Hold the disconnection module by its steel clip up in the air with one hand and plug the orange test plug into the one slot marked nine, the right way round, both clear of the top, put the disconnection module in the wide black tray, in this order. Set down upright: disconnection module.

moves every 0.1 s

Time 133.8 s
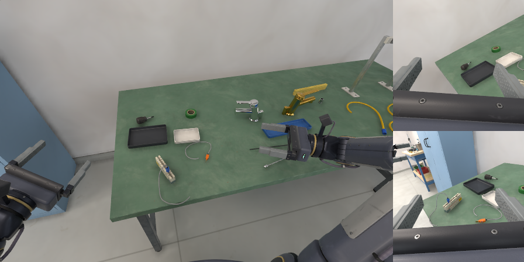C545 R549611353405507530531512594110e589549285 L415599328522507597589541477110e429534229

R500499499 L500499499
R498500500500501500500 L500499501499501499500
R496501500499503499492 L502499503498502499492
R491504501497505498500 L506500506497505497500
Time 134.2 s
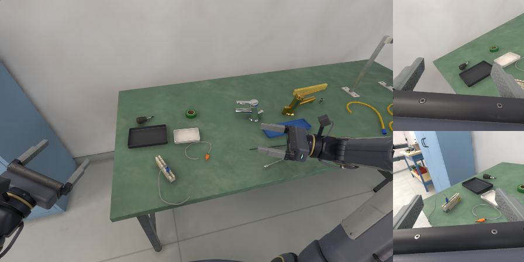C545 R547612354406508533534513593110e589549285 L415599329524509597589539475102e428534229

R487507503495509496483 L513501507495508495492
R483510505494512495500 L520504509493511493500
R481512505494514495485 L524505509492512492492
R479513506493514494500 L526504509491513492500
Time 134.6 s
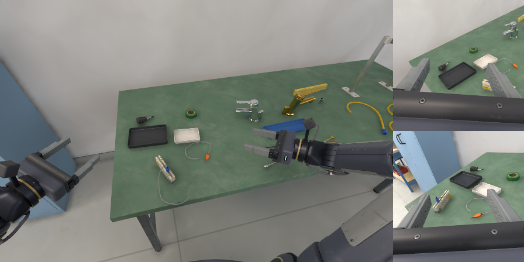C545 R540617356414518548551518584085e585545281 L425601334541516590586525456086e425535232

R479514506492515494492 L526504510491514492492
R480514506492515494500 L525503511491514492500
R480514506492515494491 L524503511491514492492
R481514506493515494500 L524503510491513492500
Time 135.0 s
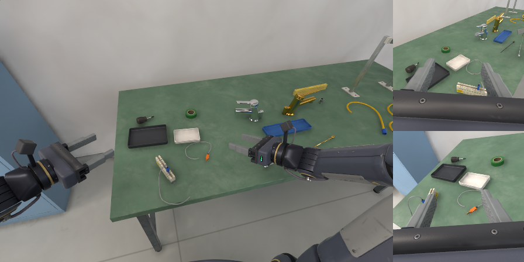C545 R531623360429532563570522568068e581542277 L436602339561521577577508437070e418536238

R482515505493515494492 L524502510491513491491
R483515505493515494500 L525502510491514491500
R484515505493515495500 L523502510492513492500
R484515504492514495491 L522502509492513492492
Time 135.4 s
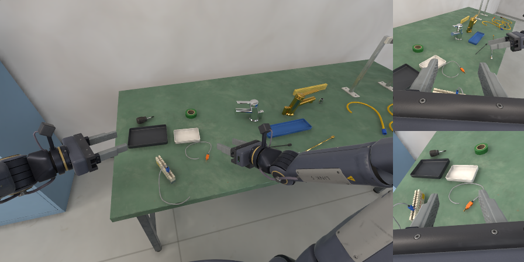C545 R523630362447544572585522549053e578541279 L446604344577521560562489423054e410539249

R485515504492513495500e480497515 L521501509492512493500
R487515503493512496492e471495516 L519501508493511493491
R490514501494509497500e465493513 L515500505494508495500
R493511500496506498500e460492508 L510500503496505497500
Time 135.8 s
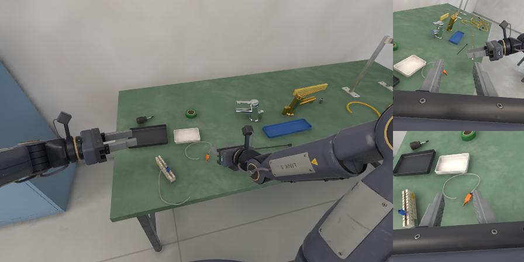C545 R518637363461555574592521533043e567539285 L454604347587520545549476416044e405543259

R496504501498506498500e456491501 L508499502498504497500
R497501502499505498500e458493497 L506500502498504497500
R496502502499505498500e459495498 L507500502497504498500
R496504501498505498500e461498498 L508499502497504498500
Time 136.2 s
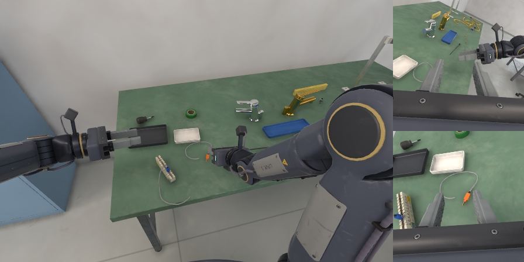C545 R517638364467557575594519527043e550536285 L456605348590518540544471415044e404545263

R495506501497505498493e454500496 L509499503497505497492
R492511503496509496500e429506493 L515500506495509495500
R488516506494513494490e412515489 L520501509492512492485
R487519507493515494500e412523486 L523501511490514491500
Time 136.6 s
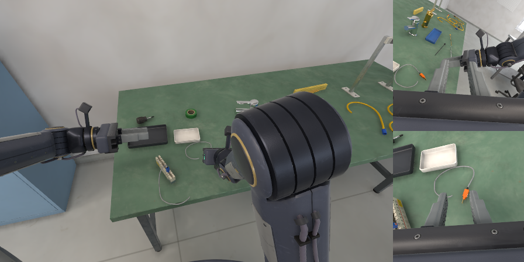C545 R512644366483565574598514510033e522539282 L463605352596512524527459413029e402550273

R490520506493516494500e429528488 L523501510491514492494
R493522505493516494500e446528493 L523500509491513492500
R494523505493515494500e460527500 L523500509491513492500
R496523505493514494500 L523500510491514491500
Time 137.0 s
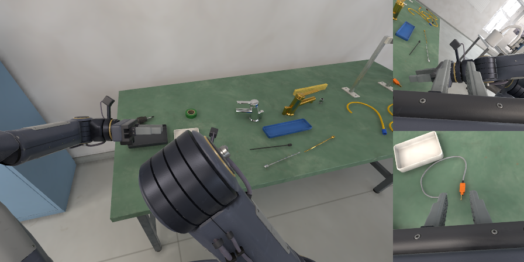C545 R509654369506573568599505486033e497551279 L473605356600502502503445417023e402560289

R499519504494512496500 L522499510491513491500
R500514502495509497500 L522499510491513492500
R501507501497505498500 L521499509492512492500
R501503499 L519500508492512493500
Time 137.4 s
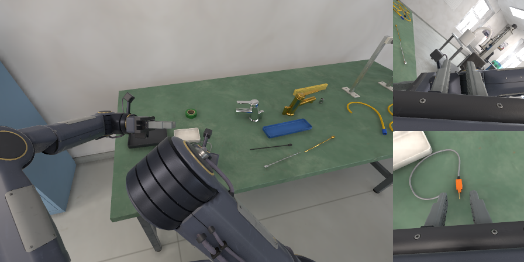C545 R509660370517577562597500474033e491556282 L482605361598488483479435426023e406571303

R501501499 L516500507493510494500
L512499505496507495500
L507499503497504497500
L504499501
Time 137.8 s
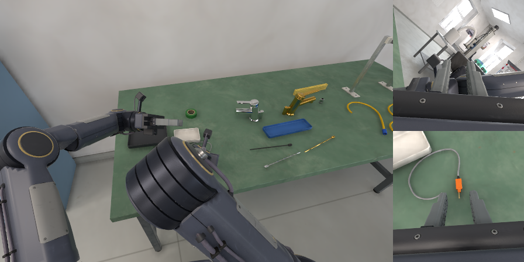C545 R509660370517577562597500475033e491556282 L486605363595481475469432433023e411580311

hold
hold
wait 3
R501499499 L501499499
R501498499
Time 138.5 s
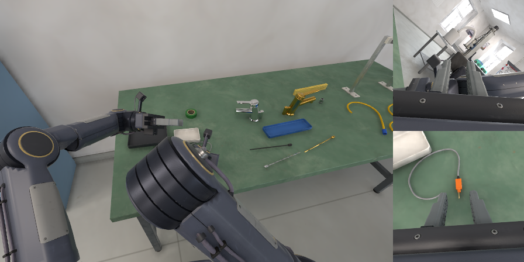C545 R509660370516577562597500475033e491556282 L486605363595481475469432433023e411580311

L501498498
R501499499
L501499499
R501500499500500500497
R501501501
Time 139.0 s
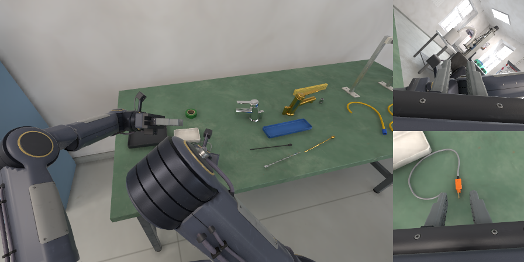C545 R509660370517577562597500475033e491556282 L486605363595481475469432433023e411579311

R502504503
R503508506
R504512510500500500493
R504514512
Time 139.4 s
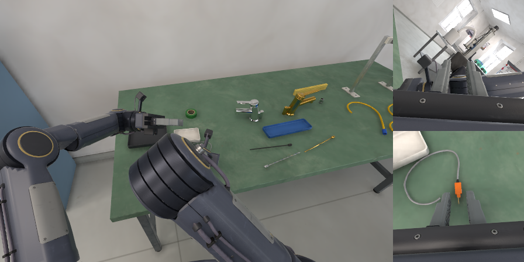C545 R510664374517577562597499474023e490559286 L486605363595481475469432433023e411579311

R504514511
R503512509
R503509507
R502506505
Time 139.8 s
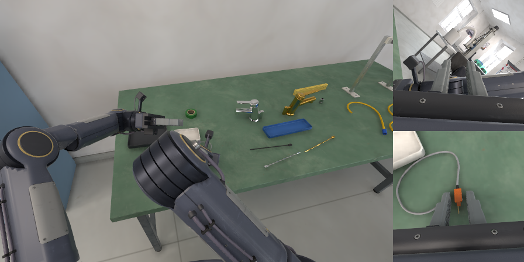C545 R511669378517577562597499474023e489564292 L486605363595481475469432433023e411579311

R502504503
R501502502
hold
hold
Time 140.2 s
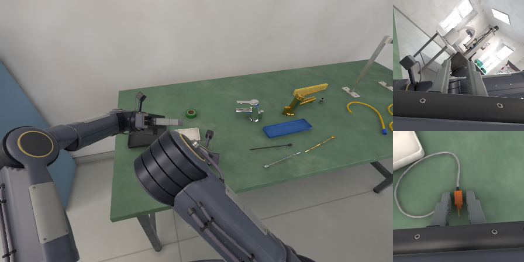C545 R511670379517577562597500475023e489565293 L486605363595481475469432433023e411579311

R501499499501500500477
hold
hold
hold
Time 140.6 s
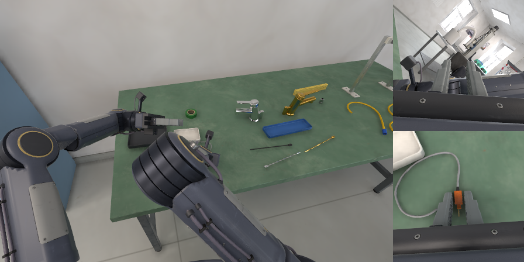C545 R511670379517576563597500475012e488565293 L486605363595481475469432433023e411579311

hold
hold
hold
R501497499
R501494499500499501500
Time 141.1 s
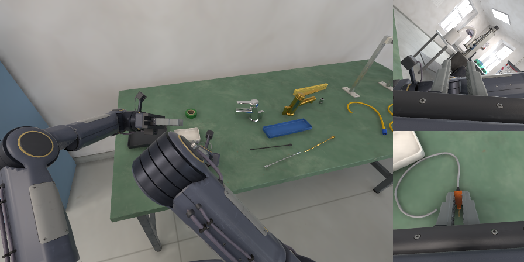C545 R511669379517576563597500475011e488565293 L486605363595481475469432433023e411579311

R500488499501498503500
R499483499501496505500e513485498
R498478498502492508500e517481496
R498474497503489511500e524477496
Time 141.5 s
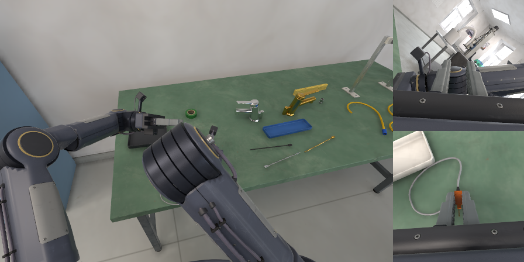C545 R511662378504576565598509483011e494559291 L486605363595481475469432433023e411579311

R498474495504488512500e528476498
R498475495504487512500e531478501
R499474494504486512500e535478502
R500475492504487512500e538480502
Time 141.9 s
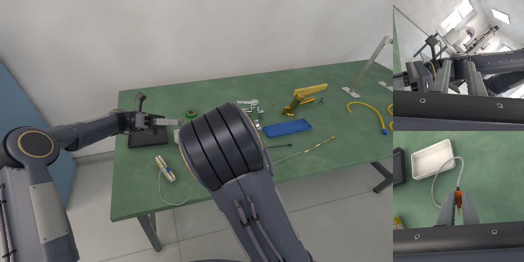C545 R510651376478570568596527503011e507549290 L486605363595481475469432433023e411579311

R499474491504487513500e546480503
R499474491504487513500e550482503
R500473490505486513500
R500473489505486513500
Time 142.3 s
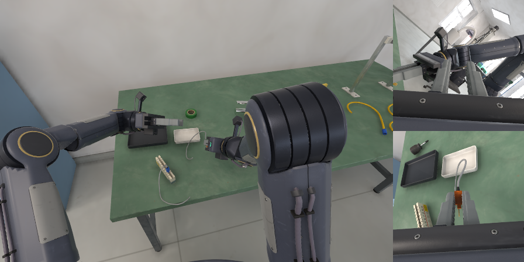C545 R509639372452559565587544524011e526541290 L486605363595481475469432433023e411579311

R500474488504487513500
R501474488504487513500
R501474488504486513500 L501501499
R501474488504486513500 L503503498
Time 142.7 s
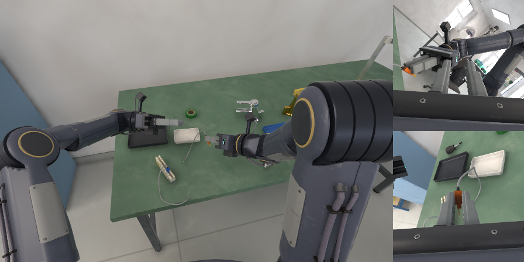C545 R509628367430543556570557543011e541538290 L486606363595481475469432433023e411580311

R501474487504487513500 L507507495
R501474487504487512500e512502505 L512512492
R502474486504487512500 L520516490
R502476486504487512500 L525517490
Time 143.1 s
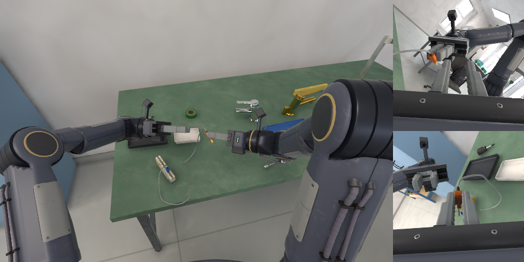C545 R510619362415528545552564557011e548539291 L492610360595481475469432433023e412581312

R503478488504488511500 L526513490
R503481489503490510500 L525508492
R501486492502493507500 L518502495
R500491495501496504500 L511500497
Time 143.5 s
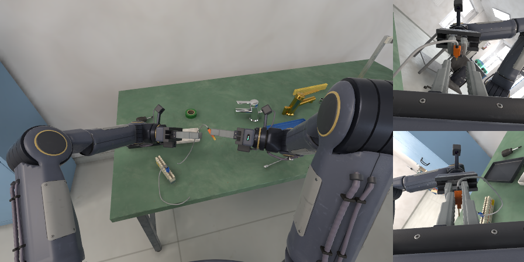C545 R511610358406514532533568566011e552540293 L502615357595481475469432433023e415582314

R500496497 L505499498
hold
R500499499501500500500
hold
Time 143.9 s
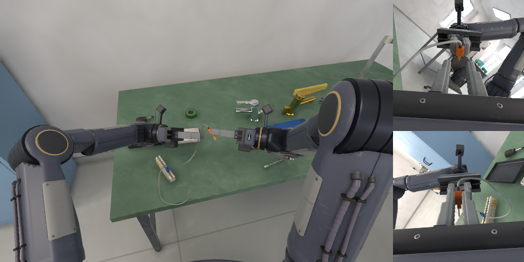C545 R511610358406512532531567567011e552540294 L503614357595481475469432433023e416582314

hold
hold
hold
R499500499
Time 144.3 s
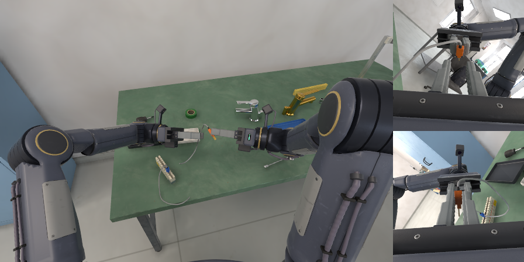C545 R511610358406512532531567567011e552540294 L503614357595481475469432433023e416582314

L499499499
R499499498
hold
hold
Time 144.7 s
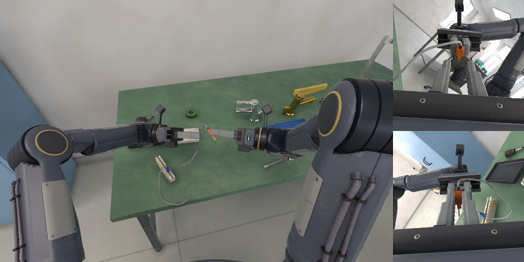C545 R511610358406512532531567567011e552540293 L503614357595481475469432433023e416582314

hold
hold
hold
hold
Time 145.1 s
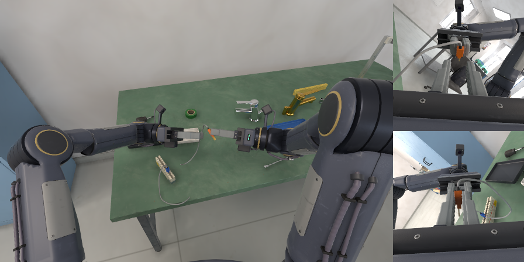C545 R511610358406512532531567567011e552540293 L503614357595481475469432433023e416582314

hold
hold
L503498499
L506496499501501499500
L510493499
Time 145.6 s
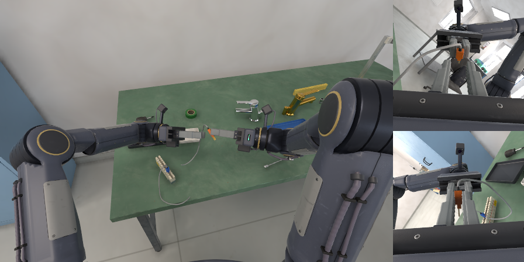C545 R511610358406512532531567567011e552540293 L505614357595481474468433433023e416582315

L511492500
L511491500
L509493500
L506495500
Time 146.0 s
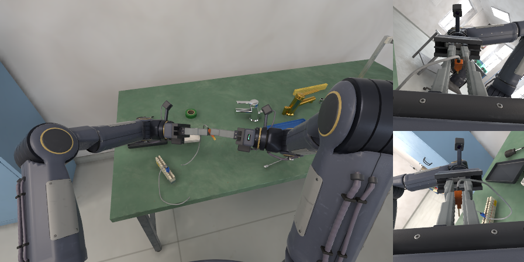C545 R511610358406512532531567567011e552540293 L509610358595481474468433433023e419581315

L504497500
L502498500
hold
hold
L499499498500500500477
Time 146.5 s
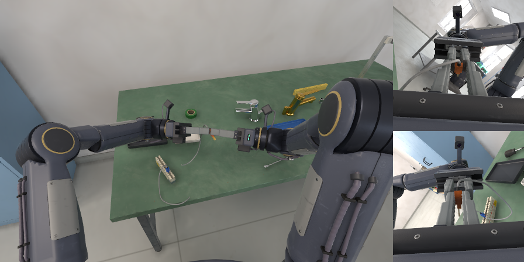C545 R511610358406512532531567567011e552540293 L510610358595481474468433433023e420581315

hold
L500499499
hold
hold
hold
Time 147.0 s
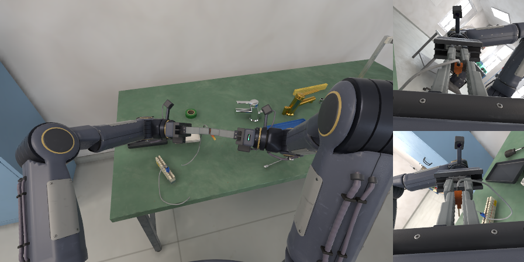C545 R511610358406512532531567567011e552540293 L510610358595481474468433433023e419581315

hold
hold
R500500499500500500513
hold
hold
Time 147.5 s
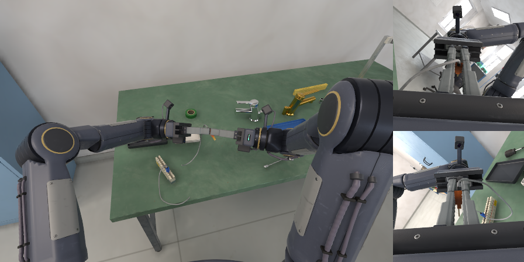C545 R511610358406512532531567567011e552540294 L510610358595481474468433433011e419581315

hold
R500499499
hold
hold
R502499498 L497499499
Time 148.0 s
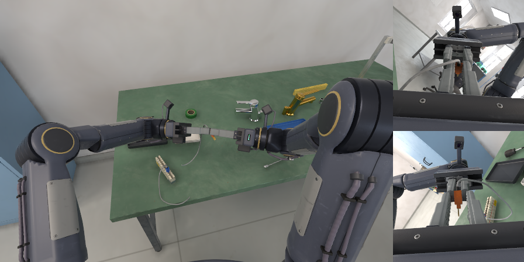C545 R511610358406512532531567567024e552540294 L510610358595481474468433433011e419581315

R506499497500500500506 L494498500
R510499494500500499500 L490496502502500501500
R511501491500500498510 L487493505503500503500
R507505488501501495500 L483489507506500505500
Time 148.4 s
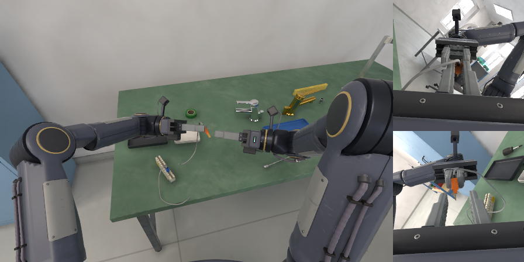C545 R515611355406515532533567567034e554539292 L505608360595484473470434431011e418579314

R500511486502502492503 L481486508509499507500
R490517485502503489500e496494485 L479484509512499508500
R481522485503504487500 L477485510514500510500
R474524487503504486500 L475487510514500511500
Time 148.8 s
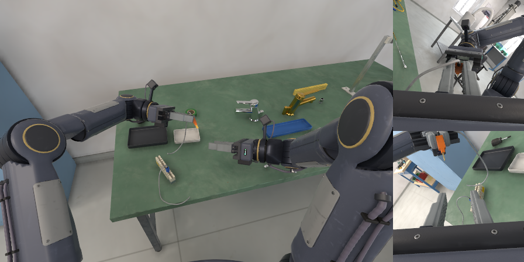C545 R509619349412529537547557567035e553537285 L495602364596503473479445419011e417573310

R472525488503504485504 L473488510515499511500
R472526489503504484500 L471490509515499511500
R472528489503505484500 L469492509515500511500
R472529490503505484500e469499497 L468495509515500511500
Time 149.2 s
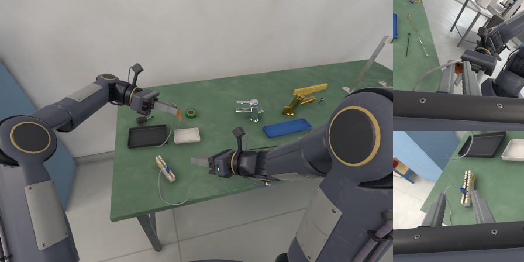C545 R497631345423546545563541566039e548535281 L482598369594524477487462409011e417568307

R473531491503504483504e458501498 L467496508516499511500
R474531493503504483500e449504498 L467497507516499511500
R475531494503505484500e441508495 L467499506515499511500
R477533496503505484500e432515492 L466502506515499512500
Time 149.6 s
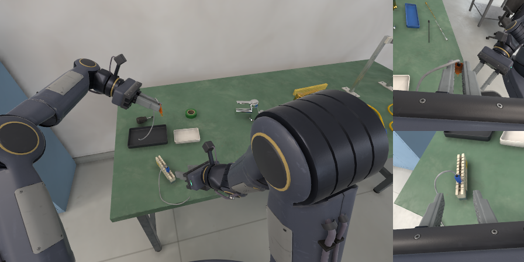C545 R486645342440561551575521563043e527537280 L468598372589544486493482402011e415564303

R480533499503505484500 L465504506515499512500
R483531502503504486500 L466506505515500511500
R488526502503503489500 L468508503515500511500
R493519502502502492500 L472510501514499510500
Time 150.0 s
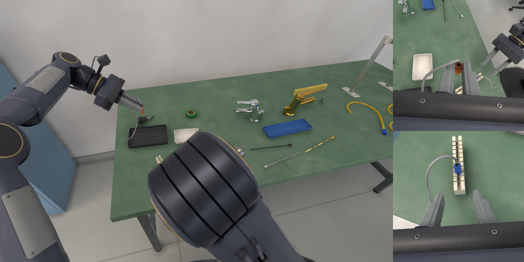C545 R480657343455569556580504559043e500547274 L455600375581558497495501400011e413561298

R496511502501502495500e477514491 L477510499511499509500
Re487509494 L485509499508500507500
L492506499505500504500
hold
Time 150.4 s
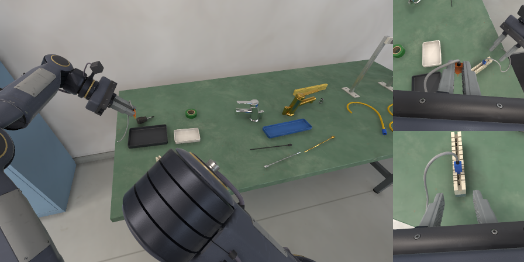C545 R478660344459571557582500558043e494550272 L447605375575566506495514401011e411558294

hold
R501500499
hold
hold
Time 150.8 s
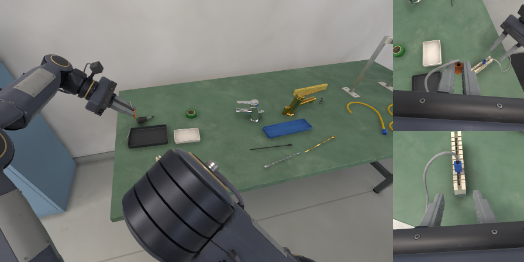C545 R478660344459571557582500558043e494551272 L447604375575566506495514401011e411558294

hold
R502499500 L502499499
L503499499
hold
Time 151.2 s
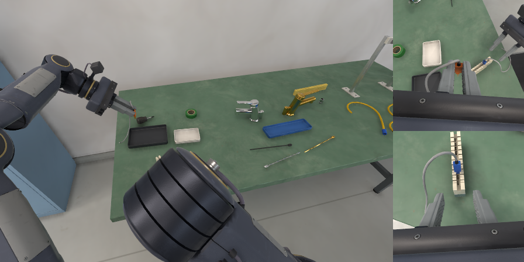C545 R479660344459571557582500558043e494550272 L447604375575566506495514401011e411558294

hold
hold
hold
hold
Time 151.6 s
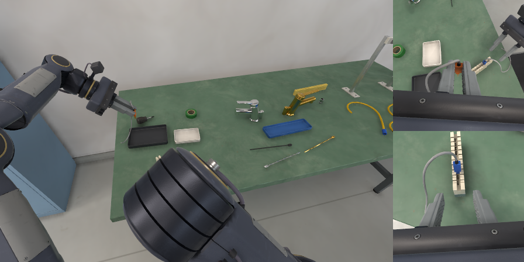C545 R479660344459571557582500558043e494550272 L447604375575566506495514401011e411558294

hold
hold
hold
hold
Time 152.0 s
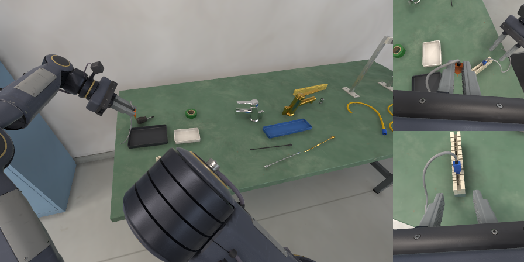C545 R479660344459571557582500558043e494550272 L447604375575566506495514401011e411558294

R500502501
R498505504500500500495e491509502
R496509508e486513505
R494512510501500499493e486515510
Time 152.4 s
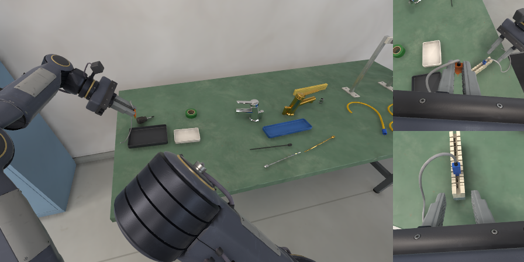C545 R477663347459571557582500558036e491554273 L447604375575566506495514401011e411558294

R493513511e488515512
R494513510500500500500e489515512
R495510508
R496508506
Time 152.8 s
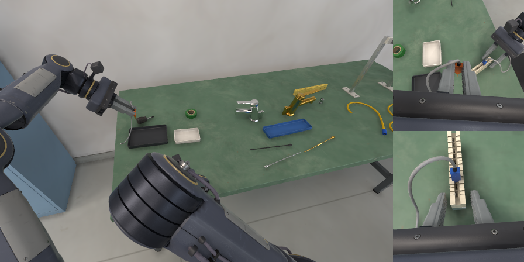C545 R474668351459571558582500558036e486559278 L447604375575566506495514401011e411558294

R497505504
R498503502
hold
hold
R501499500500500500464
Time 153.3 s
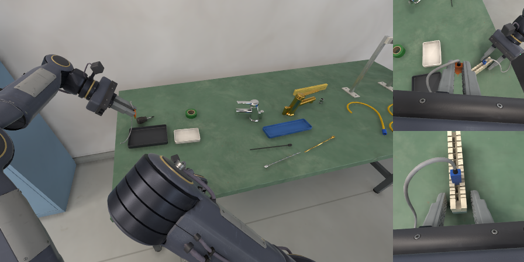C545 R473670352459571558582500558036e485561279 L447604375575566506495514401011e411558294

hold
hold
R501499499
hold
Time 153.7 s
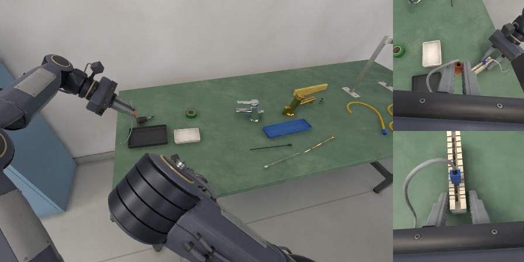C545 R473670352459571558582500558023e485561279 L447604375575566506495514401011e411558294

hold
hold
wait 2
R501497499
R501494499
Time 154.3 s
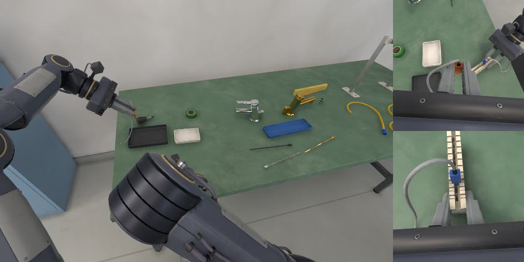C545 R473669352459571558582500558019e485561279 L447604375575566506495514401011e411558294

R501489500501497501500
R500484501501495501500
R499478503502491501500
R499475506503488501500
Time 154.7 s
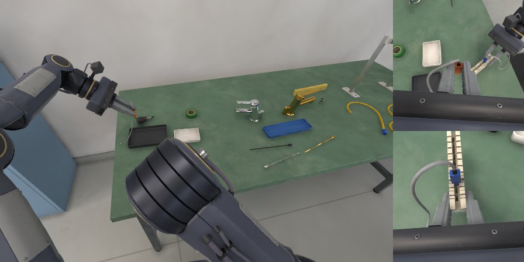C545 R473662353453569555575499566019e492555280 L447604375575566506495514401011e411558294

R499475509503486501500
R499476512503484501500
R498477516504483501500
R499478518504482501500
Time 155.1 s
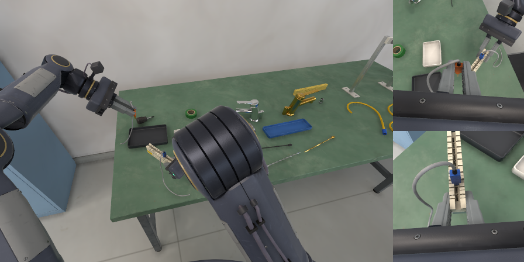C545 R472653359442567547560496580019e505548288 L447604375575566506495514401011e411558293

R499479519504482501500e522498520
R499479521504482501500e516502519 L502500499
R499482521503483501500e511506520 L506504500
R500483521503483501500 L510508501500500501500
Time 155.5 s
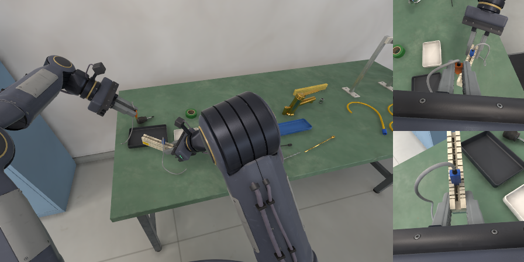C545 R471644369429564531534492594019e513548296 L449606375575566506495514401011e411558294

R500484520504483501500 L514514502
R500483520504483501500 L516518503
R500485517503485501500 L514518503500499501500
R501486513503488501500 L509514502
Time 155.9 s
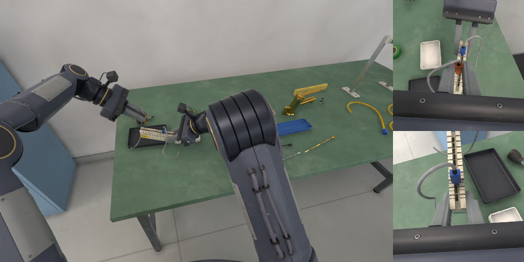C545 R471638376424562518513488598019e516553304 L454612376574567506496514401011e413558295

R501489508502492501500 L505509501
R501492503501495501500 L502505500
R501496501
hold
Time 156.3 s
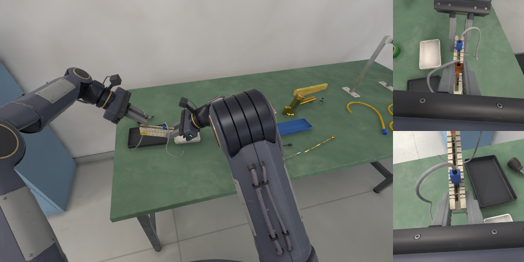C545 R471635379422561512504486599019e517554307 L455615377574567506496514401011e413559296

hold
hold
hold
hold
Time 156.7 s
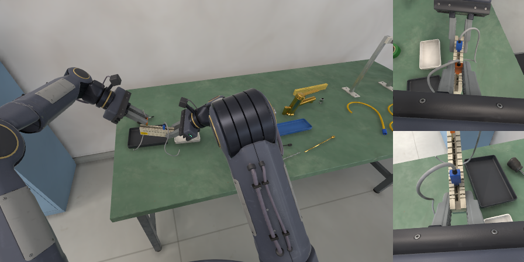C545 R471635379422561512504486599019e517554307 L455615377574567506496514401011e413559296

L500499499
hold
hold
hold
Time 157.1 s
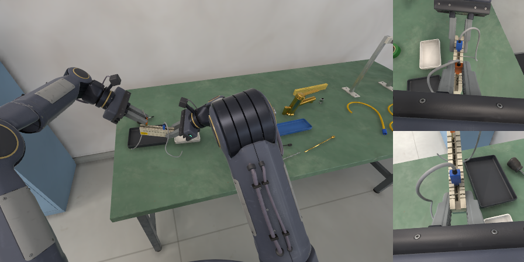C545 R471635379422561512504486599019e517554307 L455615377574567506496514401011e413559296

hold
hold
hold
L500501499
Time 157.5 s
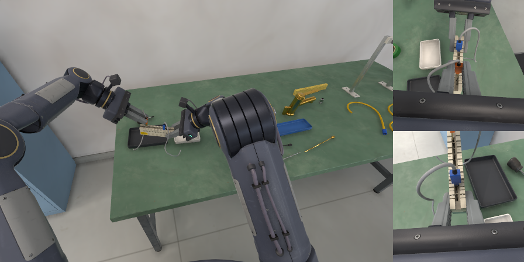C545 R471635379422561512504486599019e517554307 L455615377574567506496514401011e413559296

L500504500
L500506500
L500507500501500500500
L499506500
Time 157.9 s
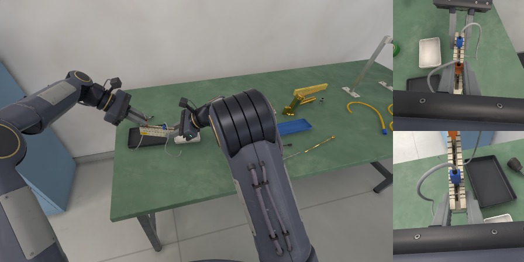C545 R471635379422561512504486599019e517554307 L454618377574567507496515401011e412560297

L500505500
L500505500
L500506500
L500505500500500500500
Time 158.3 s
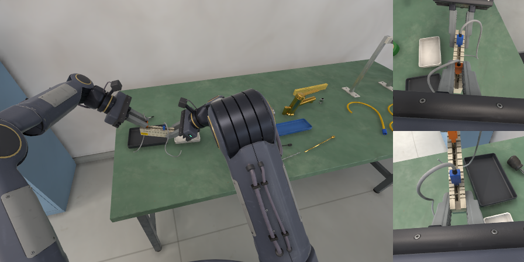C545 R471635379423562512505486599019e517554307 L454620378574566507496515401011e412561298

L500504499
L500503499
hold
hold
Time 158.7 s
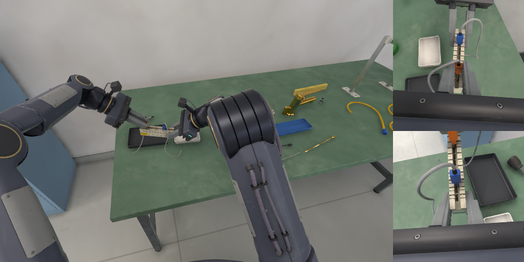C545 R471635379423562512505486599019e517554307 L454621378575566507496515401011e412561298

hold
hold
hold
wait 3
L501499499500500500500
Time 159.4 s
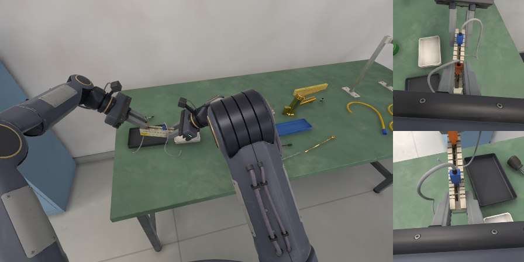C545 R471635379423562512505486599019e517554307 L454621378575566506496515401011e412561298

hold
hold
hold
L501499499
hold
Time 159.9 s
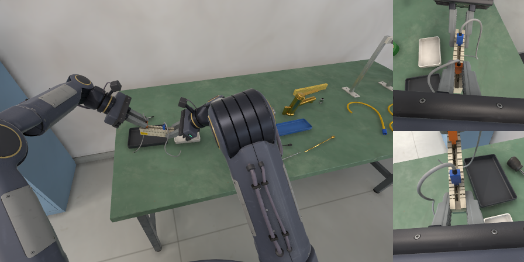C545 R471635379422562512505486599019e517554307 L454620378575566506496514401011e412561298

hold
hold
L501499499
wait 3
L501499499500500500510
L501499499500500500507
hold
hold
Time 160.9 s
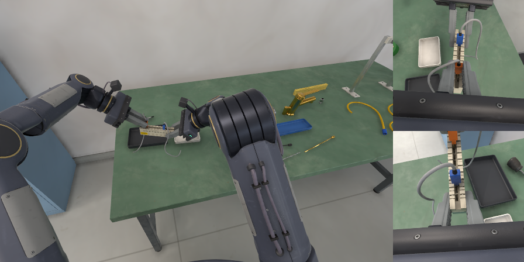C545 R471635379422561512505486599019e517554307 L454620378575566506496514401012e412561298

hold
hold
L500500499
L498501499
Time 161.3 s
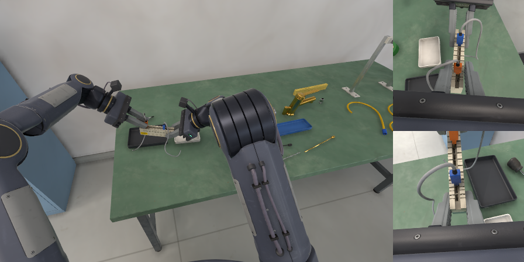C545 R471635379422561512504486599019e517554307 L454620378575566506496514401018e412561298

L495502500500500501511
L492501500499499500500
L489499499497499499537
L489499499493497498500
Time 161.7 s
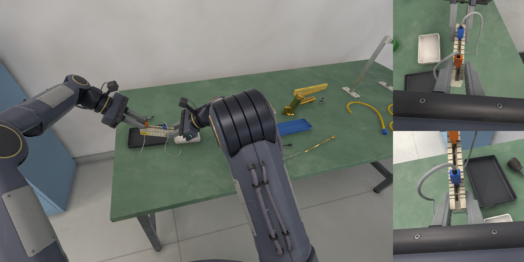C545 R471635379422561512504486599019e517554307 L451621378575566505497512401025e411563298

L492501500489496497540
L496503500486495495540
L499503500485494495540
L500502499485494495500
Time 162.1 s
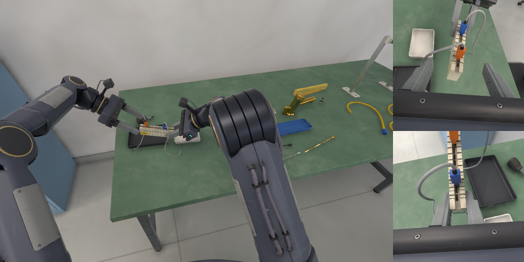C545 R471635379422561512504486599019e517554307 L448622378579562499504492400082e410568303

L501502499485494495500
L501502500485494495500
L500503500485494495500
L500503499485494494500
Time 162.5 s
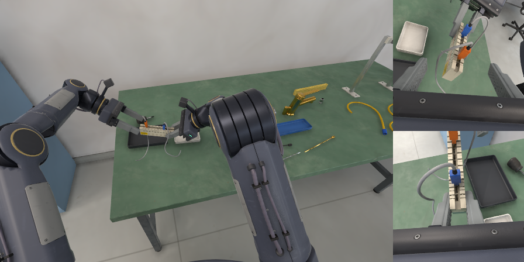C545 R471635379422561512504486599019e517554307 L448623378584554493512469405094e410574307

L501502499485493494500
L501502499485494495500
L501502499485494495500
L501503499485494495500
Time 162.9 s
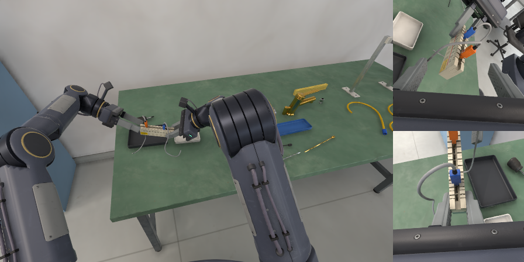C545 R471635379422561512504486599019e517554307 L448625378589545489517447417094e409579309

L501502498485494495500
L501502497485494495500
L501501497485494495500
L501501497485494494500
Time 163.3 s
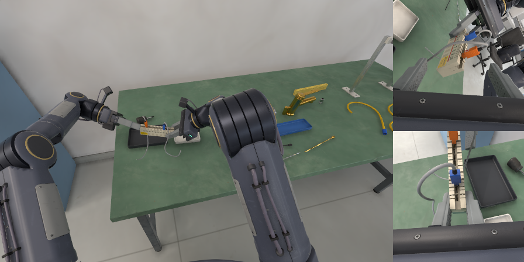C545 R471635379422561512504486599019e517554307 L448626378593536488519428433094e408582311

L501500497485494494500
L501500496485494495500
L502499496485494495500
L503500496485493495500
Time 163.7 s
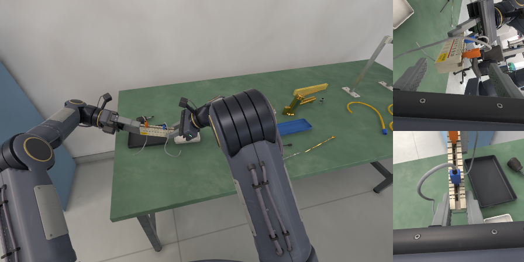C545 R471635379422561512504486599019e517554307 L448626377596525490518413453094e406584310

L504500497486494495500
L506500497485494495500
L508500497485494495500
L508500497488495496500
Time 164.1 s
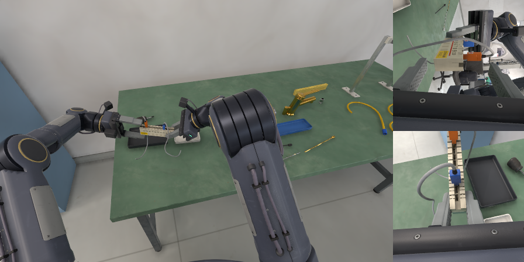C545 R471635379422561512504486599019e517554307 L450627376599516495514404476094e404583309

L509500497491496497496
L509500498494498498500
L508500498
hold
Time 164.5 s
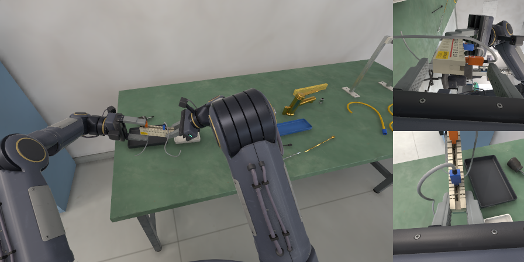C545 R471635379422561512504486599019e517554307 L454627375599512497511402485090e404583308

hold
L501499499500499500500
hold
hold
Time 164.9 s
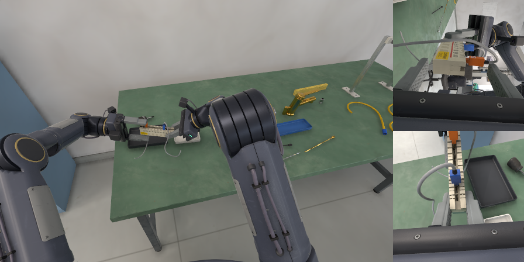C545 R471635379422561512504486599019e517554307 L454627375599512498511402486090e404582308

hold
hold
hold
L501499499500500500467
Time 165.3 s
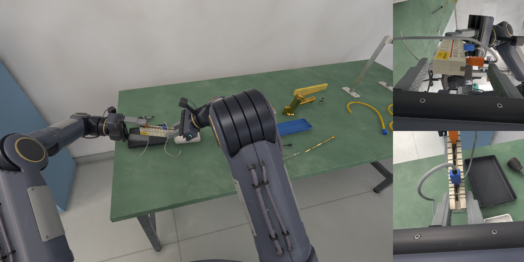C545 R471635379422561512504486599019e517554307 L454627375599512498511402486090e404582308

hold
hold
hold
hold
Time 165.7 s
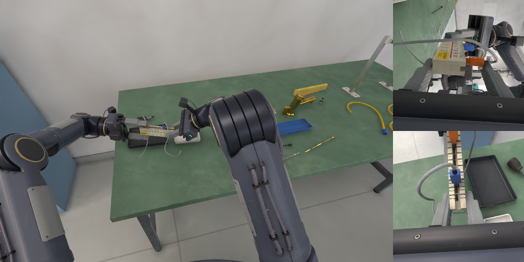C545 R471635379422561512504486599019e517554307 L454627375599512497511402486067e404582308

hold
hold
hold
hold
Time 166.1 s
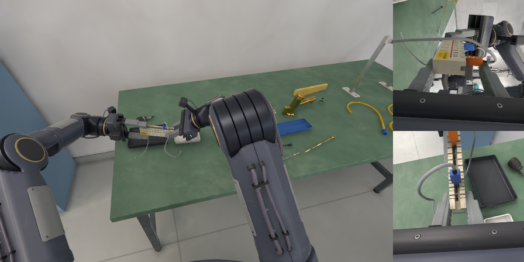C545 R471635379422561512504487599019e517554307 L454627375599512497511402485065e404582308

R500499499502500500500
hold
hold
hold
R501499499
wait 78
L501499499499500500488
hold
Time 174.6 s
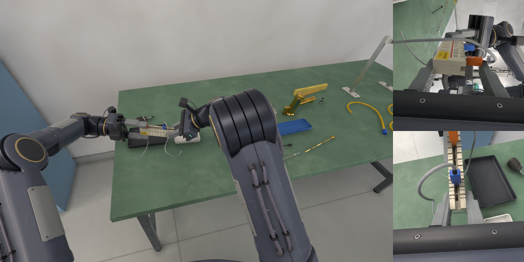C545 R471635379422561512505486599019e517554307 L454627375599512497511402485064e404582308

L501499500498500500500
hold
L501499500498500500500
R500499499501499500500 L501499499498499500500
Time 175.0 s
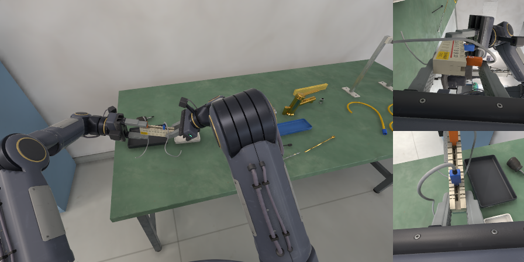C545 R471635379422561512505486599019e517554307 L454627375599512497512402486064e404583309

hold
L501499499500500500500
L501499499
L501498499501500500500
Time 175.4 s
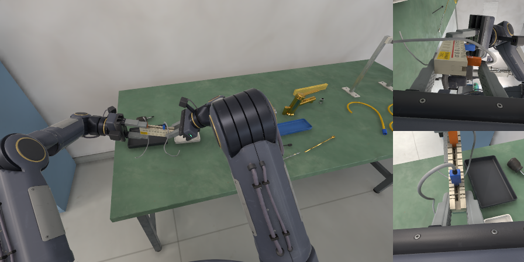C545 R471634379421561512505486599019e517554307 L454627375599512497512402485061e404582308

hold
L501499499
hold
hold
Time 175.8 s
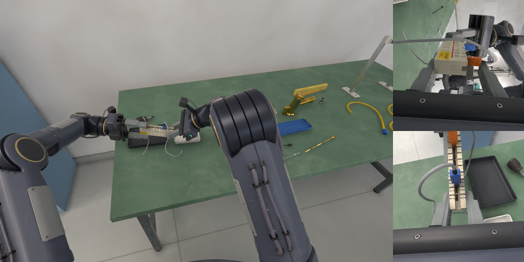C545 R471634379421561512504486599019e517554307 L454627375599512497512402485061e404582308

hold
hold
R501500499 L501498499499500500500
hold
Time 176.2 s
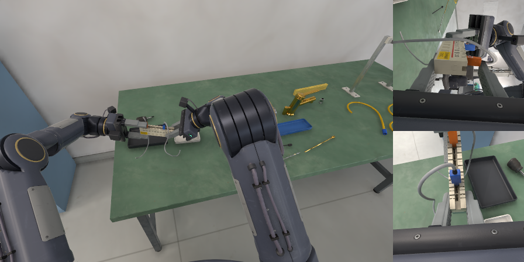C545 R471634379421561512505486599019e517554307 L454627375599512497512402485061e404582308

hold
L501499499
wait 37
L501498499499500500515
hold
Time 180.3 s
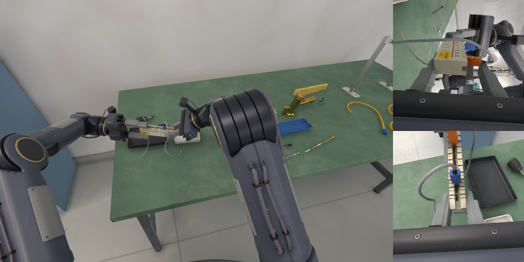C545 R471634379421561512504487599019e518554307 L454627375599512497512402485061e404582308

hold
hold
hold
hold
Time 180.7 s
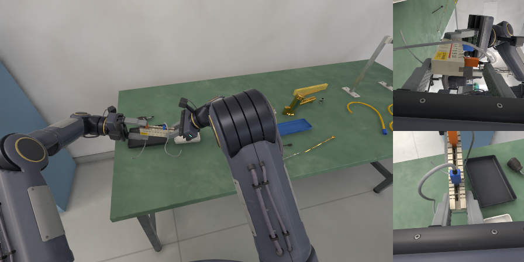C545 R471635379422561512504485599019e517554307 L454627375599512497512402485076e404582308

L500500499
L497499499
L493499499
L485498499
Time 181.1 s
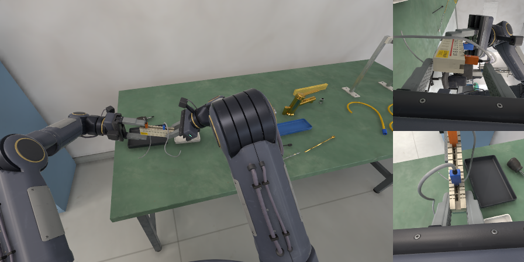C545 R471635379422561512504485599019e517554307 L451627375599512497512402486076e404582308

L477496498
R500498500499501500500 L469494496
R499497502499502500500 L464492494
R496496506499506500500 L461490490
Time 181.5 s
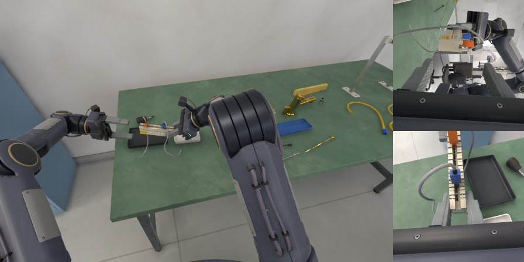C545 R471634380422562513506486599019e517554307 L437624374599513497512402486076e400585306

R493495510499510499500 L461489486
R492493513498514499500 L464489484
R493493513497516499500 L472490485
R495494513497517499500 L480492489
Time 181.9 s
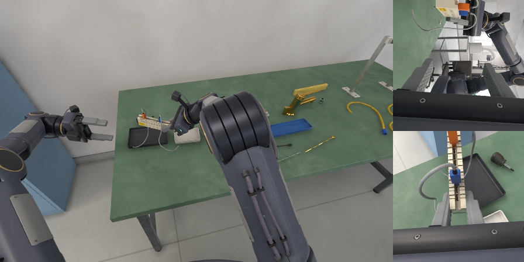C545 R467632386428564527527490596019e514553303 L422620368599512497512402485076e394585302

R496495511498518499500 L490495493
R496496510498519500500e484500487 L496497496
R496497509498518500500
R497498508498518499500 L501499499
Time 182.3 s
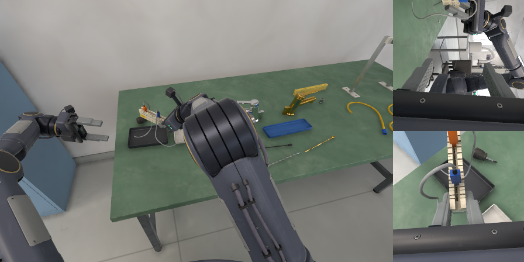C545 R465631390438566543552493585019e508553298 L420619367599512497512402486076e393585301

R498499508498519499500
R498499507498518500500
R498500507498518500500
R497502507498518500500
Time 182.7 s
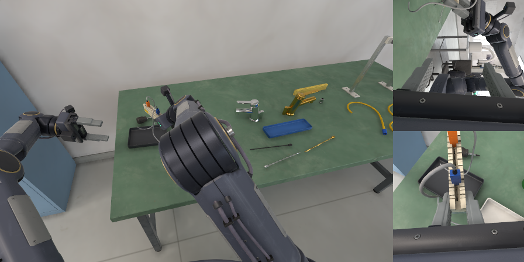C545 R464631394451568555571495570019e500554292 L420619367599512497512402486076e393585301

R497503507497517500500e472517489
R496506507497517501500
R494510508498515501500
R492517511498508501500
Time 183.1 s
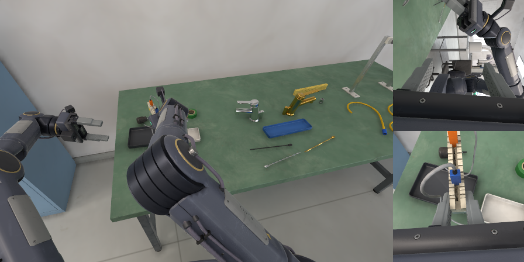C545 R461635398466570562587498550019e488563288 L420619367599512497512402486076e393585301

R491522513498499501500
R491524512499491500500
R492521509500485500500
R492518506500482501500
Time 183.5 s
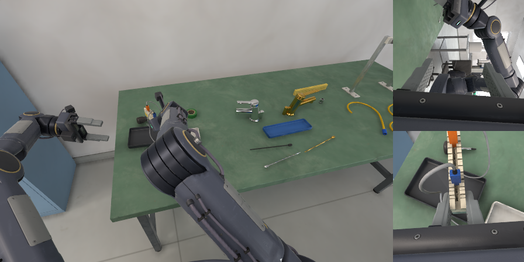C545 R457646403457572555578499562019e490568299 L420619367599512497512402486076e393585301

R493516505500482501500e514511528
R493515505501482501500
R494515504501482500500
R495515504500482500500
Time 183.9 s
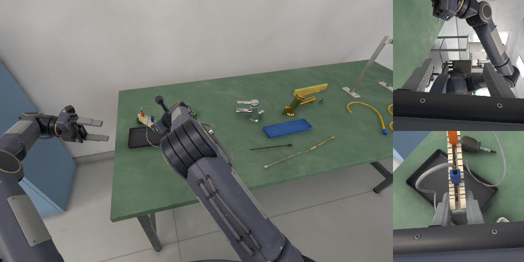C545 R453653405444571542559499581019e496574310 L420620367599512497512402486076e393585301

R494516504500481500500
R494515504500482501500
R495514503500483501500
R496511502500486501500
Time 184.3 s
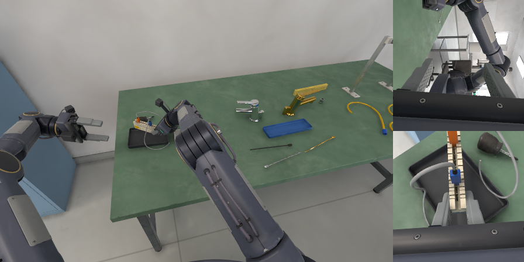C545 R450660407435571525536499593019e501584321 L420620367599512497512402486076e393585301

R499507501500491500500
R500503500
hold
hold
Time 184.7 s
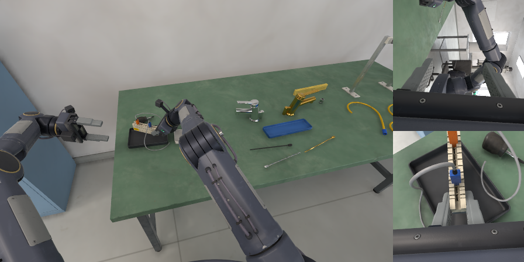C545 R450661408434572522530499595019e503588324 L420620367599512497512402486076e393585301

hold
hold
hold
R501499499
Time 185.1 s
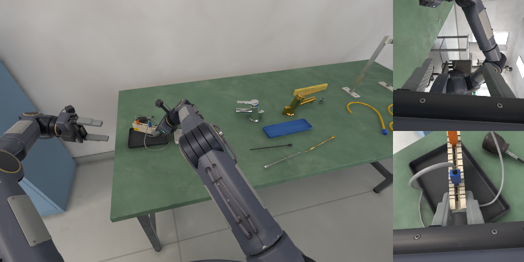C545 R450661408434572522530500595019e503588324 L420620367599512497512402486076e393585301

hold
hold
R502499498500497501500
R503499497500494501500
R506500497500490500500
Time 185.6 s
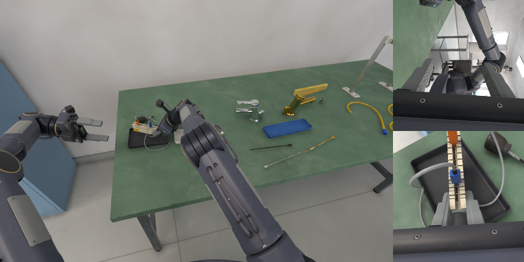C545 R450661407432571519526500596019e504589325 L420620367599512497512402486076e393585301

R506500495500486500500
R508500494500484501500
R508500494500484501500
R508502494500485501500
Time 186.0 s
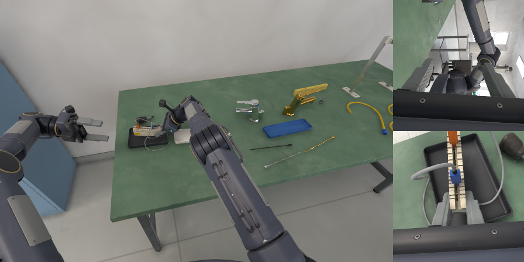C545 R453662405430571503504500600019e509596330 L420620367599512497512402486076e393585301

R507503495500486501500
R505506496500491501500
R503507497500495500500
R501506498
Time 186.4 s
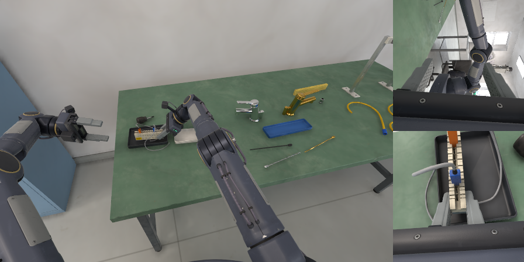C545 R455665404430571493489500599019e513604334 L420620367599512497512402486076e393585301

R501505499
R501502499
hold
hold
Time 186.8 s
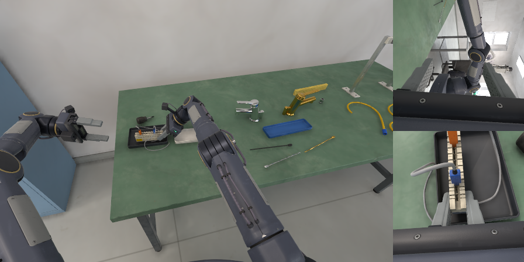C545 R455666404430571492489500599019e514606334 L420620367599512497512402486076e393585301

hold
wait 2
R502498498
hold
R501498498
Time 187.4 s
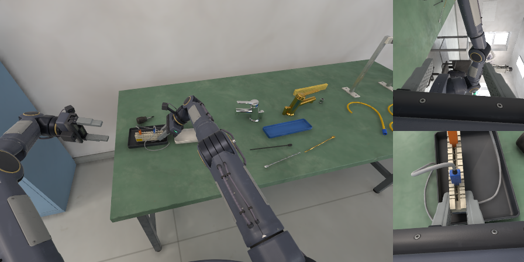C545 R455666404430571492489500599019e513605334 L420620367599512497512402486076e393585301

hold
hold
L502499502500499501500
L502500507500497503494
L503502513500495506500
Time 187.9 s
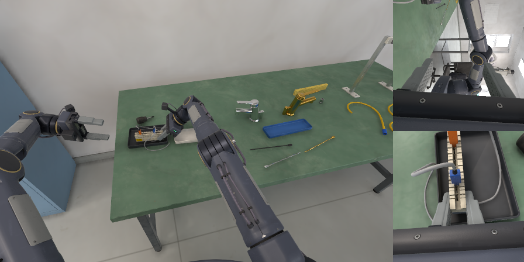C545 R455666404430571492489500599019e513605334 L421620368599514499514402486076e394585301

L504504518500492509488
L505506522500490512500
L505507525500489513482
L506509527500489514500
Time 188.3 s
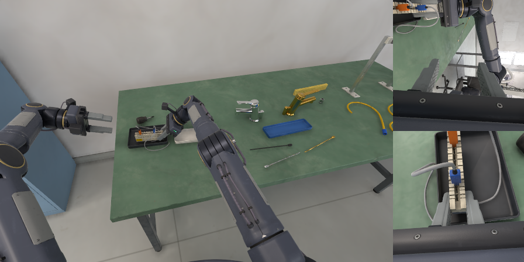C545 R455666404430571492489500599019e513605334 L422623378595530512531406489058e397581302

L506511527500488514494
L506511526500488514500
R501499498 L506511526500488514494
L506512526500488514500
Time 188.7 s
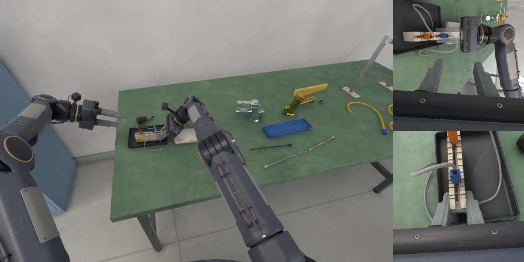C545 R455666404430571492489500599019e513605334 L424629392581550529553415498046e403576304

L505512525500488514494
L506512525500488514500
L506512524500489514494
L506513524500489514500
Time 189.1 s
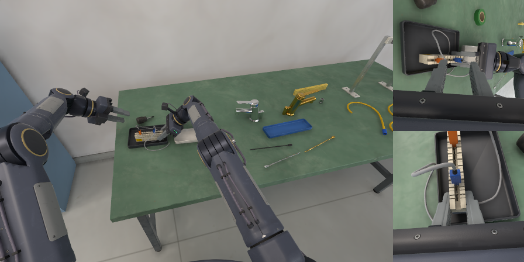C545 R455666404430571492489500599019e513605334 L426635403563566541569428508034e411572306

L506514522500488514497
L506514521501488514500
L506514521501489514500
L506516519500489513500
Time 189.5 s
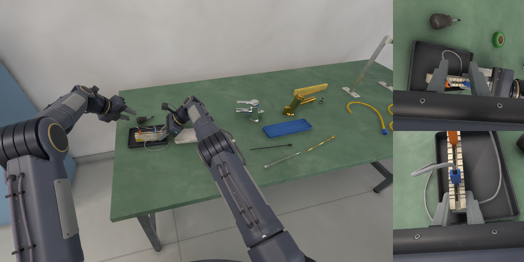C545 R455666404430571492489500599019e513605334 L428641413541576550580443521031e421571310

L507516517500489513500e536505514
L506515513500490512500e545506514
L506513511500491510500e550510515
L505510507500494507500e541512512
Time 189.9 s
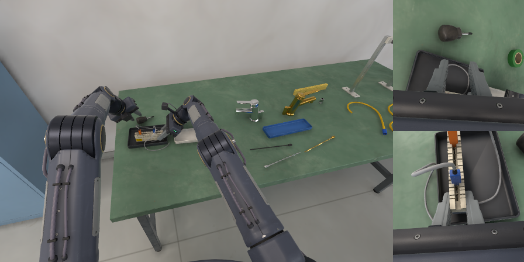C546 R455666404430571492489500599019e513605334 L431648418521581554584456532031e439573315

L503505503500496505500e527510507
L501502500e514507504
hold
hold
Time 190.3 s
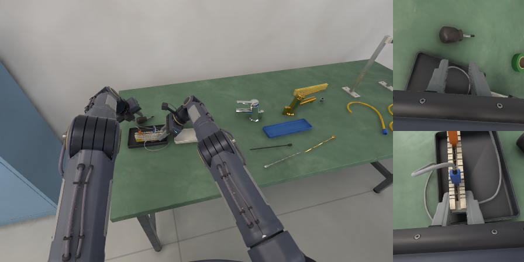C545 R455666404430571492489500599019e513605334 L431649419517582555584459535031e446575317

L499503498
L497507497
L496512496
L496516495501500501495
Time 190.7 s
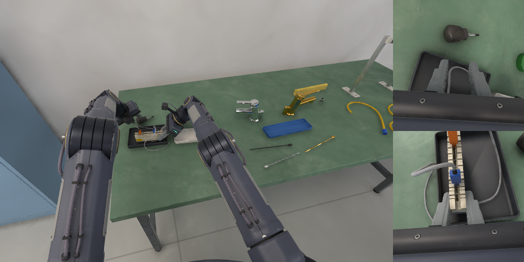C545 R455666404430571492489500599019e513605334 L430653418517582555585459535031e445575317

L499518496
L504518497500500500491
L506516497
L506513498
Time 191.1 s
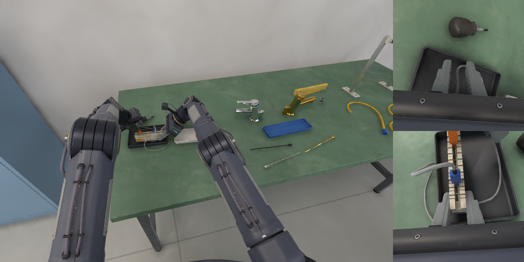C546 R455666404430571492489500599019e513605334 L431661417517582555585460535022e445578318

L505509499
L504505499
hold
hold
L500499499500500500478
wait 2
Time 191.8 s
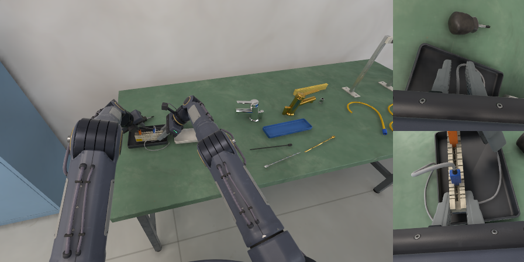C546 R455666404430571492489500599019e513605334 L432663417517582555585460535022e445579319

hold
hold
hold
hold
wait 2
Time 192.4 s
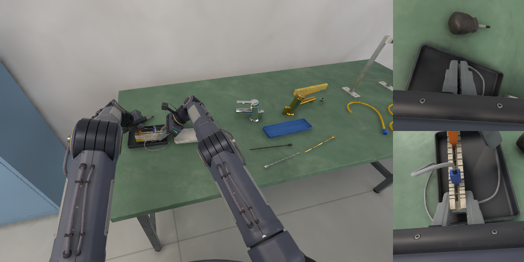C546 R455666404430571492489500599019e513605334 L432663417517582555585459535003e445579319

hold
hold
L500496500503500501500
L500493501506499503500
L499488502511498505500
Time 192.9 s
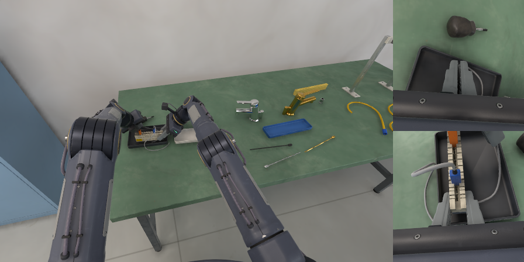C546 R455666404430571492489500599019e513605334 L432661418514579560586460533003e446577318

L499484503514497506500
L498481503516496507500
L498482503517496507500
L498488500513497506500
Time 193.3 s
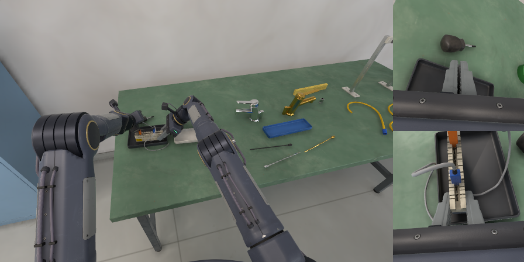C545 R455666404430571492489500599019e513605334 L431655420504565576587461529003e437569313

L498491499508497505500
L500489499507498503500
L501488500508499503500
L499487500509499504500
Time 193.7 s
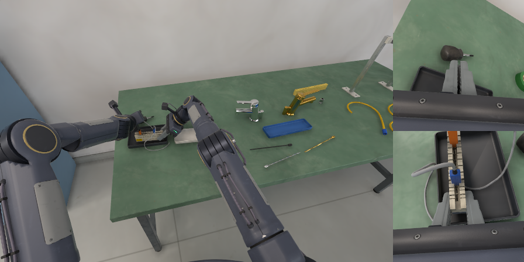C545 R455666404430571492489500599019e513605334 L430650420497555584589463527003e416572309

L501485499512498505500
L500483499514497506500
L500485499512497504500
L501489499508498502500
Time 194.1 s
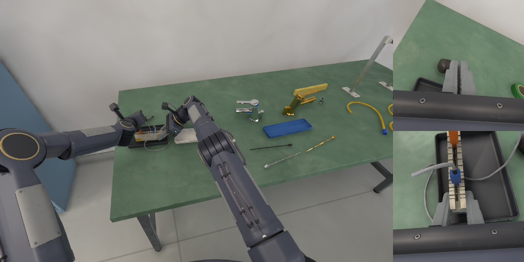C545 R455666404429570493489500599019e513605334 L430645419490539592590465525003e407578307

hold
hold
hold
L502501499498501499500
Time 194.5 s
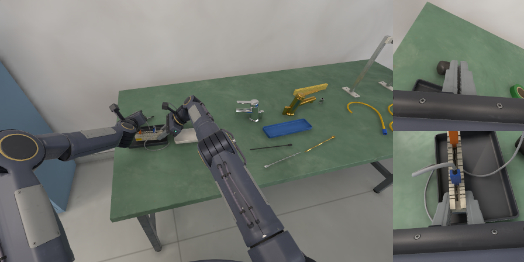C545 R455666404429570493490500599019e513605334 L430644419490537592590465524003e406578307

L504504499496502496500
L506509498493502493500
L508514498491503490500
L511517497490504489500
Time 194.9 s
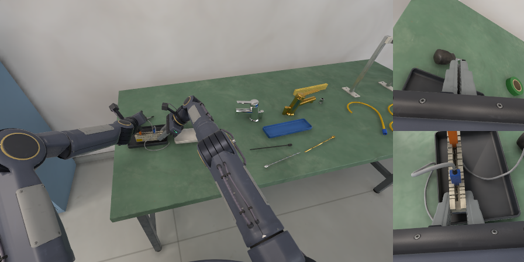C545 R455666404430571492489500599019e513605334 L433649419498548588587457525003e407578307

L510517497490504490500
L509512497492503492500
L506506498495501494500
L503503498
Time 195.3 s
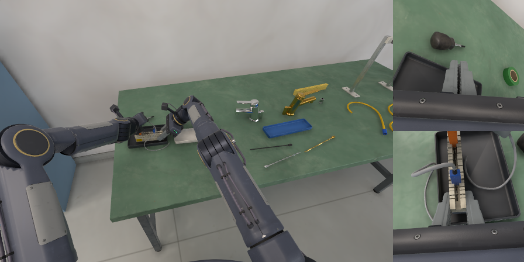C545 R455666404430571492489500599019e513605334 L436654419507556583583450527003e411576309

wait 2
L500499499
hold
R501500498
R501501498
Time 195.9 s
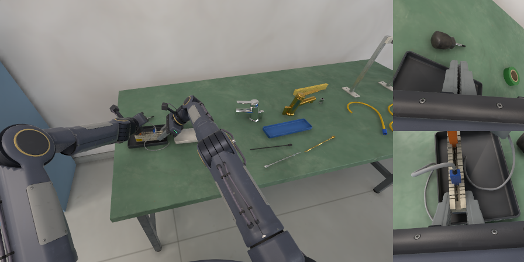C545 R455666404430571492489500599019e513605334 L436654418507556582583450527003e411576309

R501503499500501501500
R501505499
R501504498
R500502498
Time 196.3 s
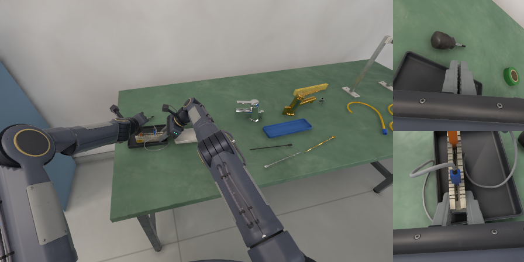C545 R455668404430571493490500599019e513606334 L436654418507556583583450527003e411576309

R500500499
R501500499
L501499499500501500500
R501500498
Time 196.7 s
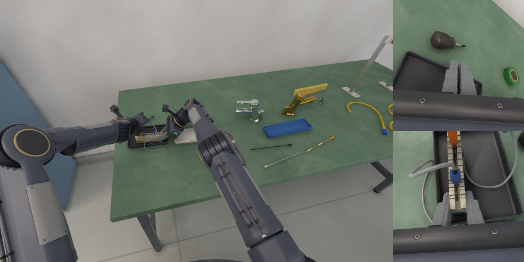C545 R455669404429571493490500599019e513606334 L436654419507556582583450526003e411576309

L500499499500500500500
L501499499500500500518
L501499499
hold
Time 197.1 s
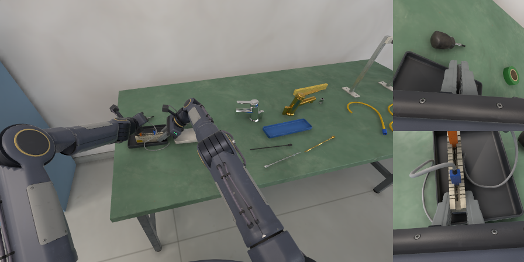C545 R455669404430571493490500599019e513606334 L436654419508556582583450526012e411576309

hold
hold
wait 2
L499497500
R501500498500500500510 L498494501
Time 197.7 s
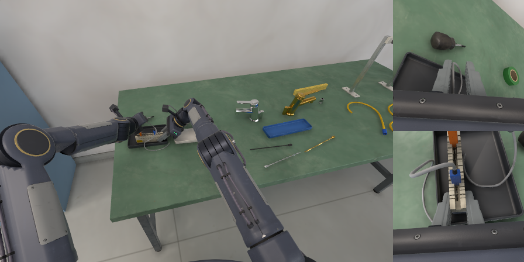C545 R455669404430571493490500599019e513606334 L435653419508556582583450526021e411576309

R501500498500500500508 L496490503
L493485504500500500505
L489479500
L486475495500500500510
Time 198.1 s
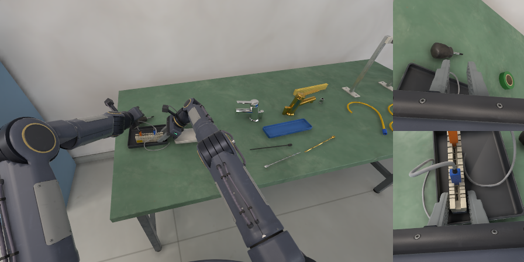C545 R455669404430571493490500599027e513606334 L432648420508556582583450526026e417570307

L482473486
L479470477500499500505
R502496499 L476469471
R504492499 L475469469500500500503
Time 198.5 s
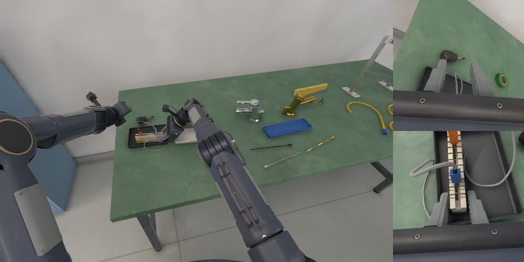C545 R455668404430571493490500599027e513606334 L422633410507556582582450527039e417558298

R507487500 L477472471
R510483499 L482476476
R514478498e501484498 L487483483
R517471497e502479498 L493489489
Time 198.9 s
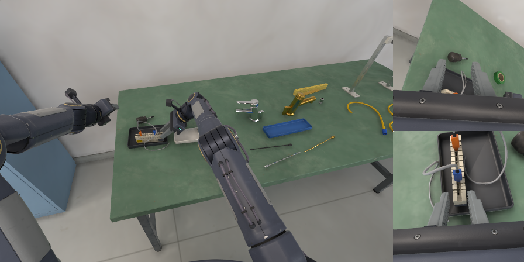C545 R460660404430571493490500599027e514599333 L414624401508556582583450526039e417550287

R520466495e503473495 L497495494
R521465493
R520468492
R517472492 L501499499
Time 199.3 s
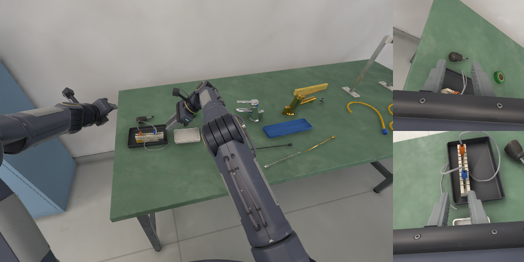C545 R468646401429571493490500600027e515586330 L414623401507556582582450527039e418549286

R513479494
R508486495
R504494497
hold
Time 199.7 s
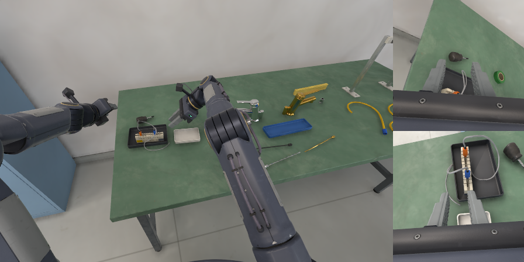C545 R471641400430571493490500599027e517580328 L414623401507556582583450527039e418549286

hold
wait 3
R500499500
hold
hold
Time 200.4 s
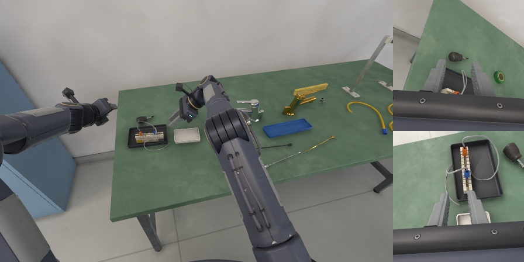C545 R471641400430571493490500599027e517581328 L414623401507556582583450527039e418549286

hold
hold
hold
hold
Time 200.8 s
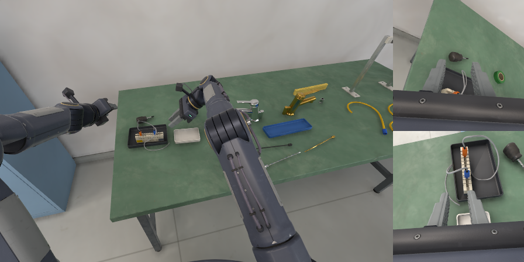C545 R471641400430571493490500599027e517581328 L414623401507556582583450527039e418549286

hold
hold
hold
hold
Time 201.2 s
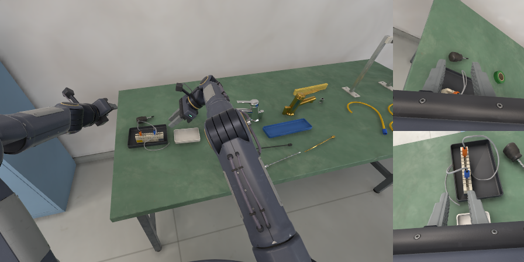C545 R471641400430571493490500599027e517581328 L414623401507556582583450527039e418549286

done
